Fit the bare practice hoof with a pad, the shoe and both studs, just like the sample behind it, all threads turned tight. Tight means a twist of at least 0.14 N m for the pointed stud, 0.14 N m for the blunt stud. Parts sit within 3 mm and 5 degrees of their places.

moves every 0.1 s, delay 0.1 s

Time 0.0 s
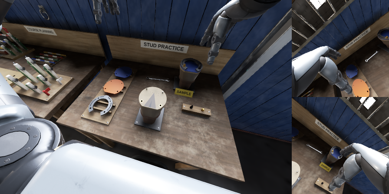C552 R547543329500600500527500596096t517487622i529606624m506607625r482607621e612526260 L463529363500600500473500404096t517513622i529394623m506393625r482393621e392533302

hold
B500500496
B500500485
B499500468
R502500499 L502500500 B499500453
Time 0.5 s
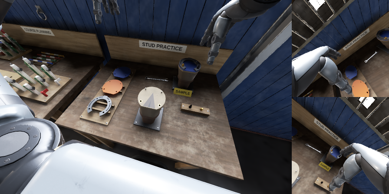C552 R547543329500600500527500596096t517487622i529606624m506607625r482607621e612526262 L463529363500600500473500404096t517513622i529394623m506393625r482393621e392533300

L504499499 B498500441
R503500499 B498500434
B498500430
L500500500 B499500429
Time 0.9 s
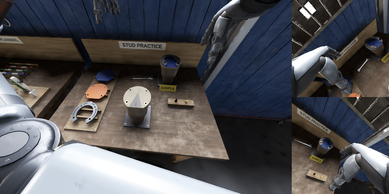C552 R547543328500600500527500596096t517487622i529606624m506607625r482607621e612526260 L463529363500600500473500404096t517513622i529394623m506393625r482393621e392533302

L500500500 B498500431
B498500436
B499500446
B499500459
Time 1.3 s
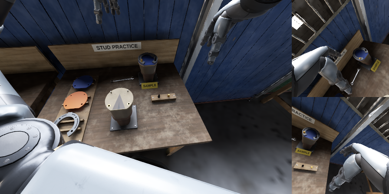C552 R547543328499600500527500596096t517487622i529606624m506607625r482607621e611527262 L463529363500600500473500404096t517513622i529394623m506393625r482393621e390533300

L498500500 B499500473
B499500488
R497500501 L496500500 B495500498
B485500502
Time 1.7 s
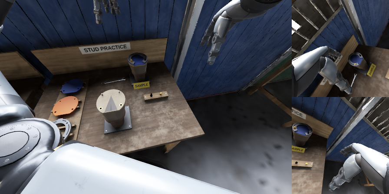C552 R547543328499600500527500596096t517487622i529606624m506607625r482607621e612527260 L463529363500600500473500404096t517513622i529394623m506393625r482393621e392533302

B471500502
R499497494 B459500501
B449500500
B443500500
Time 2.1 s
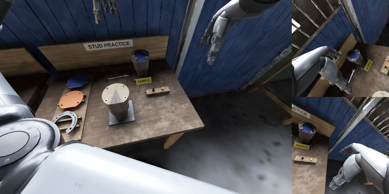C552 R547543328499600500527500596096t517487622i529606623m506607625r482607621e612526262 L463529363500600499473499404096t517513622i529394623m506393625r482393621e393533304

B439500500
B438500500
B440500500
B445500500
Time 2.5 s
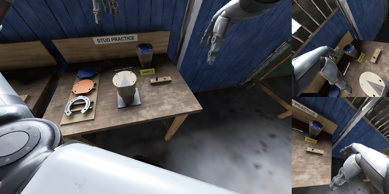C552 R547543328500600500527500596096t517487622i529606623m506607625r482607621e613526263 L463529363500600500473500404096t517513622i529394623m506393625r482393621e393533305

B453500500
B463500500
B475500500
B488500500
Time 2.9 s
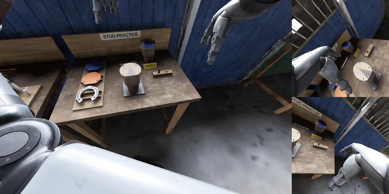C552 R547543329500600501527499596096t517487622i529606623m506607625r482607621e612527263 L463528363500600500473500404096t517513622i529394623m506393625r482393621e393533304

hold
hold
hold
hold
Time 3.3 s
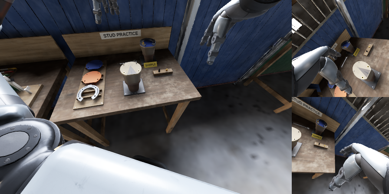C552 R547543328499600500527500596096t517487622i529606623m506607625r482607621e612526260 L463529363500600500473500404096t517513622i529394623m506393625r482393621e392533301

hold
hold
hold
hold
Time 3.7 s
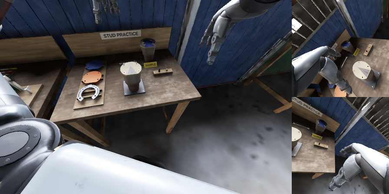C552 R547543329500600501527500596096t517487622i529606623m506607625r482607621e612527261 L463529363500600500473500404096t517513622i529394623m506393625r482393621e392533302

hold
hold
Lt500502500i500497499m500499500
Lt500508496i501490495m500494497r500497499
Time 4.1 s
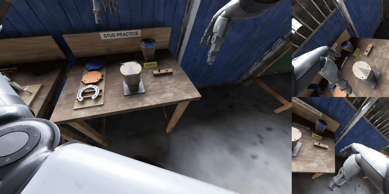C552 R547543328499600500527500596096t517487622i529606623m506607625r482607621e612526260 L463529363500600500473500404096t517513622i529394623m506393625r482393621e392533302

Lt500516491i502483489m500487492r499492495
Lt500519488i502480485m500480486r498483488
Lt500515489i502486488m500486489r498481486
Lt500510492i501491491m500491492
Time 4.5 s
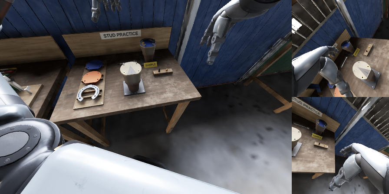C552 R547543328499600500527500596096t517487622i529606623m506607625r482607621e612526260 L463529363500600500473500404096t517530612i531376612m506377614r481381613e392533302

Li500497497m500494495r499492493
Lt500502498
Lt500499500i500501501m500500501r500501501
R512500497 L494507506500499500500t500495503i499505504m500505504r500504504
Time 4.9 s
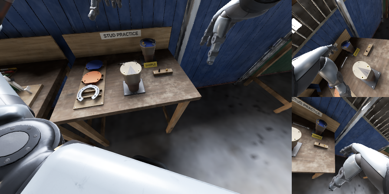C552 R547543328499600500527500596096t517487622i529606623m506607625r482607621e612526260 L463529363500600500473500404096t517537606i532371607m506369608r480370604e392533302

R528500492 L485517513500498500500i499505504r500505504
R541500488 L477525519500496500500t500496504i499505504m500504503r500504504
R548500486 L473529523500495500500t500497503i500501501m500501501r500503502
R551499486 L472532524500496500500t501500500r500501500
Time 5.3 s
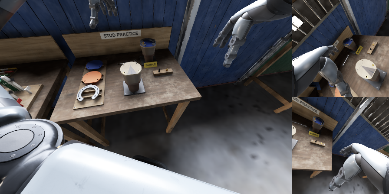C552 R560543325499600501527500596096t517487622i529606623m506607625r482607621e617528250 L456537370500600500477500403096t517531611i531376611m506375612r480375609e389535298

R551499486 L471533525500496500500t500497501i500501500m500501500r500501500
R551500486 L471532526501495500500t500492505i500504502m500503501
R551500486 L471532526501495500500t500500501i500499500m500499500r500500501
R551500486 L471532525500495500500t500498501i500500501m500500501
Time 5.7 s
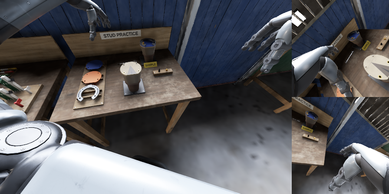C552 R582543319499600501527500596096t517487622i529606623m506607625r482607621e620529227 L443551381501600500484500401096t517527614i531378612m506376613r480376609e385536292

R551499486 L471532525500495501500t500505497i500499500m500499500
R549500486 L471532525501495501500t500503499
R547500487 L471532525501496500500
R540500489 L471533525500496500500
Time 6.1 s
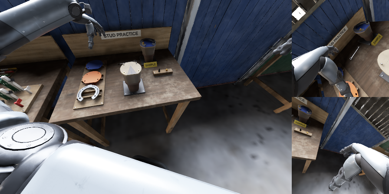C552 R604543313499600501527500596096t517487622i529606623m506607625r482607621e616525208 L430565393500600500491500400096t517530612i531377612m506375613r480376610e384539292

R532500492 L472532526500495500500m500501500
R519500495 L472532526500495500500
R508500498 L472533526501495501500e505512511
Re502503501 L471533525501495501500
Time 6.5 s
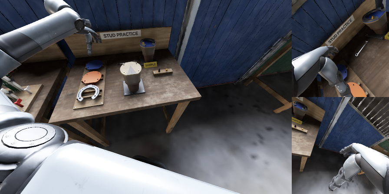C552 R616543309499600501527500596096t517487622i529606623m506607625r482607621e612523202 L418580404501600499498499400096t517531612i531377612m506376613r480376610e385546295

L471531525501496500500
L472531525501496500500
L472532525500495500500
L474530524500495500500
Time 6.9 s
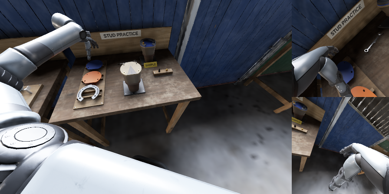C552 R616543309499600501527499596096t517487622i529606623m506607625r482607621e613523202 L405594415501600499504499400096t517531612i531377612m506376613r480376610e388552301

L476527523501496501500
L479523519501497501500
L484517515501497500500
L491510509
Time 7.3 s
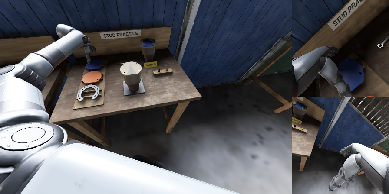C552 R616543309499600501527500596096t517487622i529606623m506607625r482607621e613523202 L395606424501600499510499401096t517531612i531377612m506376613r480376610e396560309

L497502504
hold
hold
L502512499
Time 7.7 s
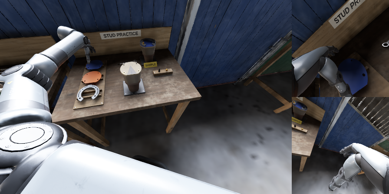C552 R616543309499600501527500596096t517487622i529606623m506607625r482607621e613523202 L394607426501600500511500401096t517531612i531377612m506376613r480376610e399561312

L505525499
L505526500500500501500
L503519500
L502514499
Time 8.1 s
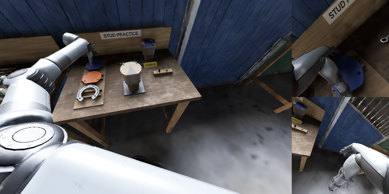C552 R616543309499600501527500596096t517487622i529606623m506607625r482607621e613523202 L395616426500600500511500401096t517531612i531377612m506376613r480376610e399564311

L501511499
L500510500
L500509500
L500505500
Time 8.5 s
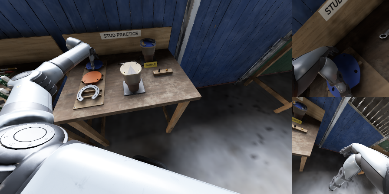C552 R616543309499600501527500596096t517487622i529606623m506607625r482607621e613523202 L396621426500600500511500401096t517531612i531377612m506376613r480376610e400567312

hold
hold
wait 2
L499500501t500495503i499506504m500504504r501506504
L499500501500500499500t500488507i499511508m500510508r501512508
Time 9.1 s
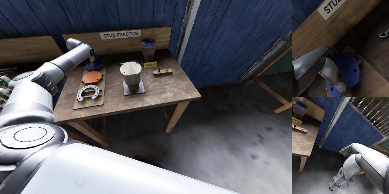C552 R616543309499600501527500596096t517487622i529606623m506607625r482607621e613523202 L396622426500600500511500401096t517531612i531377612m506376613r480376610e400567311

Lt500488507i499511508m500511508
Lt500500501i500499499m500499498r500502502
Lt500499501i501498497
Lm500497496
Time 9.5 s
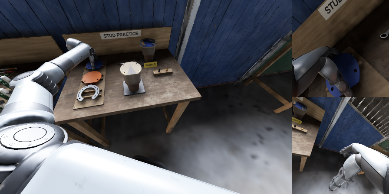C552 R616543309499600501527500596096t517487622i529606623m506607625r482607621e613523202 L395622426501600500511500401096t517524617i530384618m506383619r481386617e400567312

Lt500493502i500503501m500502501r500502501
Lt500493502i500504502
hold
Lt500495502i500504502m500503501
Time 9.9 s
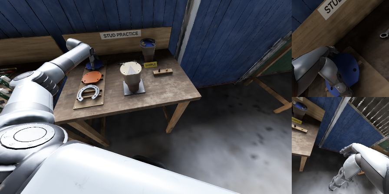C552 R616543309499600501527500596096t517487622i529606623m506607625r482607621e613523202 L395622426501600500511500401096t517521618i530384616m506381616r481386617e400567312

Lt500495502m500503501r500501501
Li500504502
Lt500494503
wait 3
L500498500
L500496500
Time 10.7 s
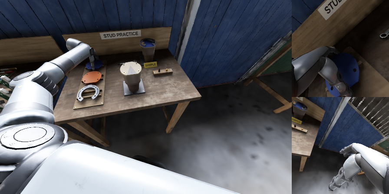C552 R616543309499600501527500596096t517487622i529606623m506607625r482607621e613523202 L395622426501600500511500401096t517521618i530384617m506381617r481387618e400567312

L500493500
L500491499
L502490498
L504489496
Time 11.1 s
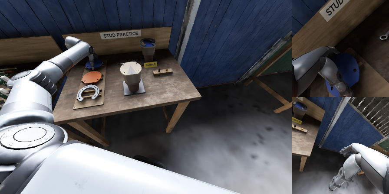C552 R616543309499600501527500596096t517487622i529606623m506607625r482607621e613523202 L396619426501600500511500401096t517521618i530385617m506382617r481387618e400566311

L511486492e488490491
L517481488
L522476484
L526473482
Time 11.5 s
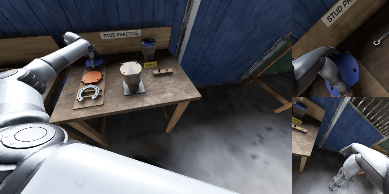C552 R616543309499600500527500596096t517487622i529606623m506607625r482607621e613523202 L401612422500600500511500401096t517521618i530385617m506382617r481387618e395562308

L527472481
L527472481
L527472481
L527472481
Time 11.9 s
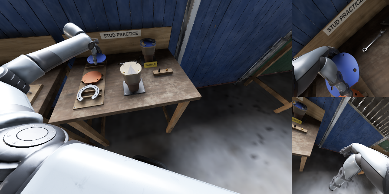C552 R616543309499600501527500596096t517487622i529606623m506607625r482607621e613523202 L413600413500600500511500401096t517521618i530385617m506382617r481387618e389556302

L527472481
L528473481
L530476480
L531481479
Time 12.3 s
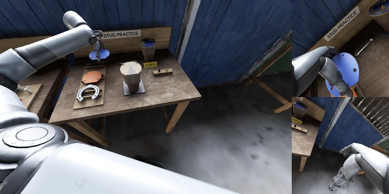C552 R616543309499600501527500596096t517487622i529606623m506607625r482607621e613523202 L425588405500600500511500401096t517521618i530385617m506382617r481387618e387551299

L533486477t500492502i500502501e499492498
L534492476e499493498
L535496476e500497500
L535498476i500504502r500501500e502501503
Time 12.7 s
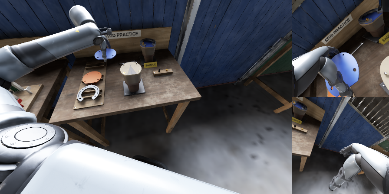C552 R616543309499600501527500596096t517487622i529606623m506607625r482607621e613523202 L439583394500600501511500401096t517520618i530384617m506381617r481387618e386548298

L535497476e504500505
L534498477t500494503i500504502r500502501e504502506
L530498480
L525498483t500492503i500505502m500505502r500503501
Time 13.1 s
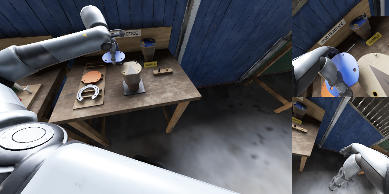C552 R616542309499600500527500596096t517487622i529606623m506607625r482607621e613524202 L454581384500600501511500401096t517520618i530384617m506381617r481387618e387548300

L519499486
L514499490500501500500
L508500495
hold
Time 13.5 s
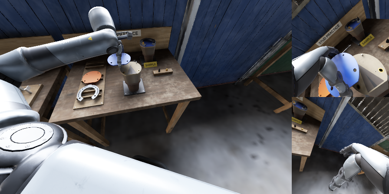C552 R616543309499600501527500596096t517487622i529606623m506607625r482607621e613523202 L462581378500600501511501401096t517520618i530385617m506382618r482388618e389550302

L500500500
hold
L501500499t500490503i500503502m500503501
L506503499
L513506498
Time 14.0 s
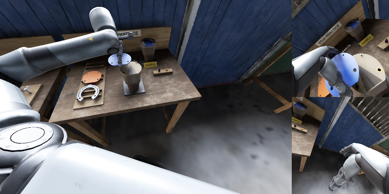C552 R616543309499600501527500596096t517487622i529606623m506607625r482607621e613523202 L463581378500600500511500401096t517520618i530384618m506382618r482388618e390550303

L518509497
L521510496501500499500
L522511496
L521510496
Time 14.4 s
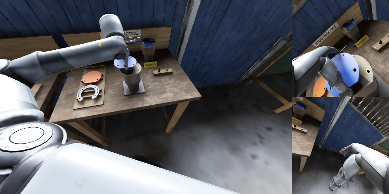C552 R616543309499600501527500596096t517487622i529606623m506607625r482607621e613523202 L471585377501600501511501401096t517519618i530384618m506382618r481388618e393554307

L515509497
L509509498
L503509499
R499500500 L500508499
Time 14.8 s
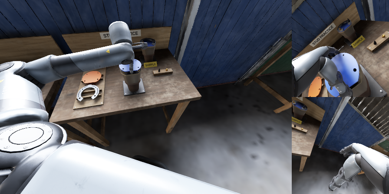C552 R616543309499600501527500596096t517487622i529606623m506607625r482607621e613523202 L476590376501600501511501401096t517519618i530384618m506382618r481388618e397557310

L500506500i501503501m500503501r500503501
L500505500
L500505500
L500505500
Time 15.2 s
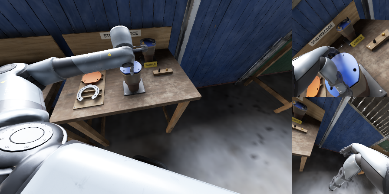C552 R616543309499600501527500596096t517487622i529606623m506607625r482607621e613523202 L477592376501600501511501401096t517519618i530384618m506381618r482388618e397559310

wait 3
Lt500495502i500502501m500501501r500502501
Lt500501500i500500501m500500501r500501500
Li500499499m500499499r500499499
Lt500502499i500498498m500499498r500498499
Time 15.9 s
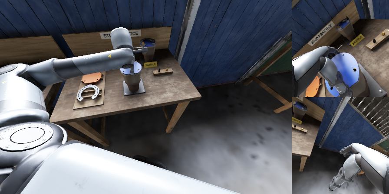C552 R616543309499600501527500596096t517487622i529606623m506607625r482607621e613523202 L477594376501600501511501401096t517521618i530383618m506381618r481388618e397559310

Lt500502499m500498497r500497498
Lt500503499i500497497m500497497r500497498
Lt500508496i501493495m500493495r499490492
Lt500508494m500495497r499489492
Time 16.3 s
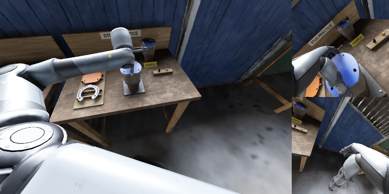C552 R616543309499600501527500596096t517487622i529606623m506607625r482607621e613523202 L477594376501600501511501401096t517523617i530381615m506379615r481385616e397559310

Lt500507494r499492494
Li500499499
Lt499507494
hold
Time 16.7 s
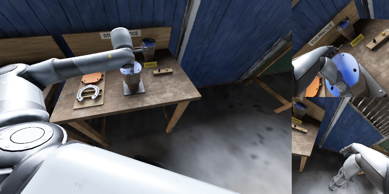C552 R616543309499600501527500596096t517487622i529606623m506607625r482607621e613523202 L477594376501600501511501401096t517530613i531375611m506374612r480375609e397559310

L500498500
L500496500
L500492500
L500489500
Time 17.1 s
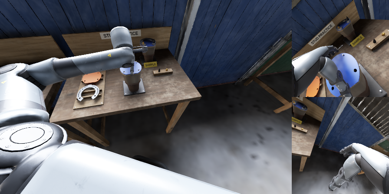C552 R616543309499600501527500596096t517487622i529606623m506607625r482607621e613523202 L477592376501600501511501401096t517531610i531375611m506374612r480375609e397559310

L500486499
L500481499
L500479500e502489503
Re500499500 L500478500
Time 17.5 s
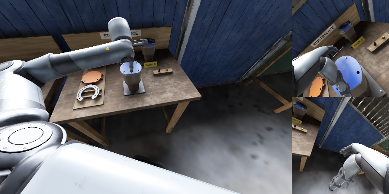C552 R616543309499600501527500596096t517487622i529606623m506607625r482607621e613523202 L477585376501600501511501401096t517531610i531375611m506374612r480375609e397557311

L500483500
L499492500
hold
hold
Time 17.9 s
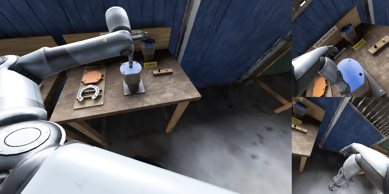C552 R616543310499600501527500596096t517487622i529606623m506607625r482607621e613524202 L476580376501600501511501401096t517531610i531375611m506374612r480375609e398553311

hold
Li500501501m500501500
Lt500497503i499505504m500503502r501509504
Lt500491507i499509508m500509507r504544507
Lt500485510i498515510m500514510r507576484
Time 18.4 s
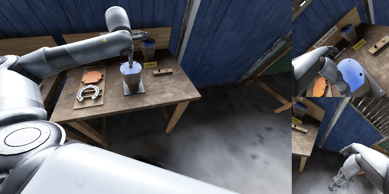C552 R616543309499600501527500596096t517487622i529606623m506607625r482607621e613524202 L476580376501600501511501401096t517530612i531378613m506376613r481381611e398553311

Lt500486508m500515510r505570460
Lt500490505i499510505m500511506r503538454
hold
hold
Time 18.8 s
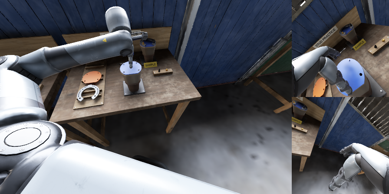C552 R616543309499600501527500596096t517487622i529606623m506607625r482607621e613524202 L476580376501600501511501401096t517514621i529392623m506392624r487459573e398553311

Lr500501497
L493500499t500495501i499505501m500506500
L479500496t500489502i499511501m500511500r500500499
L467500493t500487502i499511501m500512500
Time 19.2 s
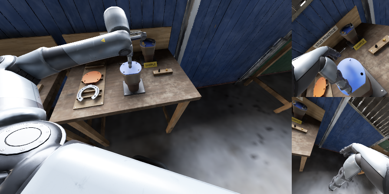C552 R616543309499600501527500596096t517487622i529606623m506607625r482607621e613524202 L474580375501600501511501401096t517511622i529397624m506396624r487460567e396553310

L463500492t500488501i499512500m500512500
L462499492i499512500m500512500
L462500493500500500500i499511500m500512500
L463500493t500496498i499512500m500512500
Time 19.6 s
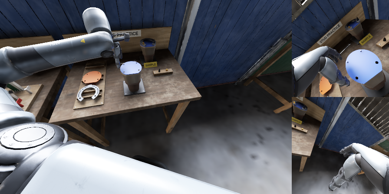C552 R616543309499600501527500596096t517487622i529606623m506607625r482607621e613524202 L460580373501600501511501401069t517497625i527412625m506410624r487460567e386546297

L463500493t500492499i499512500m500512500
L462502493t500489500i499512500m500512500
L462506493500499500500t499488500i499505500m500505500
L461513493500498500500t500489500i500504500m500505500
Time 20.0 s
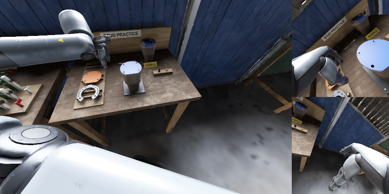C552 R616543309499600501527500596096t517487622i529606623m506607625r482607621e613524202 L442581370501600502510501401044t517488624i526428625m506427625r487460567e381530279

L460522493499498500500t500494500i500501500m500501500
L460528493498497500500t500499500i500504500m500504500r500500499
L460530493498497500500t500499500i500501500m500501500r500500499
L461530493499497500500r500501500
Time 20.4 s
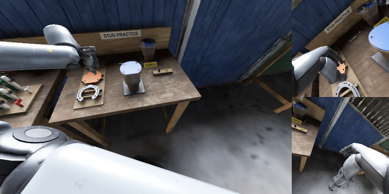C552 R616543310499600501527500596096t517487622i529606623m506607625r482607621e613524202 L424591367501600500514499401033t517481624i526431625m506430625r487460566e384517266

L463530493499497501500t500494499i500501499m500502499r500500499
L468526494499498501500t500498500i500499500m500499500r500500501
L474521495499499500500t500498500i500501500m500501500
L483514497499499500500t500496500i500502500m500502500r500500499
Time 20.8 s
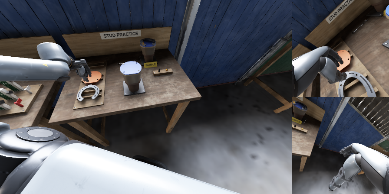C552 R616543309499600501527500596096t517487622i529606623m506607625r482607621e613524202 L411602364501600498517498402029t517477623i525432624m506431624r487460566e385514264

L493506498t500499500i500499500m500499500r500499500
Lm500499500r500500501
L500499500i500498500r500500501
hold
L501506500
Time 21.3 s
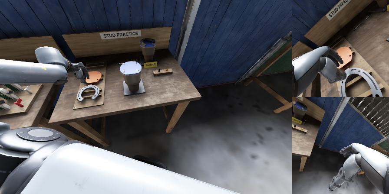C552 R616543309499600501527500596096t517487622i529606623m506607625r482607621e613524202 L406606363501600497518497402029t517476623i526430625m506431624r487460567e385514264

L502517500
L502522500501499500500
L501519500
L501515500500500500500
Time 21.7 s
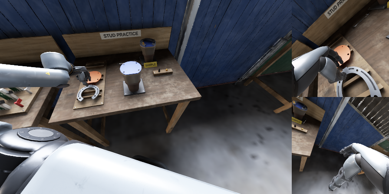C552 R616543309499600501527500596096t517487622i529606623m506607625r482607621e613524202 L407612363501600498519498402029t517476623i526430625m506431624r487460567e384517266

L501511500
L500509500
L500509500
L500507500
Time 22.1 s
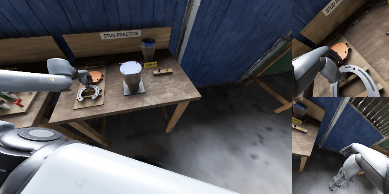C552 R616543309499600501527500596096t517487622i529606623m506607625r482607621e613524202 L407617363501600498519498402029t517476623i526430625m506431624r487460567e382520268

hold
hold
hold
Lt500495500i500504500m500504500
hold
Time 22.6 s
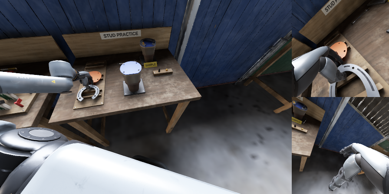C552 R616543309499600501527500596096t517487622i529606623m506607625r482607621e613524202 L407619363501600498519498402029t517476623i526430625m506431624r487460567e382521269

L499500499t500500501i500505500m500504500
Lt500501500i500505500m500500501
L500500500t500494498i500502499m500502499r500500499
Lt502481495i500506498m500507497r500500497
Lt503472491i499511496m500512495
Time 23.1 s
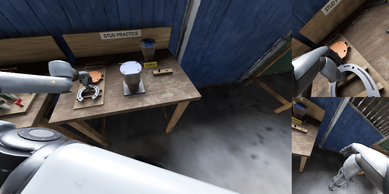C552 R616543309499600501527500596096t517487622i529606623m506607625r482607621e613524202 L407619363501600498519498402025t517476624i525435625m506434625r487460567e382521269

Lt503472490i499513496m500512495r500500497
Lt503473490i499514496m500513495r500500497
Lr500500497
L500497500499500500500r500500497
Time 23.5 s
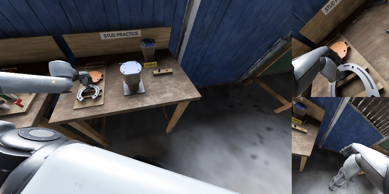C552 R616543309499600501527500596096t517487622i529606623m506607625r482607621e613524202 L407619363501600498519498402020t516471623i525434624m506435624r487460562e382521269

L500495500498500500500r500500497
L500492500497500500500
L500490500497500499500t504473490r500499497
L502488501497500499500
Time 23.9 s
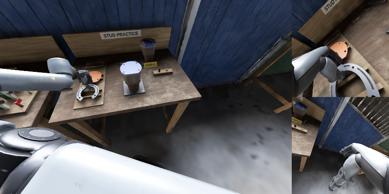C552 R616543309499600501527500596096t517487622i529606623m506607625r482607621e613524202 L407617363501600495519494402020t516472623i525435624m506435624r487460559e382520269

L504485502
L509479504r500499499
L512472506499500500500
L515467508
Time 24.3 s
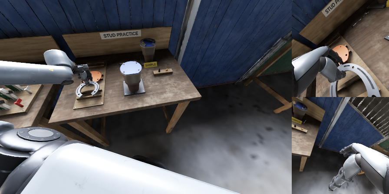C552 R616543309499600501527500596096t517487622i529606623m506607625r482607621e613524202 L410610364502600493519493402020t517472623i525435624m506435624r487458557e383519268

L516466509
L517466509
L517465509
L517466509
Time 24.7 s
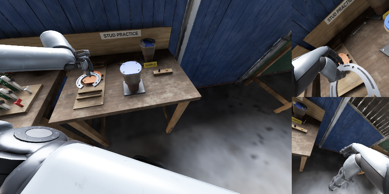C552 R616543309499600501527500596096t517487622i529606623m506607625r482607621e613524202 L416595368502600493519492402020t517472623i525435624m506435624r487458557e383518268

L519468510
L523472512
L527478515
L530486517
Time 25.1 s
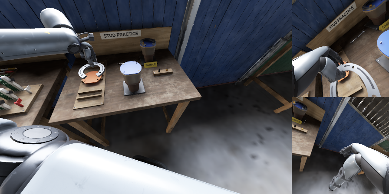C552 R616543309499600501527500596096t517487622i529606623m506607625r482607621e613524202 L424584372502600493519492402020t517472623i525435624m506435624r487458557e382524273

L533493518
L534496519e508539542
L534497519
L534497518
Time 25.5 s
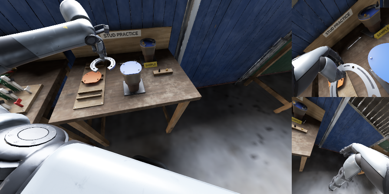C552 R616543309500600501527500596096t517487622i529606623m506607625r482607621e613523202 L440580381502600493519492402020t517472623i525435624m506435624r487458557e382541289

L534497517
L532497516
L528498515
L521498512
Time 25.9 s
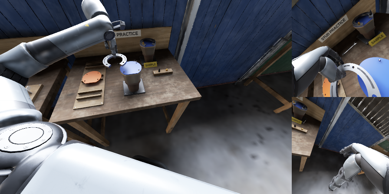C552 R616543309500600501527500596096t517487622i529606623m506607625r482607621e613524202 L454579389502600492519492402020t517472623i525435624m506435624r487458557e392551305

L516497508
L508497503
L502498500
hold
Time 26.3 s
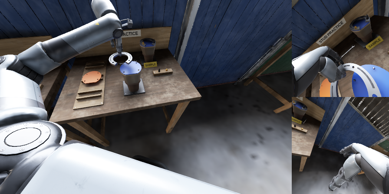C552 R616543309499600501527500596096t517487622i529606623m506607625r482607621e613523202 L459578392502600493519492402020t517472623i525435624m506435624r487458557e398553311

hold
hold
hold
L508502499499501500500
L516506497
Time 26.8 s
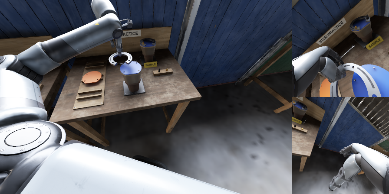C552 R616543309499600501527500596096t517487622i529606623m506607625r482607621e613524202 L459579392502600493519492402020t517472623i525435624m506435624r487458557e398553311

L523509496500502500500
L525510496
L522509496500502500500
L516508497
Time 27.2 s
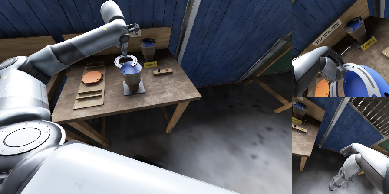C552 R616543309499600501527500596096t517487622i529606623m506607625r482607621e613524202 L468583390502600493517493402020t517472623i525435624m506435624r487458557e402556314

L509508498
L503508499
L500507499
L500506499
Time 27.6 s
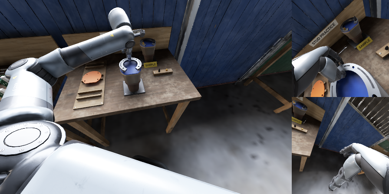C552 R616543309499600501527500596096t517487622i529606623m506607625r482607621e613524202 L473587390501600493516493401020t517472623i525435624m506435624r487458557e404558316

L500505499
L500504500e497497498
L500502500e499499499
L500499500500500500500e499500499
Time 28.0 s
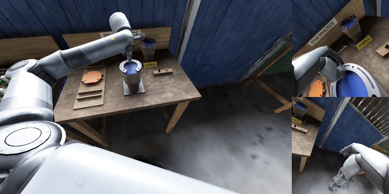C552 R616543309499600501527500596096t517487622i529606623m506607625r482607621e613524202 L473589390502600493515493401020t517472623i525435624m506435624r487458557e403558315

hold
hold
L500500500500500500500t502479493i499511497m500509497
Lt501493498i500504499m500503499
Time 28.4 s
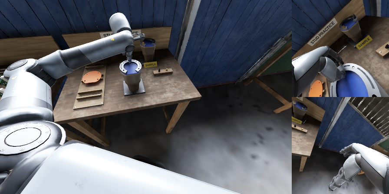C552 R616543309499600501527500596096t517487622i529606623m506607625r482607621e613524202 L473590390502600493515493401020t517472623i525435624m506435624r487458557e403558315

Lt500501500i500499500m500499500
Lt500501500i500499500m500499500
Lt500501500i500498500m500498500
Lt500502500i500498500m500498500
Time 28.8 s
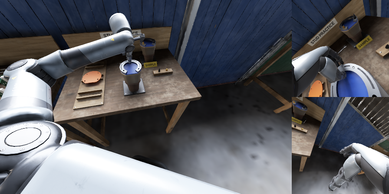C552 R616543309499600501527500596096t517487622i529606623m506607625r482607621e613524202 L473590390502600494515493401024t517474624i525433625m506434624r487458557e403559315

Lt500505500i500495500m500495500r500501502
Lr500501505
Lt500503500r500502506
Lr500501506
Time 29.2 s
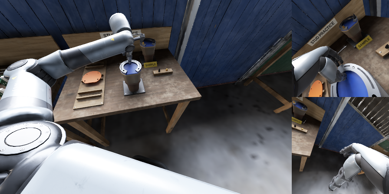C552 R616543309499600501527500596096t517487622i529606623m506607625r482607621e613524202 L473590390502600493515493401032t517478624i526429625m506429625r487459559e403559315

Lt500499500r500500505
L500497499
L500493499r500500502
L500490500
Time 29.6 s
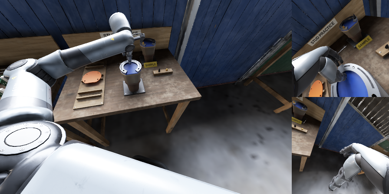C552 R616543309499600501527500596096t517487622i529606623m506607625r482607621e613524202 L473589390502600493515493401033t517478624i526428625m506428625r487459566e403558315

L500488500
L500484500
L500480500
L500478500
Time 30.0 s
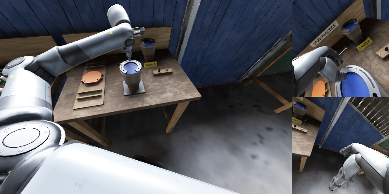C552 R616543309499600501527500596096t517487622i529606623m506607625r482607621e613524202 L473583390502600493515493401033t517478624i526428625m506428625r487460566e403557316

L500479500
L500487500
hold
hold
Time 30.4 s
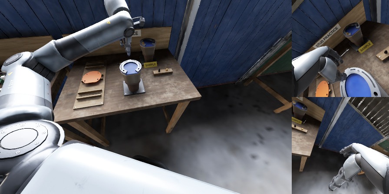C552 R616543309499600501527500596096t517487622i529606623m506607625r482607621e613524202 L473576390502600493515493401033t517478624i526428625m506428625r487460566e405554317

hold
Lt500504501i500495501m500504498
Lt500514502i502485502m500516487
Lt500526501i502475501m500526470
Lt500529498i502476499m500522461
Lt501521496i502483496m500510470
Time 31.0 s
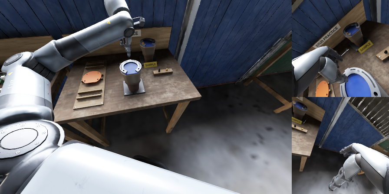C552 R616543309499600501527500596096t517487622i529606623m506607625r482607621e613524202 L473576390502600493515493401041t517487625i527417627m506440616r487460566e405554317

Lm500502481
Lt500504499
Lm500500495
Lt499498501i500498500
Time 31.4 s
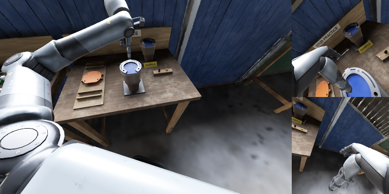C552 R616543309499600501527500596096t517487622i529606623m506607625r482607621e613524202 L473576390502600493515493401067t517512622i529399625m506456578r487460566e405554317

L508500500t500488502i500504500
L521501501t500489502i499510500
L530502502t500488501i499512499
L533502503i499510494
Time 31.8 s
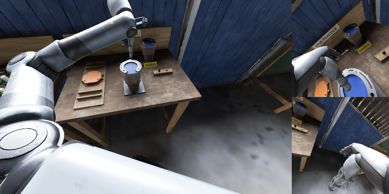C552 R616543309500600501527500596096t517487622i529606623m506607625r482607621e613524202 L477576390502600493515493401058t517505624i528404625m506456575r487460566e408555319

L533502502i499511487
L532502502t500497496i499511486e524497511
L531502502t500493490i499510490e524496510
L531503502t500489485i499510496
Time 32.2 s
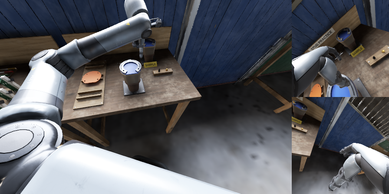C552 R616543309499600501527500596096t517487622i529606623m506607625r482607621e613524202 L489577391501600493515493401043t517497624i527419616m506456575r487460566e419555324

L531508503501501500500t500490487i499509499
L529513505501503500500t500491492
L524519506501505500500t500490497i499504500
L518523507502507500500t500494499
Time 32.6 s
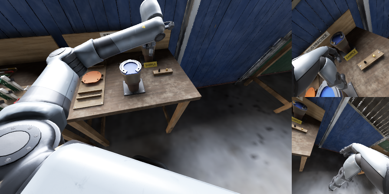C552 R616543309499600501527500596096t517487622i529606623m506607625r482607621e613524202 L505581392501600493513493401023t517483609i526432609m506456575r487460566e430556328

L515527508503509500500
L513528508503509500500t500498500
L513528507502508499500t500498500
L513528507502508499500t500497500
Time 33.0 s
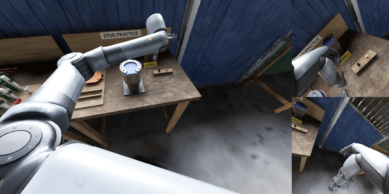C552 R616543309499600501527500596096t517487622i529606623m506607625r482607621e613524202 L512592396500600497501497400016t517477608i526434609m506456575r487460566e434561328

L512527507502508500500t500499499i500502499
L511525507502507500500t501497499i500505498m500500498r500500498e505507499
L508518505502505500500t500499500i500501500m500501500r500500501
L503507502i500498501m500500501r500500501
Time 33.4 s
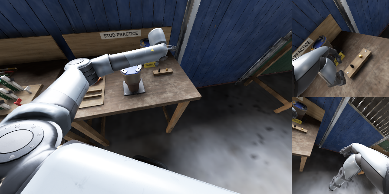C552 R616543309499600501527500596096t517487622i529606623m506607625r482607621e613524202 L518604399500600499490499401012t517474607i526436608m506456574r487460566e436565328

Lm500500501
L500499500
hold
L504507504
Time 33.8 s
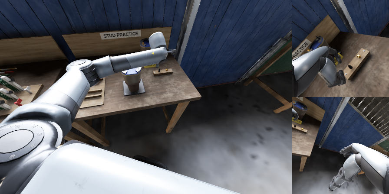C552 R616543309499600501527500596096t517487622i529606623m506607625r482607621e613523202 L519606399500600500488500401012t517474608i526434609m506456575r487460567e437566328

L509518509
L511524509
L508522507
L503518504
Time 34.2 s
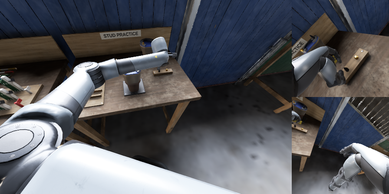C552 R616543309499600501527500596096t517487622i529606623m506607625r482607621e613524202 L522614402500600500488500401012t517474608i526434609m506456575r487460567e442569328

L500516501
L500514499
L500511500
L500508500
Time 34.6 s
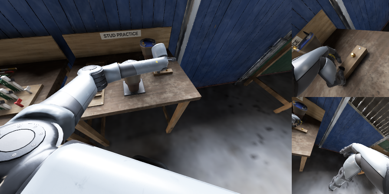C552 R616543309499600501527500596096t517487622i529606623m506607625r482607621e613524202 L523620403500600500488500401012t517474608i526434609m506456575r487460567e444572327

L500508500
L500505500
L499502500
hold
hold
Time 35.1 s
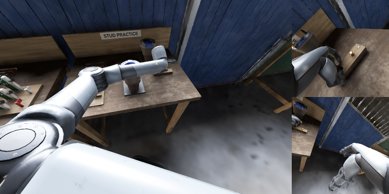C552 R616543310499600501527500596096t517487622i529606623m506607625r482607621e613524202 L523623403500600500488500401012t517473607i526434609m506456575r487460567e444573327

L499502500
L499503500
hold
Lt500499500
hold
hold
Lt500495500i500505500
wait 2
Lt500503500i500504500
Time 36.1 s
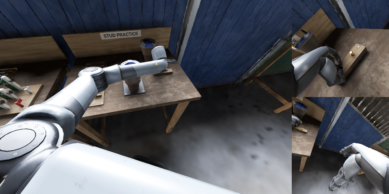C552 R616543310499600501527500596096t517487622i529606623m506607625r482607621e613524202 L523623403500600500488500401007t517470607i525438609m506456575r487460567e444573327

Li500504500
Li500504501
Lt500502501i500504501
L499502499i500504501
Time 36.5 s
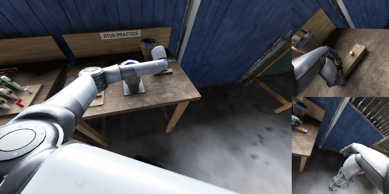C552 R616543309499600501527500596096t517487622i529606623m506607625r482607621e613524202 L523623403500600500488500401006t517472607i525443608m506456575r487460567e444573327

Li500505500
Li500505500
Lt500499500i500501500
Lt500495499i500502498m500500498r500500498
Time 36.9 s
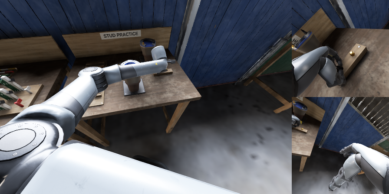C552 R616543310499600501527500596096t517487622i529606623m506607625r482607621e613524202 L523623403500600500488500401005t517473607i525447609m506456575r487460567e444573327

Lt501492497i500504496m500500497r500500497
Li500506496m500500497
Lt501493498i499508496m500500497r500500497
Lm500500497r500500497
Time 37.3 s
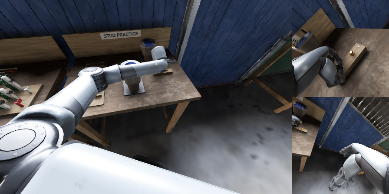C552 R616543310499600501527500596096t517487622i529606623m506607625r482607621e613524202 L523623403500600500488500401002t517470607i525445608m506456572r487460564e444573327

L500501500m500500497r500500497
L500498500
L500495500m500500497r500500497
L500491500
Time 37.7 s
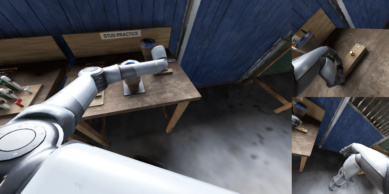C552 R616543309499600501527500596096t517487622i529606623m506607625r482607621e613523202 L523623403500600500488500401002t517470607i525446609m506456568r487460561e444573327

L499488499
L499488499m500500497r500499498
L498486498e495491502
L495481496
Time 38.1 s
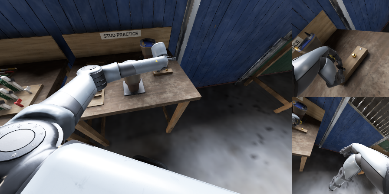C552 R616543309499600501527500596096t517487622i529606623m506607625r482607621e613523202 L522618403500600500488500401002t517470607i525446609m506456565r487459558e443572327

L491471494m500499499r500499499
L487460491
L485452489
L484449488
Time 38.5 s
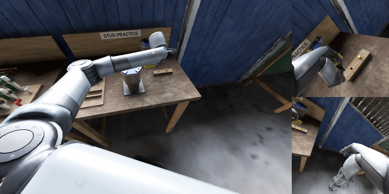C552 R616543309499600501527500596096t517487622i529606623m506607625r482607621e613524202 L519606401500600500488500401003t517470607i525446609m506455564r487458557e438566328

L483449487e483478500
L481451485e480476498
L480461482499496500500e482483497
L479478480499488500500
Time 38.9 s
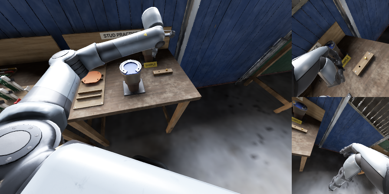C552 R616543309499600501527500596096t517487622i529606623m506607625r482607621e613524202 L511584395500600501488501401003t517470607i525446609m506455564r487458557e429557328

L478491478499483500500
L477498476499481500500
L477500475500481500500
L476500474500481501500e486496495
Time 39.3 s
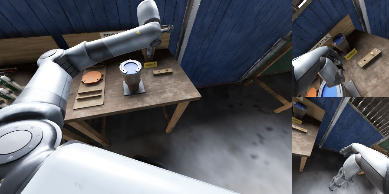C552 R616543309499600501527500596096t517487622i529606623m506607625r482607621e613524202 L500578384501600500513500401003t517470607i525446609m506455564r487458557e422556326

L475501474499480501500e486488495
L476500474499480500500e483482493
L478503477499483500500e484479492
L482509482499486501500e487484493
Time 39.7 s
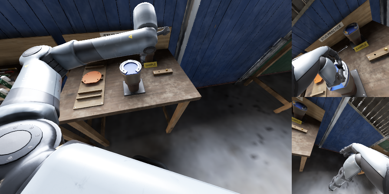C552 R616543310499600501527500596096t517487622i529606623m506607625r482607621e613523202 L490578373501600501541500409003t517470607i525446609m506455564r487458557e415552323

L489513489499491500500e492489495
L496516495499496500500e496491497
L499512499e497493498
hold
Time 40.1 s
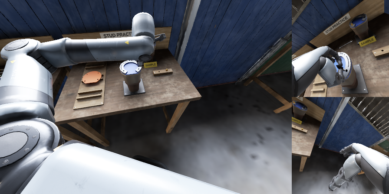C552 R616543309499600501527500596096t517487622i529606623m506607625r482607621e613524202 L486584369501600500551500414003t517470607i525446609m506455564r487458557e411546320

hold
hold
L501500500
L501502501
L501505502
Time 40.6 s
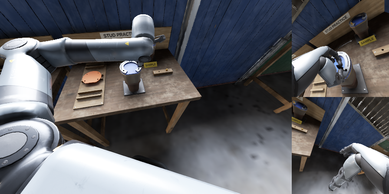C552 R616543309499600501527500596096t517487622i529606623m506607625r482607621e613524202 L486584369500600500550500414003t517470607i525446609m506455564r487458557e411545320

L500506502
L500506502
L500506501
L500505500
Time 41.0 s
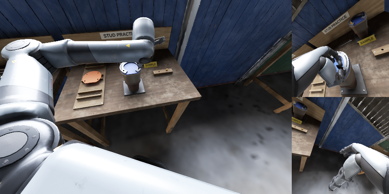C552 R616543309499600501527500596096t517487622i529606623m506607625r482607621e613524202 L486587370501600500550500414003t517470607i525446609m506455564r487458557e411546321

L500504500
hold
hold
hold
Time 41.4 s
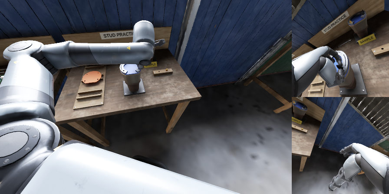C552 R616543309499600501527500596096t517487622i529606623m506607625r482607621e613524202 L486588370500600500550500414003t517470607i525446609m506455564r487458557e411547321

L500502500
L500504500
L500505499
L500505500500501500500
L499503501500506500500
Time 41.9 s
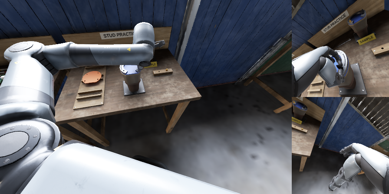C552 R616543309499600501527500596096t517487622i529606623m506607625r482607621e613524202 L486590370500600500550500414003t517470608i525446609m506455564r487458557e411548321

L500502501500512500500
L500502502500522500500
L501502502500531500500
L502502502500538500500e474492480
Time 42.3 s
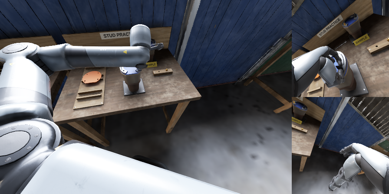C552 R616543310499600501527500596096t517487622i529606623m506607625r482607621e613524203 L486590370500600500538500408003t517470608i525446609m506455564r487458557e407548318

L502502503499543500500
L503502502499545500500
L503502502500544500500
L503502502500537500500
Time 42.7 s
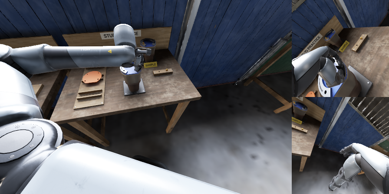C552 R616543310499600501527499596096t517487622i529606623m506607625r482607621e613524203 L487590371500600500481500402003t517470608i525446609m506455564r487458557e397545310

L502502502500527499500
L502502502500514499500
hold
hold
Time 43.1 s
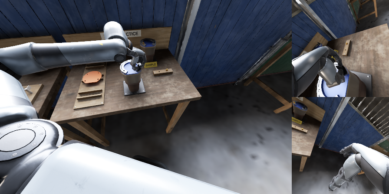C552 R616543310499600501527499596096t517487622i529606623m506607625r482607621e613524203 L488590370501600501437501423003t517470608i525447609m506455564r487458557e393544306

Lt502494498i499506497r500499500
Lt501498499i500502499r500499500
Lt500501500i500499500r500501500
Lt500501500i500498500r500501500
Lt500502500i500498500
Lt500502500i500497500
Lt500504500i500496500
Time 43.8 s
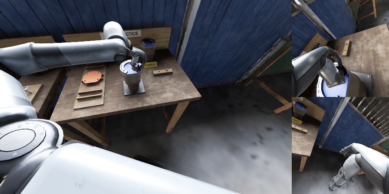C552 R616543310499600501527500596096t517487622i529606623m506607625r482607621e613524203 L488591371501600501437501423007t516473608i525445609m506455564r487458557e393544306

Lt500504499
L500500500
L497499498
L495497496t500498500i500496500m500501504r500501504
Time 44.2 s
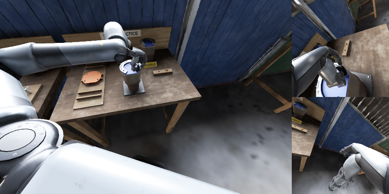C552 R616543309499600501527500596096t517487622i529606623m506607625r482607621e613524202 L488591371501600500437501423012t516477607i525441609m506455564r487458557e393544306

Lt501495500m500500506r500501505
Lt501494499m500500506r500500506
Lt501496500m500500506r500500506
Li500499500m500501505r500501505
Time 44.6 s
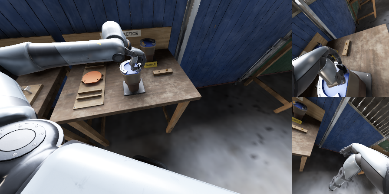C552 R616543310499600501527500596096t517487622i529606623m506607625r482607621e613524202 L487590370501600500437501423009t517472607i525438609m506455570r487459562e392543305

Lt500499501m500501504
hold
L499500500
L495501504
L491502507
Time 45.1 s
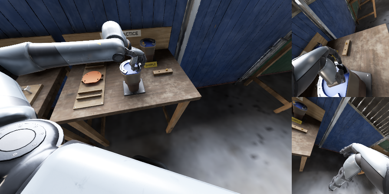C552 R616543309499600501527500596096t517487622i529606623m506607625r482607621e613524202 L487590370501600500437501423008t517471608i525437609m506456574r487460566e392543305

L489501504
L491500497
L503499486
L514500481
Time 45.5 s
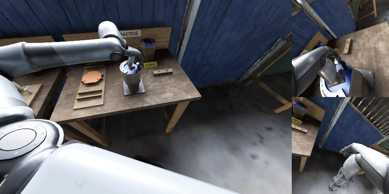C552 R616543309499600501527500596096t517487622i529606623m506607625r482607621e613524202 L483591371501600500437501423008t517471608i525437609m506456574r487460566e390542302

L521501490499501500500
L517500504i500504499
L506500514e509501510
R503501499 L494501518m500499502
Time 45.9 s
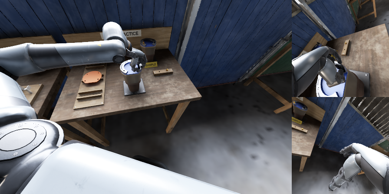C552 R616543309500600501527500596096t517487622i529606623m506607625r482607621e614524202 L488591368501600500437500422008t517471608i525436609m506457573r487460566e393544305

L485499509
L484500495t500496499
R497499501 L495500483
L511500479t500499500
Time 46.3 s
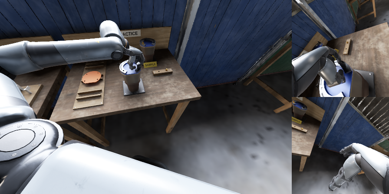C552 R616543309499600501527500596096t517487622i529606623m506607625r482607621e613523202 L484591371501600500436500423008t517471608i525437609m506456575r487460566e391542303

L520500490
L518500504t500501500
L507500514
L493501518
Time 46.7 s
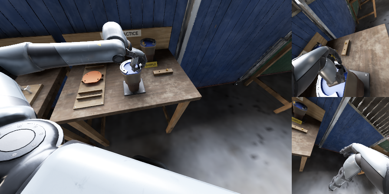C552 R616542309500600501527500596096t517487622i529606623m506607625r482607621e614524202 L489590368501600500437501423007t518470608i525437609m506457573r487460566e393543305

L483500509
L483501496t499496499
L497501484t499498500
L512499479t500499500
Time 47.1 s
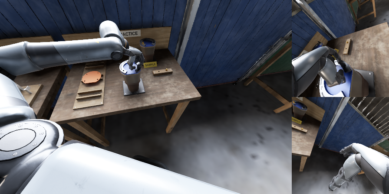C552 R616543309499600501527500596096t517487622i529606623m506607625r482607621e613523202 L483591371501600500436500423008t518471608i525437609m506456575r487460566e391542303

L520499490
L518500504
L506500514
L493502518500501501500
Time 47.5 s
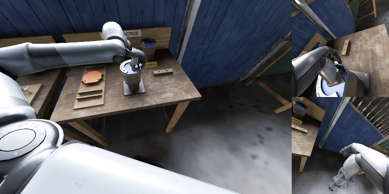C552 R616543309500600501527500596096t517487622i529606623m506607625r482607621e613524202 L488590368501600500437500422007t517470608i525436609m506457574r487460566e393543305

R502501499 L484500510
R500500501 L484500495t499497499
L496500483t500499500
L512500480e499497499
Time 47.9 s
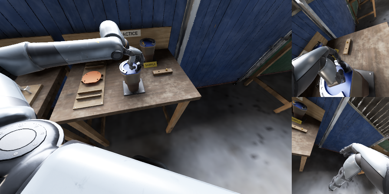C552 R616543309499600501527500596096t517487622i529606623m506607625r482607621e613523202 L483591371500600500436500423007t517471608i525437609m506456575r487460566e391543303

L520501490e508502510
L518500504e511505514
L507500514
L493501518
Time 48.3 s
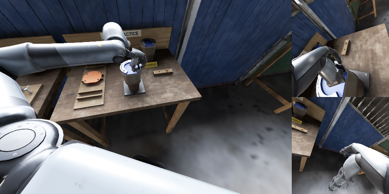C552 R616543309500600501527500596096t517487622i529606623m506607625r482607621e614524202 L489591368501600500437500423007t517470608i525437609m506457573r487460566e393543305

L484500510
L483500496t499497499
L496500484
L512499480
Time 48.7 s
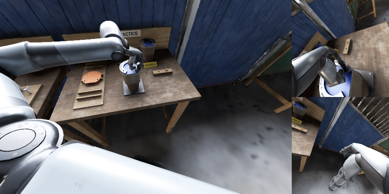C552 R616543309499600500527500596096t517487622i529606623m506607625r482607621e613523202 L483591371500600500436500423008t518471608i525437609m506456575r487460566e391542303

L520500490
L518500504
L506500514
L493501518
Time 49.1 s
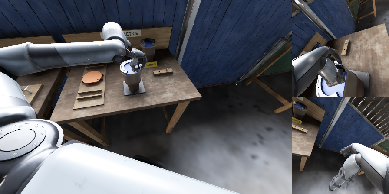C552 R616543309500600501527500596096t517487622i529606623m506607625r482607621e614524202 L489590369501600500437500423007t517470608i525437609m506457574r487460566e393543306

L483500510
L484501495
L497501483
L512499480
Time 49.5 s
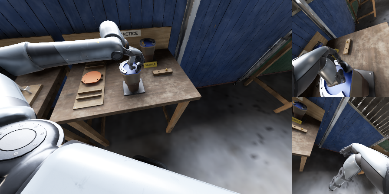C552 R616543309499600501527500596096t517487622i529606623m506607625r482607621e613523202 L483591371500600500436500423008t517471608i525437609m506456575r487460566e391543303

L520500490
L517500504
L506500514e509501510
L493501518
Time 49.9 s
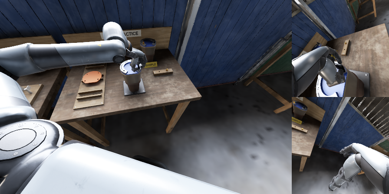C552 R616543309500600501527500596096t517487622i529606623m506607625r482607621e614524202 L489591368501600500437500423007t517470608i525437609m506457574r487460566e393544306

L483500510
L484501495
L497500483
L512499480
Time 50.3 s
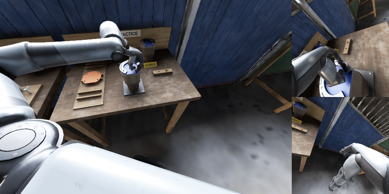C552 R616543309499600501527500596096t517487622i529606623m506607625r482607621e613523202 L484591372500600500436500423008t517471608i525437609m506456575r487460566e390542303

L520500490
L518500504
L506500515
L493501518
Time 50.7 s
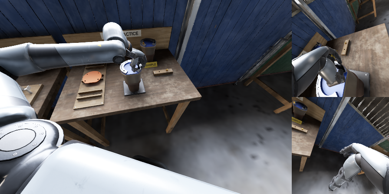C552 R616543309500600501527500596096t517487622i529606623m506607625r482607621e614524202 L489591368501600500437500423007t517470608i525437609m506457573r487460566e393544306

L484500509
L484500495
L496500484
L511499480
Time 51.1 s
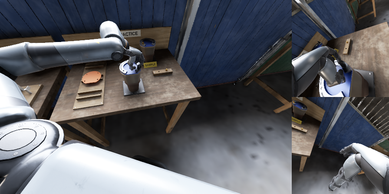C552 R616543309499600500527500596096t517487622i529606623m506607625r482607621e613523202 L484591371500600500436500423008t517471608i525437609m506456575r487460566e391543303

L520500490
L518500504
L506500515
L493502518
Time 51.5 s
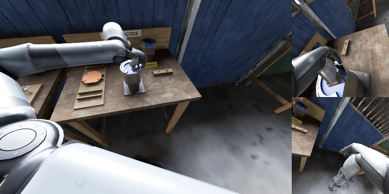C552 R616543309500600501527500596096t517487622i529606623m506607625r482607621e614524202 L489591368501600500437500423007t517470608i525437609m506457573r487460566e393544306

L483500509
L484500495
L497500483
L512500480e501496500
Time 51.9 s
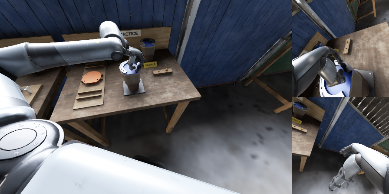C552 R616543309499600500527500596096t517487622i529606623m506607625r482607621e613523202 L483591371500600500436500423008t517471608i525437609m506456575r487460566e391543303

L520500490
L518500504
L506500515
L493501518
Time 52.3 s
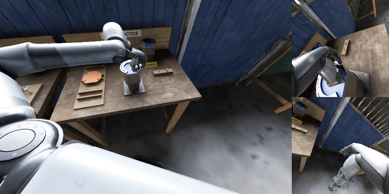C552 R616543309500600501527500596096t517487622i529606623m506607625r482607621e614524202 L489591368500600500437500423007t517470608i525437609m506457574r487460566e393543306

L487500511
L491500500
L498500492
L504499491
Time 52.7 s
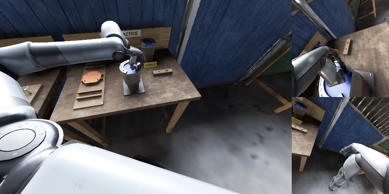C552 R616543309499600501527500596096t517487622i529606623m506607625r482607621e613524202 L485591372500600500436500423008t517471608i525437609m506456575r487460566e392543305

L505500494
hold
hold
L499500500
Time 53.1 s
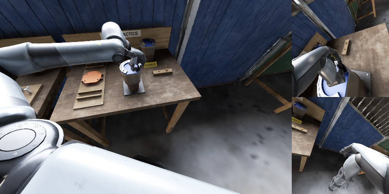C552 R616543309499600501527500596096t517487622i529606623m506607625r482607621e613524202 L486591370500600500436500423007t517470608i525437609m506456575r487460566e392543305

hold
hold
L498499504
L494499508
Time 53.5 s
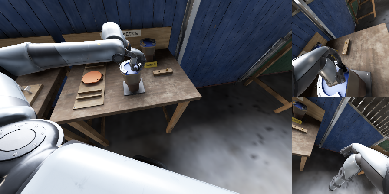C552 R616543309499600501527500596096t517487622i529606623m506607625r482607621e613524202 L486591369500600500436500423007t517470608i525437609m506456575r487460566e392543305

L491500505
L492500497
L502500486
L514500481
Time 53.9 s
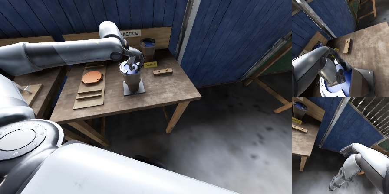C552 R616543309499600501527500596096t517487622i529606623m506607625r482607621e613523202 L484591371500600500436500423007t517470608i525437609m506456575r487460566e391542303

L520501490
L517500504
L506500514
L494501518
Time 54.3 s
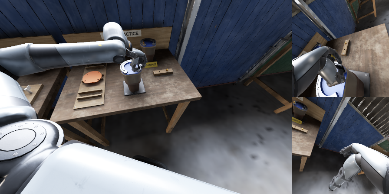C552 R616543309500600501527500596096t517487622i529606623m506607625r482607621e614524202 L489591368501600500437500423007t517470608i525437609m506457574r487460566e394544306

R502501499 L485500510
L484501496
L495501484
R499499500 L510499479
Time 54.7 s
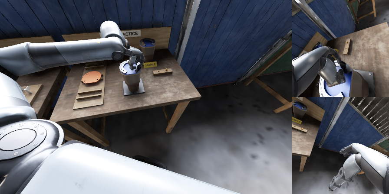C552 R616543309499600501527500596096t517487622i529606623m506607625r482607621e613523202 L484591371500600500436500423008t517471608i525437609m506456575r487460566e391543304

L519500489
L518500505e512502514
L507501515e510501511
L493501518
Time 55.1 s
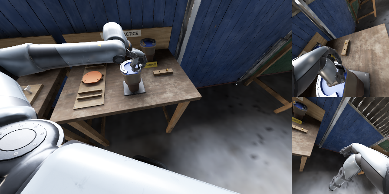C552 R616543309500600501527500596096t517487622i529606623m506607625r482607621e614524202 L489591368501600500437500423007t517470608i525437609m506457573r487460566e393543306

L483500510
L484501496
L497501484
L512499480
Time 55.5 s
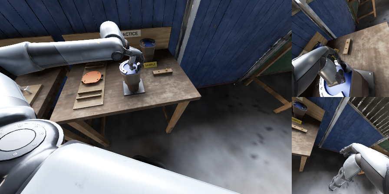C552 R616543309499600501527500596096t517487622i529606623m506607625r482607621e613523202 L484591371500600500436500423008t517471608i525437609m506456575r487460566e391543303

L520499489
L517499504
L507500515
L493502518
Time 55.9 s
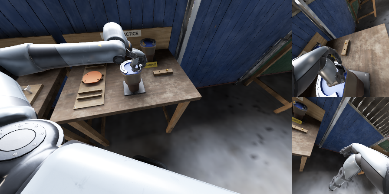C552 R616543309500600501527500596096t517487622i529606623m506607625r482607621e613523202 L488591368500600500437500422007t517470608i525437609m506457574r487460566e393544306

R502501499 L484500510
R499500501 L484501497
L496501484
R499499500 L511500479
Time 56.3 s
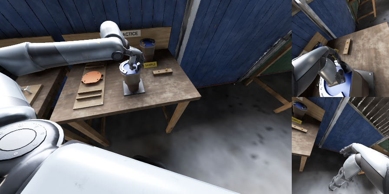C552 R616543309499600501527500596096t517487622i529606623m506607625r482607621e613523202 L484591371500600500436500423008t517471608i525437609m506456575r487460566e391543303

L520500489
L517500505
L507500515
L493501518
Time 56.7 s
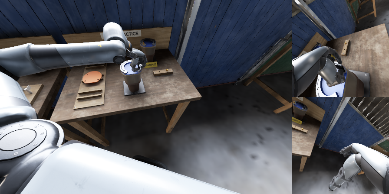C552 R616543309500600501527500596096t517487622i529606623m506607625r482607621e614524202 L489591368501600500437500423007t517470608i525437609m506457574r487460566e393544306

L484500510
L483500498
L496501485
L511499479
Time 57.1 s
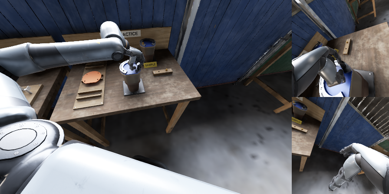C552 R616543309499600501527500596096t517487622i529606623m506607625r482607621e613523202 L484591371500600500436500423008t517471608i525437609m506456575r487460566e391543304

L519499489e508501509
L517500504e512504514
L507500515e508503510
L494501518
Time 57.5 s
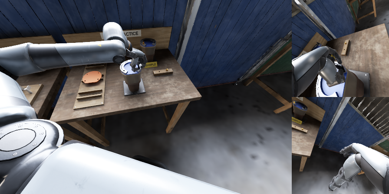C552 R616543309500600501527500596096t517487622i529606623m506607625r482607621e614524202 L489591368501600500437500423007t517471608i525437609m506457573r487460566e393544306

L484500510
L483500497
L496501484
L512499480
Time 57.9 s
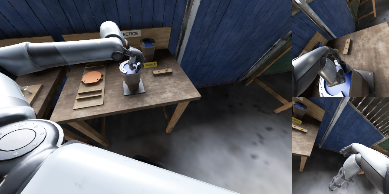C552 R616543309499600501527500596096t517487622i529606623m506607625r482607621e613523202 L484591371500600500436500423008t517471608i525437609m506456575r487460566e391543303

L520500490
L517500504
L506500514
L493501518
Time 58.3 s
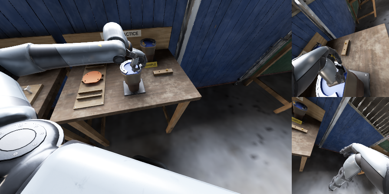C552 R616543309500600501527500596096t517487622i529606623m506607625r482607621e614524202 L489591368501600500437501423007t517471608i525437609m506457573r487460566e393544306

L484500510
L484501497
L497501484
L511499479
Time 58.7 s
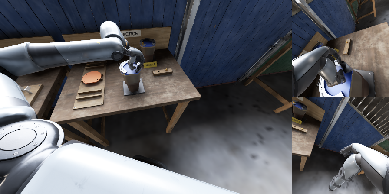C552 R616543309499600501527500596096t517487622i529606623m506607625r482607621e613523202 L484591371500600500436500423008t517471608i525437609m506456575r487460566e391543304

L519500490
L517500505
L507500514
L494501518
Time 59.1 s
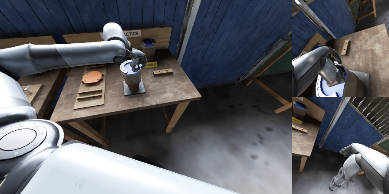C552 R616543309500600501527500596096t517487622i529606623m506607625r482607621e614524202 L489591368501600500437500423007t517471608i525437609m506457573r487460566e393544306

L488499512
L491500500
L498501492
L503500491
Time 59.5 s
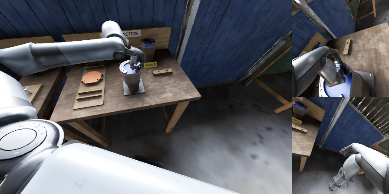C552 R616543309499600501527500596096t517487622i529606623m506607625r482607621e613523202 L485591372500600500436500423008t517471608i525437609m506456575r487460566e392544305

L505499494
hold
hold
hold
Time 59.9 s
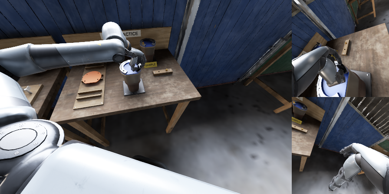C552 R616543309499600501527500596096t517487622i529606623m506607625r482607621e613523202 L487591370500600500436500423007t517471608i525437609m506456575r487460566e392544305

hold
hold
L501501500t500499500i500503500
L502502500t500497500i500505500
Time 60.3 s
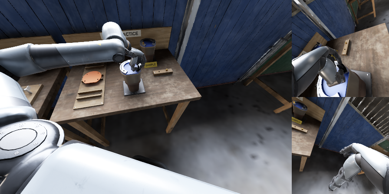C552 R616543309499600501527500596096t517487622i529606623m506607625r482607621e613523202 L487591370500600500436500423007t517470608i525437609m506456575r487460566e392544305

Lt500497500i500505500
Lt500499500i500505500
L500500500t500502500i500505500
Lt501495497i500506496m500500499r500500499
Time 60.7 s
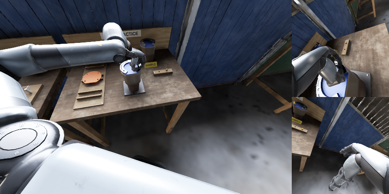C552 R616543309499600501527500596096t517487622i529606623m506607625r482607621e613524202 L487591370500600500436500423003t517469608i525442609m506456575r487460566e392545305

Lt502487493i499511492m500500497r500500497
Lt502485493i499512492
L499499499500504500500t501490496i499508495m500500497r500500497e500496499
L500499500500510500500m500500497r500500497e500495499
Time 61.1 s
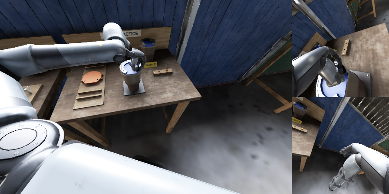C552 R616543309499600501527500596096t517487622i529606623m506607625r482607621e613523202 L487592369500600500436500423002t517468607i525444609m506456573r487460564e392545305

L500500500500521500500t502489495i499510494m500500497r500500497
L500500500500531500500t502488494i499511493m500500497r500500497
L501500500500536500500t502486493i499513491m500500497r500500497
L501500499500537500500t502484492i499515490m500500497
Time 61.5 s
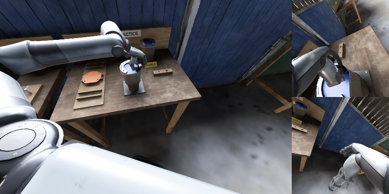C552 R616543309499600501527500596096t517487622i529606623m506607625r482607621e613524202 L487591370500600500417500445002t518468607i525443609m506456569r487460560e393543306

L501500499500537500500t502482491i499516489m500500497r500499498
L501500499499535500500m500500497
L501499501499522500500r500499499
L501499502500508500500m500499498r500499499
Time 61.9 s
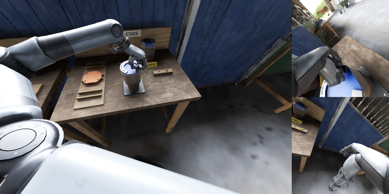C552 R616543310499600501527499596096t517487622i529606623m506607625r482607621e613524203 L488592369500600500400500496001t518468607i525444609m506456565r487459558e398547311

hold
L501500502500500500500
hold
L501500502500502500500
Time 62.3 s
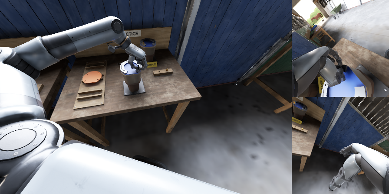C552 R616543309499600501527499596096t517487622i529606623m506607625r482607621e613524203 L488592369501600500400501503002t519468607i525444609m506455563r487458557e399548312

L501500502500515501500
L502500501500528501500
L502500501500528500500e521504516
L502500501499521500500
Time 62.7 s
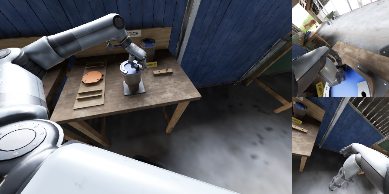C552 R616543310500600501527499596096t517487622i529606623m506607625r482607621e613524203 L488592369500600500403500524002t520468607i525444609m506455563r487458557e403550316

L502500501500512501500
Lt499482491r500499500
hold
hold
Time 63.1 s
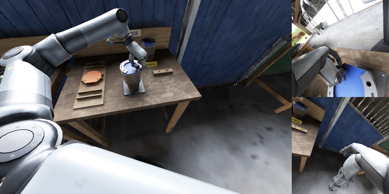C552 R616542309500600501527500596096t517487622i529606623m506607625r482607621e613524203 L488591369501600500410501543002t520468608i525444609m506455563r487458557e407550318

L502500500500517501500
L502500500500532501500
L502500500499524500500
L504499501500509500500
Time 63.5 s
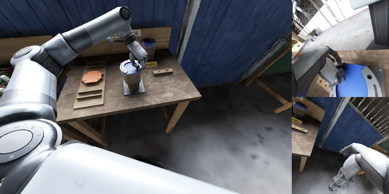C552 R616542309500600501527499596096t517487622i529606623m506607625r482607621e614524203 L488591369501600500418500558002t520468608i525444609m506455563r486457557e413552322

Lt503480489i499516490
R503502500 L506499502
hold
L506500502
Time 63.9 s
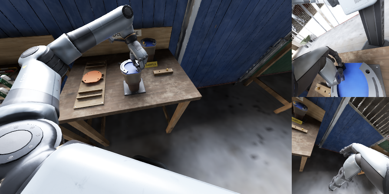C552 R616542309500600501527499596096t517487622i529606623m506607625r482607621e614524203 L488591368501600500428500569000t517467608i525447608m506455563r486457557e415552323

Lt503484491i499512492
Lt501494498i500504498
Lt500501500i500499500
hold
R502501502 Lt499502500i500498500
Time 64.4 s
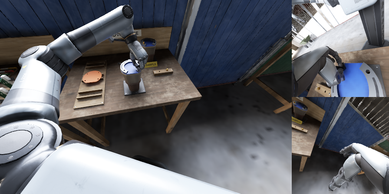C552 R616542309500600501527499596096t517487622i529606623m506607625r482607621e614524203 L488591368501600500428500569000t518468609i525447608m506455563r486457557e415552323

L502501502t500501499i500498499
Lt500504499i501493500m500500502r500501501
R499499501 Li501491500m500501506r500501505
R499500501 L499500499t499503499m500500506r500501505
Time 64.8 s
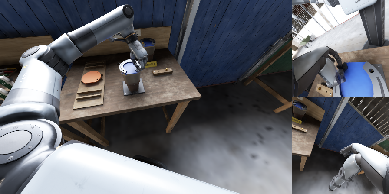C552 R616542309499600501527500596096t517487622i529606623m506607625r482607621e613524202 L488591368501600500428500569006t518471608i525442608m506455564r486457557e415552323

Lt499499500i500498501m500500506r500501505
R500500500 Lt500497500m500500505r500501505
Lm500501505r500501504
L500500500
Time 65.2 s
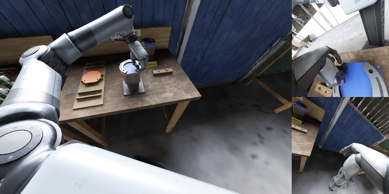C552 R616542310499600501527500596096t517487622i529606623m506607625r482607621e613524203 L488591368500600500428500569010t517473608i525436609m506456571r487459563e415552323

Lr500500502
R501500499 L501500500r500500501
hold
hold
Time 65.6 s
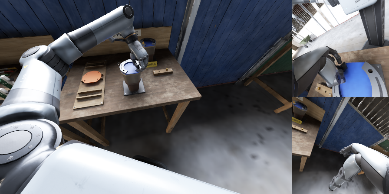C552 R616542309499600501527500596096t517487622i529606623m506607625r482607621e613524203 L488591368500600500428500569008t517471608i525437609m506456574r487460567e415552323

Lt500499500
hold
L500500500500499500500
L500500500500492500500
L500500501500483500500
L500499501500469500500e475493486
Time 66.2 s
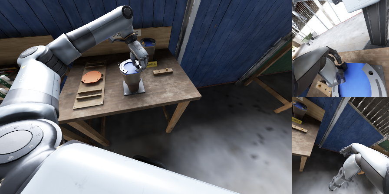C552 R616542309499600501527500596096t517487622i529606623m506607625r482607621e613524202 L488591368500600500424500565008t517471608i525437609m506456574r487460567e414552322

L499499501500457500500
L498499501500452500500
L498498501501451499500
L499499500501451499500e474483475
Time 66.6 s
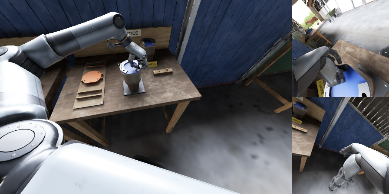C552 R616542309499600501527500596096t517487622i529606623m506607625r482607621e613524203 L488590369499600500400499504007t517471608i525437609m506456574r487460567e402548314

L499500500500452499500
L499500500500453499500
L499500500501455500500
L499499500501469500500
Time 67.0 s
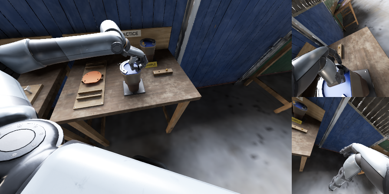C552 R616543310499600501527500596096t517487622i529606623m506607625r482607621e613523202 L487591369500600499422499437007t517470608i525437609m506456575r487460567e393543306

L500499500501487499500
hold
hold
L499502501i500502500
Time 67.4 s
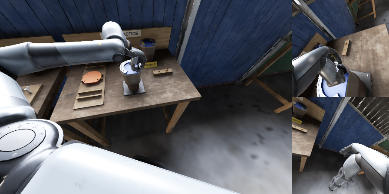C552 R616543309499600501527500596096t517487622i529606623m506607625r482607621e613523202 L487591369501600500436501423007t517470608i525437609m506456575r487460567e392543305

L500504501t500496500i500505500
Li500505500
L500501500t500501500i500505500
Li500505500
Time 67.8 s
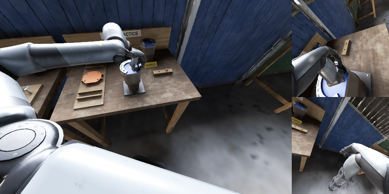C552 R616543310499600501527500596096t517487622i529606623m506607625r482607621e613524202 L487591370501600500436501423003t517469608i525441609m506456575r487460567e392543305

Li500503500
Lt501493497i500506496m500500499r500500499
Lt502484493i499511492m500500497r500500497
L499501500500503500500t503479490i499516488
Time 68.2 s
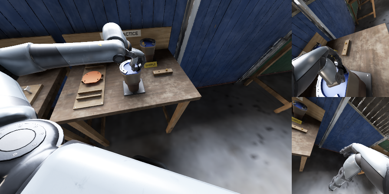C552 R616543309499600501527500596096t517487622i529606623m506607625r482607621e613523202 L487592370501600500436501423002t517469607i525444609m506456574r487460566e392543305

L500500500500509500500t503481491m500500497r500500497
L500500500499521501500t504480490i499518488m500500497r500500497
L501501500499531501500m500500497r500500497
L501501500500536500500m500500497r500500497
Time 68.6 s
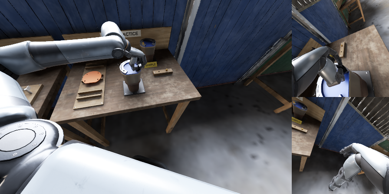C552 R616543310499600501527500596096t517487622i529606623m506607625r482607621e613524202 L487592370500600500420500439001t518467607i525444609m506456570r487460562e392543305

L501501499500537500500e510503511
L501501499500537500500t501481490m500500497r500499497
L501501499500535500500
L501501500499523500500m500500497r500499498
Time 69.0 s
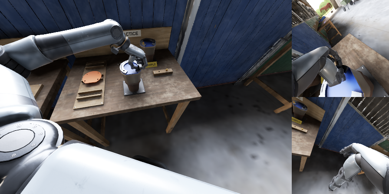C552 R616543310499600501527499596096t517487622i529606623m506607625r482607621e613524203 L488591370500600501401501489002t520468608i525443610m506456566r487459559e396545310

hold
Lm500499498r500499499
hold
Lt502485493i499513491
Lt501495498i500505497
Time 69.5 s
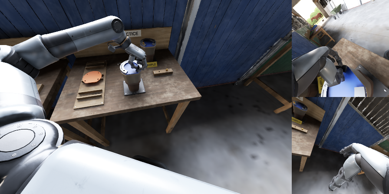C552 R616543310499600501527499596096t517487622i529606623m506607625r482607621e613524203 L488591369501600499400501503001t517468608i525445609m506455563r486458557e399547313

Lt500501500i500499500m500501501r500501500
Lt500502500i500498500
Lt500502500i500497500
Lt500503500i500497500
Lt500506501i501493500m500500502r500500502
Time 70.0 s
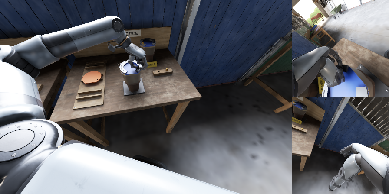C552 R616543309499600501527500596096t517487622i529606623m506607625r482607621e613523202 L488591369500600500400500503003t517470607i525443609m506456564r487458557e399547312

Lt500508500i501492500m500500506r500501505
Lt500507500m500500506r500501505
Lt500505500m500500506r500501506
Lt500499500m500500505r500500505
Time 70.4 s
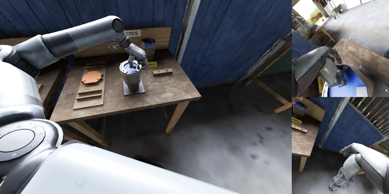C552 R616543309499600501527500596096t517487622i529606623m506607625r482607621e613524202 L488592369500600500400500503015t517478607i526435609m506457570r487460562e399547312

Lt500496500r500500504
Lt500495500
hold
L500499500
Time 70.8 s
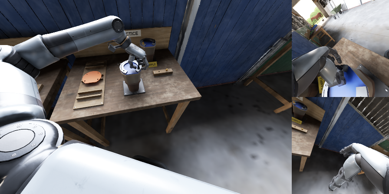C552 R616543309499600501527500596096t517487622i529606623m506607625r482607621e613524202 L488592369500600500400500503013t517475608i526434609m506457574r487460566e399547312

L500495500m500500501
L500490500t500498500
L500485500501496500500t500499500
L500482500500490500500
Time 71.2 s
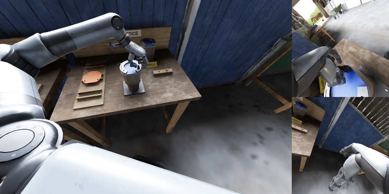C552 R616543309499600501527500596096t517487622i529606623m506607625r482607621e613524202 L488589369500600500400500502011t517473608i526434609m506457575r487460566e399546312

L502480502500483500500
L507479506500476500500t500501500
L516485517500466500500e505490503
L527493528500457500500e517492513
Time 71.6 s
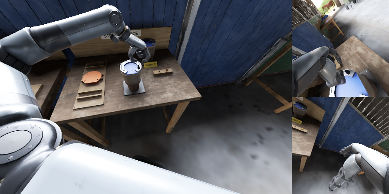C552 R616543310499600501527500596096t517487622i529606623m506607625r482607621e613524202 L490580372500600500404500472011t517473608i526434609m506457575r487460566e398542311

L533497534500453500500
L535499535501453500500
L535503533501457500500
L535510530502463500500
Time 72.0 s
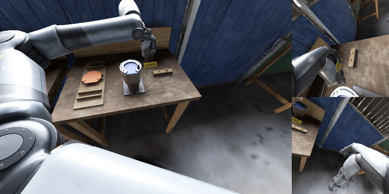C552 R616543309499600501527500596096t517487622i529606623m506607625r482607621e613523202 L504579386500600499444499417011t517473608i526434609m506457575r487460566e409540319

L534522525502475500500
L533534520501486500500
L531539518501491500500e539517511
L531539518501493500500e540516508
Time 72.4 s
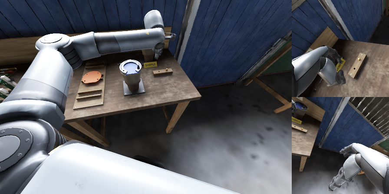C552 R616543309500600501527500596096t517487622i529606623m506607625r482607621e613524202 L519589396501600499474500403011t517473608i526434609m506457575r487460566e429545328

L532539518501493500500e544517506
L532539516500493500500
L527534514500494500500
L521530511501495500500
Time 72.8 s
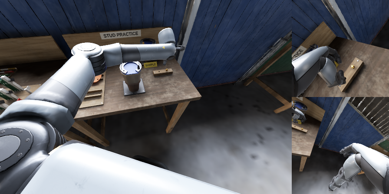C552 R616543309500600501527500596096t517487622i529606623m506607625r482607621e613523202 L533606403501600499484499401011t517473608i526434609m506457575r487460566e448553330

L512525507
L505521503
L500518501
L500517500
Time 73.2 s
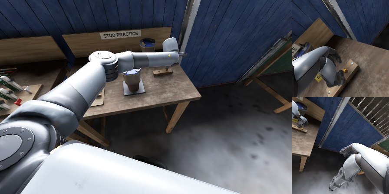C552 R616543309499600501527500596096t517487622i529606623m506607625r482607621e613523202 L538616406501600500488500401011t517473608i526434609m506457575r487460566e459559328

L500514500
L500511499
L500508499
L500507500
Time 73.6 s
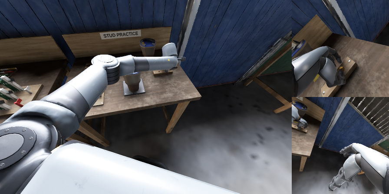C552 R616543309499600501527500596096t517487622i529606623m506607625r482607621e613523202 L537621406501600500488500401011t517473608i526434609m506457575r487460566e460562328

L499504500
L499502500
hold
hold
L499500499
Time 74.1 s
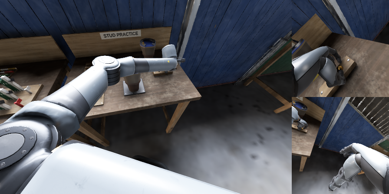C552 R616543309499600501527500596096t517487622i529606623m506607625r482607621e613523202 L538623406501600500488500401011t517473608i526434609m506457575r487460566e460563328

hold
hold
hold
Lt500495500i499505500
hold
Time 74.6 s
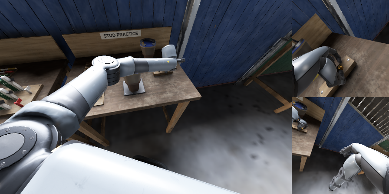C552 R616543309499600501527500596096t517487622i529606623m506607625r482607621e613523202 L537623406501600500488500401011t517473608i526435609m506457575r487460566e460563328

Li499505500
Li499505500
Li499505500
L499501500t500504500i499505500
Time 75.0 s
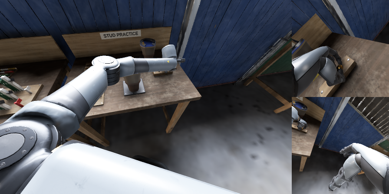C552 R616543309499600501527500596096t517487622i529606623m506607625r482607621e613523202 L537623406501600500488500401003t517469608i525442609m506457575r487460566e460563328

Lt500501499i500501499
Lt501497499i500502498m500500499r500500499
Lt501492497i500504497m500500497r500500497
L500500500t501492497i500506497
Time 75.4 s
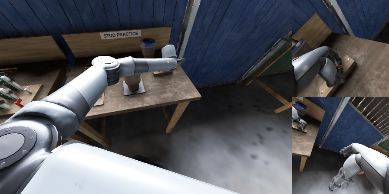C552 R616543309499600501527500596096t517487622i529606623m506607625r482607621e613523202 L537623406501600500488500401003t517469607i525444608m506457575r487460566e460563328

Lm500500497r500500497
Lt501493498i499507497m500500497r500500497
L500498500m500500497r500500497
L500496500m500500497r500500497
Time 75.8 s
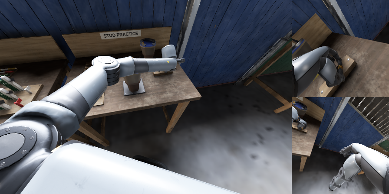C552 R616543309499600501527500596096t517487622i529606623m506607625r482607621e613523202 L537623406501600500488500401001t517468607i525444609m506456570r487460562e460563328

L500493500
L500491499m500500497r500499497
L500490499e499491502
L499490500m500500497
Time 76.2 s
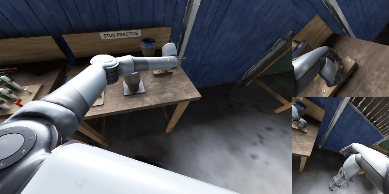C552 R616543309499600501527500596096t517487622i529606623m506607625r482607621e613523202 L537620405501600500488500401001t517468607i525444609m506456567r487459558e459562328

L497488499m500500497r500499499
L494486496
L488479493
L481470490m500499499r500499499
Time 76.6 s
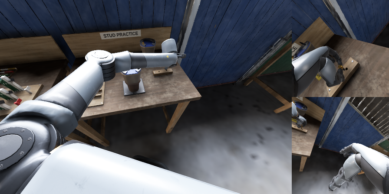C552 R616543309499600501527500596096t517487622i529606623m506607625r482607621e613523202 L535614404501600500488500401001t517468607i525444609m506456564r487458557e456558329

L475463487
L473460485
L473459485e466478497
Re500500500 L473459485499500501500e469477495
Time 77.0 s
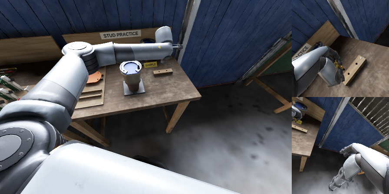C552 R616543309499600501527500596096t517487622i529606623m506607625r482607621e613523202 L525598399501600501488501401002t517468607i525444609m506455563r486457556e442551330

L472460484e469479493
L470461483
L468470482499496500500
L467481482499489500500
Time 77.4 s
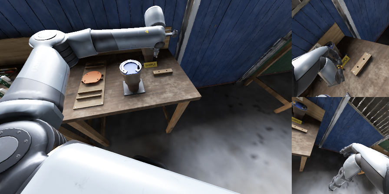C552 R616543310499600501527500596096t517487622i529606623m506607625r482607621e613523202 L514583393500600501488501401002t517468607i525444609m506455563r486457556e428543327

L467491481499484500500
L466496480499482500500
L465499479499481501500
L465499479499481501500
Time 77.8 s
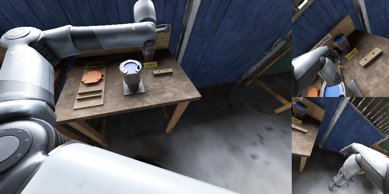C552 R616543309499600501527500596096t517487622i529606623m506607625r482607621e613523202 L497577384501600501512500401002t517468607i525444609m506455563r486457556e416540322

L465499479499482500500e479494487
L464499479499482500500e480493486
L464499479499481501500e480492485
L465499479499482501500e482494485
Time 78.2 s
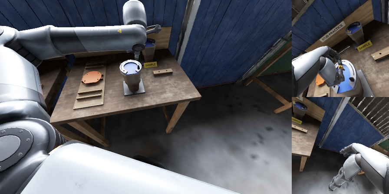C552 R616543309499600501527500596096t517487622i529606623m506607625r482607621e613523202 L482577375501600500539500408002t517468607i525444609m506455563r486457556e407537317

L466500480499482500500
L467501481499482500500
L474506485499486501500
L486514491499493501500
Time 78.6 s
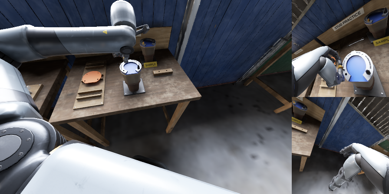C552 R616543309499600501527500596096t517487622i529606623m506607625r482607621e613524202 L467577366501600500561500421002t517468607i525444609m506455563r486457556e399535310

L495518497500497500500
L499517500500499500500
L500511500
L500505500
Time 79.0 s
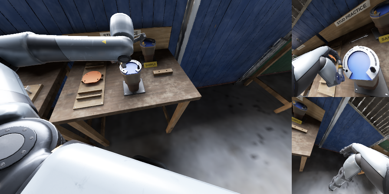C552 R616543309499600501527500596096t517487622i529606623m506607625r482607621e613523202 L465584365500600500564500423002t517468607i525444609m506455563r486457556e396537308

hold
hold
Li500508495
L500502500
L500505500
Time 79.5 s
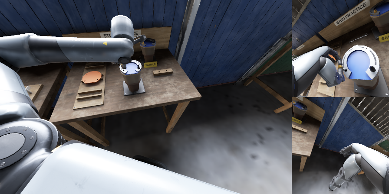C552 R616543309499600501527500596096t517487622i529606623m506607625r482607621e613523202 L465584365500600500564500423002t517468607i525444609m506455563r486457556e397537308

L500506500
L500505501
L500504501
L500504500
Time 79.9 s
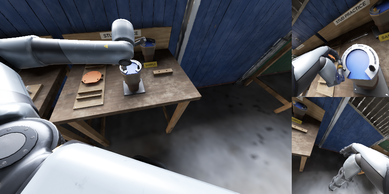C552 R616543309499600501527500596096t517487622i529606623m506607625r482607621e613523202 L465587365500600500564500423002t517468607i525444609m506455563r486457556e397538308

L500504499
hold
L500500500
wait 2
L500502500
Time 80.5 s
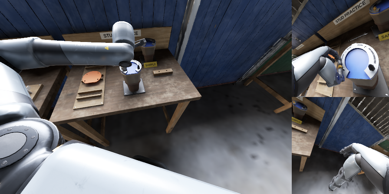C552 R616543309499600501527500596096t517487622i529606623m506607625r482607621e613523202 L465588365500600500564500423002t517468607i525444609m506455563r486457556e397539309

L500505500
L500506500
L500505500500501500500
L499502501500506500500
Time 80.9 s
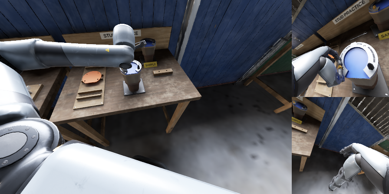C552 R616543309499600501527500596096t517487622i529606623m506607625r482607621e613524202 L465590365500600500564500423002t517468607i525445609m506455563r486457556e397539309

L499501501500512500500
L500501501500522500500
L500501502500531500500
L501501502500538500500
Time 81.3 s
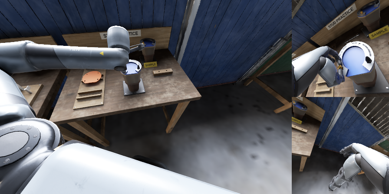C552 R616543310499600501527500596096t517487622i529606623m506607625r482607621e613524202 L465590365500600500543500410002t517469607i525445608m506455563r486457556e393539305

L501502502499543500500
L502502502499545500500
L502501502500543499500
L502501502500536499500
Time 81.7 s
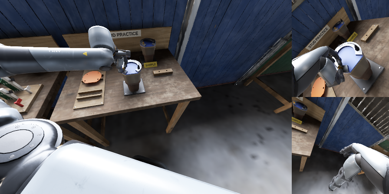C552 R616543310499600501527500596096t517487622i529606623m506607625r482607621e613524203 L466590366499600500480500402002t516469607i525445608m506455563r486457556e385535293

L501501501500526499500
L501501501500514499500
hold
hold
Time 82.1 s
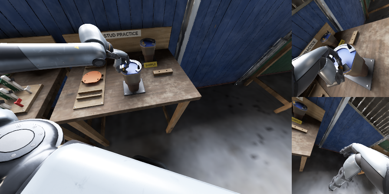C552 R616543310499600501527500596096t517487622i529606623m506607625r482607621e613524203 L466590366501600500450501413002t517469607i525445608m506455563r486457556e383533288

Lt502494498i500505497
Lt501498499i500502499
Lt500501500i500499500
Lt500501500
Lt500502500i500498500
Lt500503500i500497500
R500500500 Lt500504500i500496500
hold
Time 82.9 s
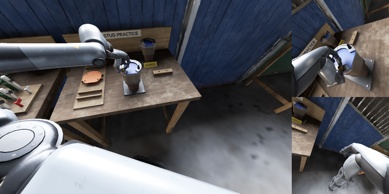C552 R616543309499600501527500596096t517487622i529606623m506607625r482607621e613524202 L466591366501600500450501413006t516472607i525443608m506455563r486457556e383534288

Lt500501500i500497500m500500502r500501502
L498499498t500497500i500497500m500500506r500501505
L497498497t501496500i500497501m500502507r500501505
Lm500501507r500501505
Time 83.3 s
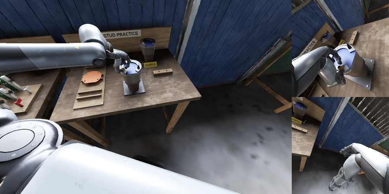C552 R616543309499600501527500596096t517487622i529606623m506607625r482607621e613523202 L466591366501600500450500413010t516474607i525439608m506456565r487458558e383533287

L500499499m500500506r500501505
Lr500501505
hold
Lm500500501
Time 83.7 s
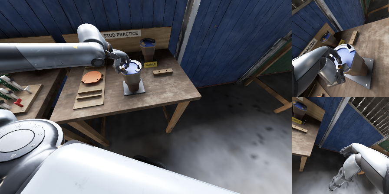C552 R616543309499600501527500596096t517487622i529606623m506607625r482607621e613523202 L466590365501600500450500413008t517471607i525437609m506457573r487459564e383533287

hold
L499500500
L495501504
L491502506
L489502502
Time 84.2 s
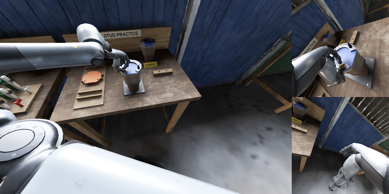C552 R616543309499600501527500596096t517487622i529606623m506607625r482607621e613523202 L464590366501600500450501413007t517471607i525437609m506456575r487459567e382533287

L492501496
L504500487
L516499483
L522500492
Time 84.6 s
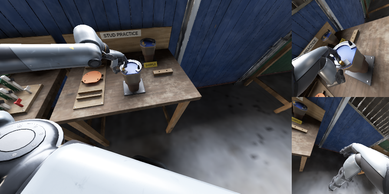C552 R616543309500600500527500596096t517487622i529606623m506607625r482607621e613523202 L463591364501600501451501413009t517471607i526433610m506456575r487459567e382532284

L517500506500501501500i500505498e507504519
L501500517
L485500520i500500499
L479501508t499498500i500499500
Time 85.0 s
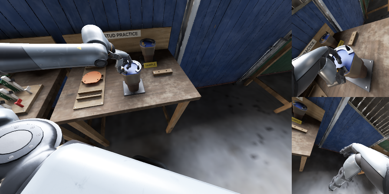C552 R616543309499600501527500596096t517487622i529606623m506607625r482607621e613523202 L468591366500600500450500414009t518472608i525437609m506456575r487459567e383534290

L482500495t497496499
L499501482t499498500
L515499480
L521500492i500502500
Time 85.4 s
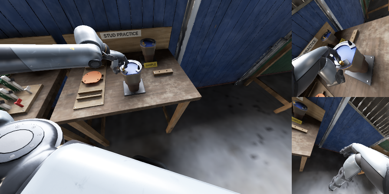C552 R616543309500600500527500596096t517487622i529606623m506607625r482607621e613523202 L463591364500600501450501413009t517470608i526433610m506456575r487459567e382532284

L517500506i500505499
L501499518
L485500520
L479500508t500499499
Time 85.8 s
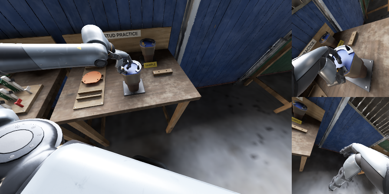C552 R616543309499600501527500596096t517487622i529606623m506607625r482607621e613523202 L467591367500600500450500414011t519474609i525437609m506456575r487459567e383534289

L482500494t499495498
L499501482t500498499
L515500480
L522500492
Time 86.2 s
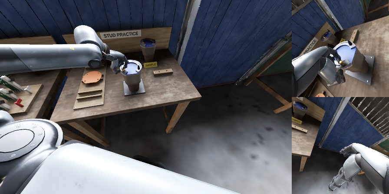C552 R616543309500600500527500596096t517487622i529606623m506607625r482607621e613523202 L463591364500600501450501413009t517470607i526433611m506456575r487459567e382532284

L518500506i500505498
L501500518t500501500
L484501520
L478500508
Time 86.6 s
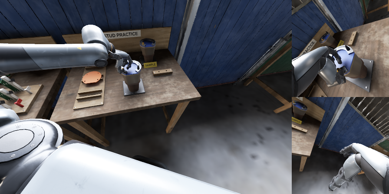C552 R616543309499600501527500596096t517487622i529606623m506607625r482607621e613523202 L467591367500600500450500414010t519474608i525437609m506456575r487459567e383534290

L482500495t497496499
L500501483
L515499481t500499500
L521500492
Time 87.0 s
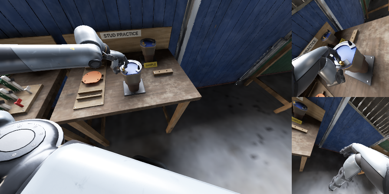C552 R616543309500600500527500596096t517487622i529606623m506607625r482607621e613523202 L464591364500600501450501413009t517470608i526434610m506456575r487459567e382532284

L517500506
L501499517
L485500520
L479500508
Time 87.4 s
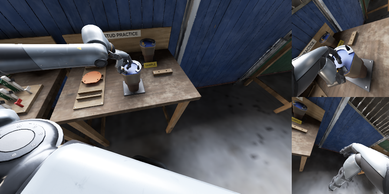C552 R616543309499600501527500596096t517487622i529606623m506607625r482607621e613523202 L467591367500600500450500414010t519473609i525437609m506456575r487459567e383534290

L481500495t497496498
L499502483
L515500481
L521500492
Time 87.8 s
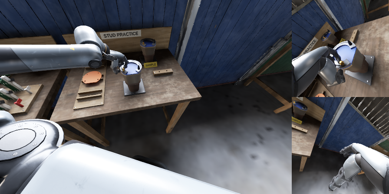C552 R616543309499600500527500596096t517487622i529606623m506607625r482607621e613523202 L463591365500600500450501413008t517470607i526435609m506456575r487459567e382532284

L517500505
L501499517t500501501
L485500520
L479500508
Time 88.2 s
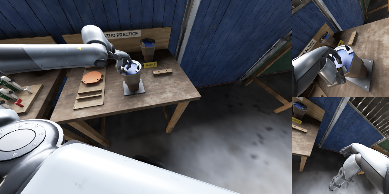C552 R616543309499600501527500596096t517487622i529606623m506607625r482607621e613523202 L467591367500600500450500414010t519474609i525437609m506456575r487459567e383535290

L482500495t498496498
L499501483t500498499
L515500480
L521500492
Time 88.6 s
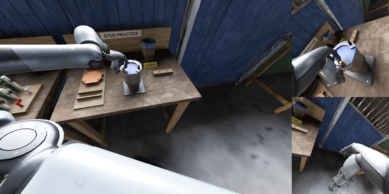C552 R616543309499600500527500596096t517487622i529606623m506607625r482607621e613523202 L463591364500600501450501413009t517471608i526433610m506456575r487459567e382532284

L517500506e508505519
L501499518
L485500520
L479500508
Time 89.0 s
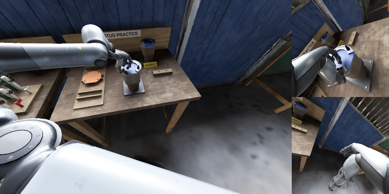C552 R616543309499600501527500596096t517487622i529606623m506607625r482607621e613523202 L467591367500600500450500414010t519474609i525437609m506456575r487459567e383534290

L482500495
L499501483
L515500480
L521500492
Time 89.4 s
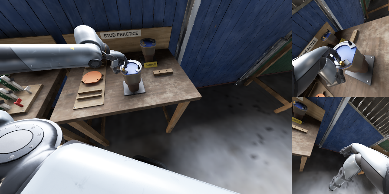C552 R616543309500600500527500596096t517487622i529606623m506607625r482607621e613523202 L463591364500600501450501413009t517471608i526433610m506456575r487459567e382532284

L517500506
L501499518
L485501519
L479501508
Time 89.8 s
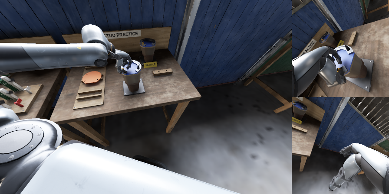C552 R616543309499600501527500596096t517487622i529606623m506607625r482607621e613523203 L467591367500600500450500414011t519474609i525437609m506456575r487459567e383534290

L482500495
L499501483
L515499480
L521500492
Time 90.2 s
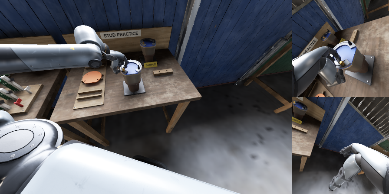C552 R616543309500600500527500596096t517487622i529606623m506607625r482607621e613523202 L463591364500600501450501413009t517471608i526433610m506456575r487459567e382532284

L517500506
L501499518
L485500520
L479500508
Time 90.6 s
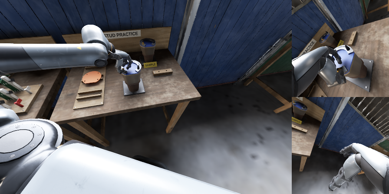C552 R616543309499600501527500596096t517487622i529606623m506607625r482607621e613523202 L467591367500600500450500414011t519474609i525437609m506456575r487459567e383534290

L482500495
L499501483
L515500480
L521500492
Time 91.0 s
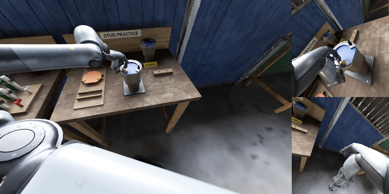C552 R616543309499600500527500596096t517487622i529606623m506607625r482607621e613523202 L463591364500600501450501413009t517471608i526434610m506456575r487459567e382532284

L517500506
L501499518
L486501520
L483500510
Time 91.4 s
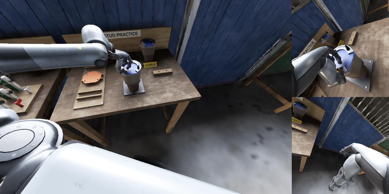C552 R616543309499600501527500596096t517487622i529606623m506607625r482607621e613523202 L468591366500600500450500414010t518473608i525437609m506456575r487459567e383534290

L488500501
L500501493
L506500491
L505499493
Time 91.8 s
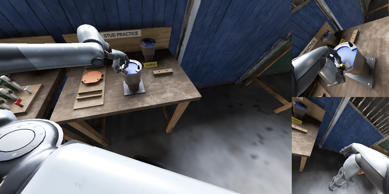C552 R616543309499600500527500596096t517487622i529606623m506607625r482607621e613523202 L465591366500600500450500414007t517471608i525437609m506456575r487459567e383533286

hold
hold
hold
hold
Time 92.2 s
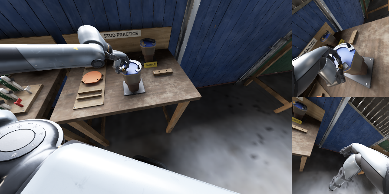C552 R616543309499600501527500596096t517487622i529606623m506607625r482607621e613523202 L465591365500600500450500414007t517471608i525437609m506456575r487459567e382533287

hold
L497500503
L492500506
L490500503
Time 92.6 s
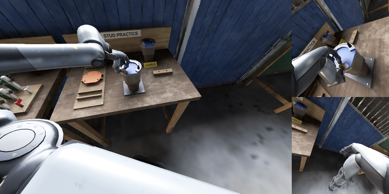C552 R616543309499600501527500596096t517487622i529606623m506607625r482607621e613523202 L464591366500600500450500413007t517471608i525437609m506456575r487459567e382533287

L493500496
L505500487
L516500484
L521501492
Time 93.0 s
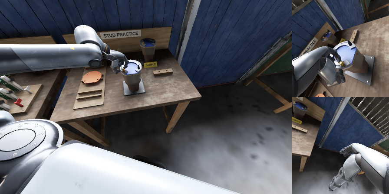C552 R616543309499600500527500596096t517487622i529606623m506607625r482607621e613523202 L464591364500600500450501413009t517471608i526433610m506456575r487459567e382532284

L515500506
L499500517
L484500519
L479500508
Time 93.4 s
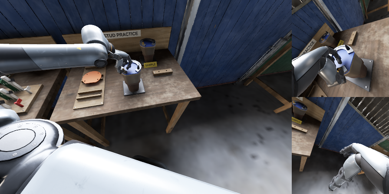C552 R616543309499600501527500596096t517487622i529606623m506607625r482607621e613523202 L467591367500600500450500414010t519474609i525437609m506456575r487459567e383534289

L485501494
L502501483
L516499481
L520499492
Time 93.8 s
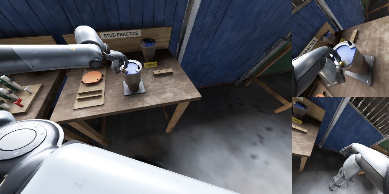C552 R616543309499600500527500596096t517487622i529606623m506607625r482607621e613523202 L463591365500600500450501413008t517471608i526436610m506456575r487459567e382532284

L515500506e507504517
L500500517
L485500519
L479500508
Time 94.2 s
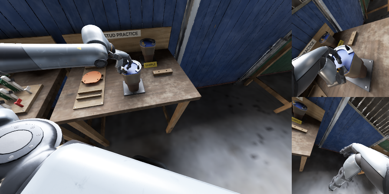C552 R616543309499600501527500596096t517487622i529606623m506607625r482607621e613523202 L468591366500600500450500414010t518473608i525437609m506456575r487459567e383534289

L484501495
L500501483
L515499481
L522500491i500502499
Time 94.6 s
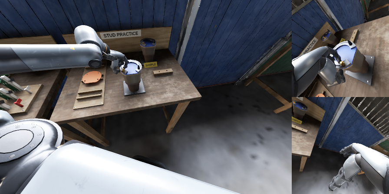C552 R616543309500600500527500596096t517487622i529606623m506607625r482607621e613523202 L464591364500600501450501413009t517471608i526433610m506456575r487459567e382532284

L516500505
L499500517
L484500520
L478500509
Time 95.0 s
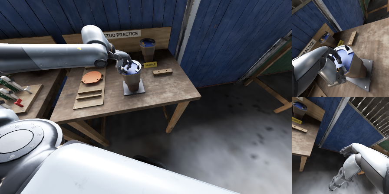C552 R616543309499600501527500596096t517487622i529606623m506607625r482607621e613523203 L467591366500600500450500414010t521474608i525437609m506456575r487459567e383534289

L482501496t496496499
L500502484t499498499
L516500481
L523499490t501500500
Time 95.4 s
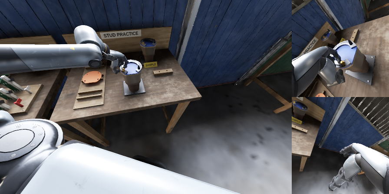C552 R616543309500600500527500596096t517487622i529606623m506607625r482607621e614523202 L463591364500600501451501413008t517470607i526435610m506456575r487459567e382532284

L523500501
R503501498 L503499515
L485501519
R497499502 L477501509t498499500
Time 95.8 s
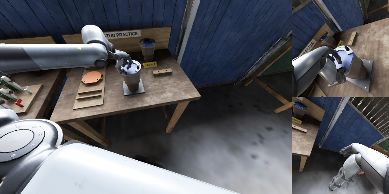C552 R616543309499600501527500596096t517487622i529606623m506607625r482607621e612523203 L468591367500600500450500414010t521473608i525437609m506456575r487459567e383534290

L477502498t496497499
R497500504 L496502486t496497499
R499500501 L514500482t499499499
R502500498 L523500491t499500500
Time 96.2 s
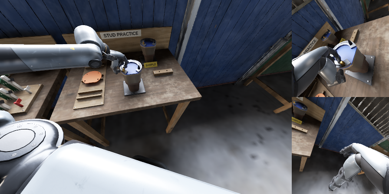C552 R616543310500600500527500596096t517487622i529606623m506607625r482607621e614523202 L463591365500600500450501413008t518471608i526435609m506456575r487459567e382532284

R504500496 L520500503
L501499516
L484500519
L478501508
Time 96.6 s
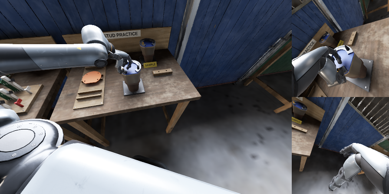C552 R616543310499600501527499596096t517487622i529606623m506607625r482607621e612523203 L467591367500600500450500414010t521474608i525437609m506456575r487459567e383534290

L479501498t496496499
L499502485t498498499
L516499481
L522499491t499500500
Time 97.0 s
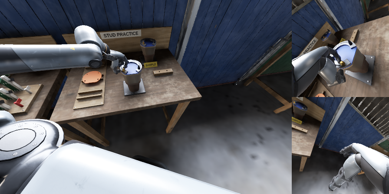C552 R616543309500600500527500596096t517487622i529606623m506607625r482607621e614523202 L463591364500600501451501413009t518471608i526434610m506456575r487459567e382532284

L517500504
L500500516
L484501520
L478501509
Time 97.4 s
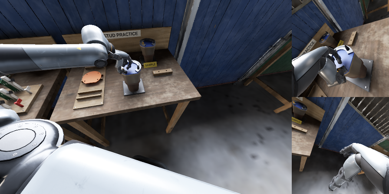C552 R616543310499600501527500596096t517487622i529606623m506607625r482607621e613523203 L468591366501600500450500414010t521474609i525437609m506456575r487459567e383535289

L479501497t496496498
L499501485t498498499
L515499481t499499500
L518500488
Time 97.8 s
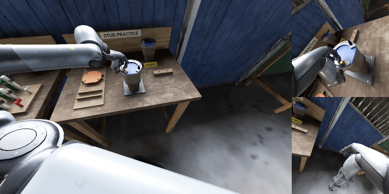C552 R616543309500600500527500596096t517487622i529606623m506607625r482607621e614523202 L463591364500600501450501413009t517471607i526433610m506456575r487459567e382532284

L511500499
L500500508
L492500510
hold
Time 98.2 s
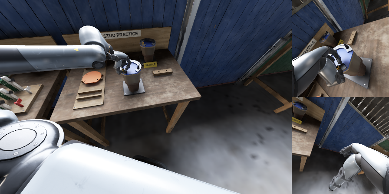C552 R616543309499600501527500596096t517487622i529606623m506607625r482607621e613523202 L466591364500600500450500413007t517471608i525437609m506456575r487459567e382534287

L498500501
hold
hold
hold
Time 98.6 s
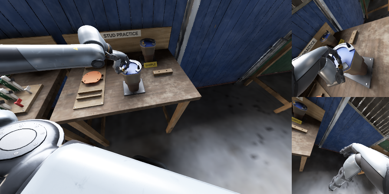C552 R616543309499600501527500596096t517487622i529606623m506607625r482607621e613523202 L465591365500600500450500414007t517471608i525437609m506456575r487459567e382534287

hold
L501500501t500496500i499505500
L503500502
Li499505500
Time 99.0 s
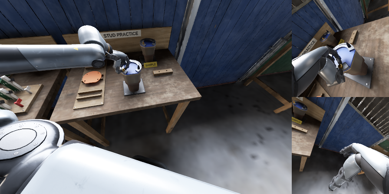C552 R616543309499600501527500596096t517487622i529606623m506607625r482607621e613523202 L466592365500600500450500413005t517469608i525439609m506456575r487459567e383534287

Lt501501499i500505500
Li500505500
L500501500i500505500
Lt501496499i500503498
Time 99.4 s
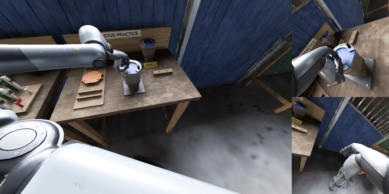C552 R616543309499600501527500596096t517487622i529606623m506607625r482607621e613523202 L466591366500600500450500414003t517470608i525445609m506456575r487459567e383534287

Lt501488496i499509494m500500498r500500498
L499501499500504500500t502482492i499514489m500500497r500500497
L500500500500509500500t503481491i499516488m500500497
L500501500500520500500i499517487m500500497r500500497
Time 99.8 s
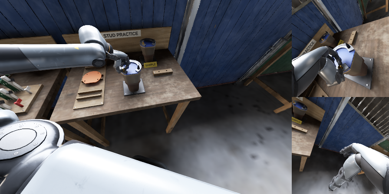C552 R616543309499600501527500596096t517487622i529606623m506607625r482607621e613523202 L466592366500600500446500416001t517468608i525445609m506456572r487459564e383534287

L500501500500531500500t503480490i498518487m500500497r500500497e503496503
L500501500500536500500t503481490i499517488m500500497
L501501500500537500500t503480489i499519487m500500497r500500497
L501501500500538500500m500500497
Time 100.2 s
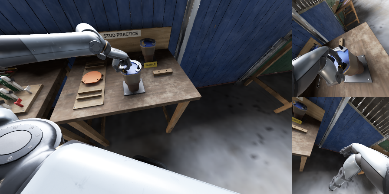C552 R616543309499600501527500596096t517487622i529606623m506607625r482607621e613523202 L466591366500600500415500448001t518467608i525445609m506456569r487459561e383533289

L501501499500536500500m500500497r500499497
L501501499500523500500t502479488m500500497
hold
Li498520485m500499498r500499498
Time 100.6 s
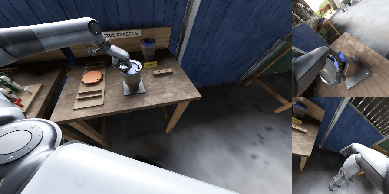C552 R616543309499600501527500596096t517487622i529606623m506607625r482607621e613523202 L467591366501600500401501486001t519468609i525444610m506456565r487458558e387536296

hold
L500501499500503500500
L500501499500516500500
L500502499499529501500
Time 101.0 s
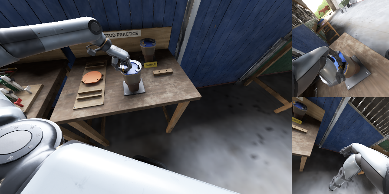C552 R616543309499600501527500596096t517487622i529606623m506607625r482607621e613523202 L467591366501600501400501490002t518468609i525444610m506455563r486458556e387536296

L500501499499529501500
L500501499500521500500t502478488
L500501499500511500500
L500501499500504500500
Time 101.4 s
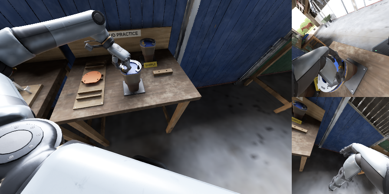C552 R616543309499600501527500596096t517487622i529606623m506607625r482607621e613523202 L467591365501600500403501526002t518468609i525444610m506455563r486458556e392539303

hold
hold
L500501499500517501500e510501511
L500501499500532501500
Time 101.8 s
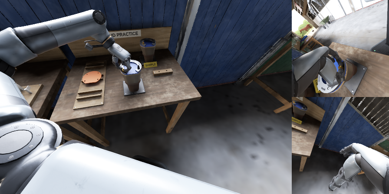C552 R616543309499600501527500596096t517487622i529606623m506607625r482607621e613523202 L467591365501600500405501531001t517468608i525444610m506455563r486458556e392540304

L501501501500524500500
hold
hold
hold
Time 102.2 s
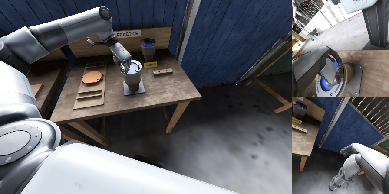C552 R616543309499600501527500596096t517487622i529606623m506607625r482607621e613523202 L467591365500600500417501556000t517467608i525445610m506455563r486458556e398542310

Lt502489495i499511494
L501500501t500499500i500501500
Lt500501500i500499500
L501499501t500502500i500498500
L500498501t500503500i500496500m500500501r500500501
L500497500t500507501i501490500m500501505r500501505
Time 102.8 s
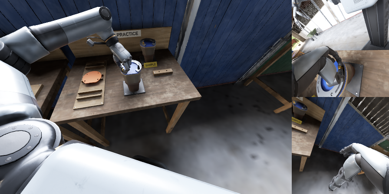C552 R616543309499600501527500596096t517487622i529606623m506607625r482607621e613523202 L467591365500600500417500556002t517468608i525444610m506455563r486458556e398542310

L500493500t500511499i501486499m500502507
L499488500t501513500i502484499m500501507r500501505
L499483500t501515506i502483504m500500506r500501505
L500480499t500516513i501483512m500499504r500501505
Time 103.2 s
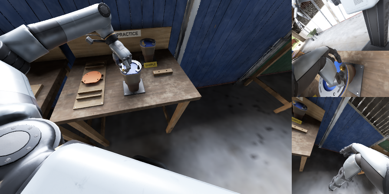C552 R616543309499600501527500596096t517487622i529606623m506607625r482607621e613523202 L467589365500600500417500556016t517477608i526432609m506457569r487459561e398541310

L499478498t499519514i501484515
L497477495t500516509i501487510m500500501r500500502
L492474487t500508503m500500501
L488469479i500497500
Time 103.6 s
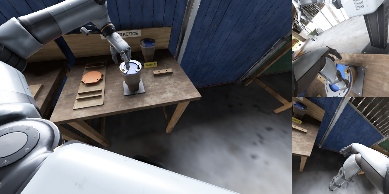C552 R616543309499600501527500596096t517487622i529606623m506607625r482607621e613523202 L466579364500600500417500556053t516501624i528407625m506456574r487460566e397538309

L485465473
L484466472
L485472475
L489479481
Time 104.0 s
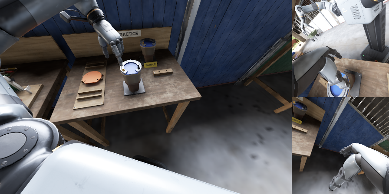C552 R616543309499600501527500596096t517487622i529606623m506607625r482607621e613523202 L460565353500600501417500556056t517503624i528405625m506456575r487460567e391533301

L494488490
hold
hold
hold
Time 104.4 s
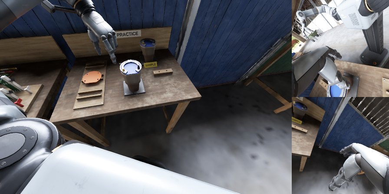C552 R616543309499600501527500596096t517487622i529606623m506607625r482607621e613523202 L457559348500600500417500556056t517503624i528405625m506456575r487460567e389531296

hold
hold
hold
hold
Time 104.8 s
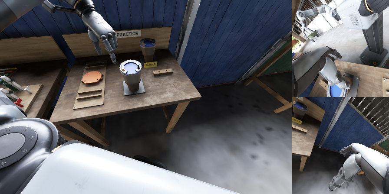C552 R616543309499600501527500596096t517487622i529606623m506607625r482607621e613523202 L457559348500600500417500556056t517503624i528405625m506456575r487460567e389531296

hold
hold
hold
hold
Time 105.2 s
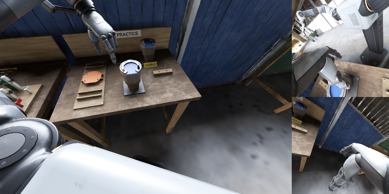C552 R616543309499600501527500596096t517487622i529606623m506607625r482607621e613523202 L457559348500600500417500556056t517503624i528405625m506456575r487460567e389531296

done
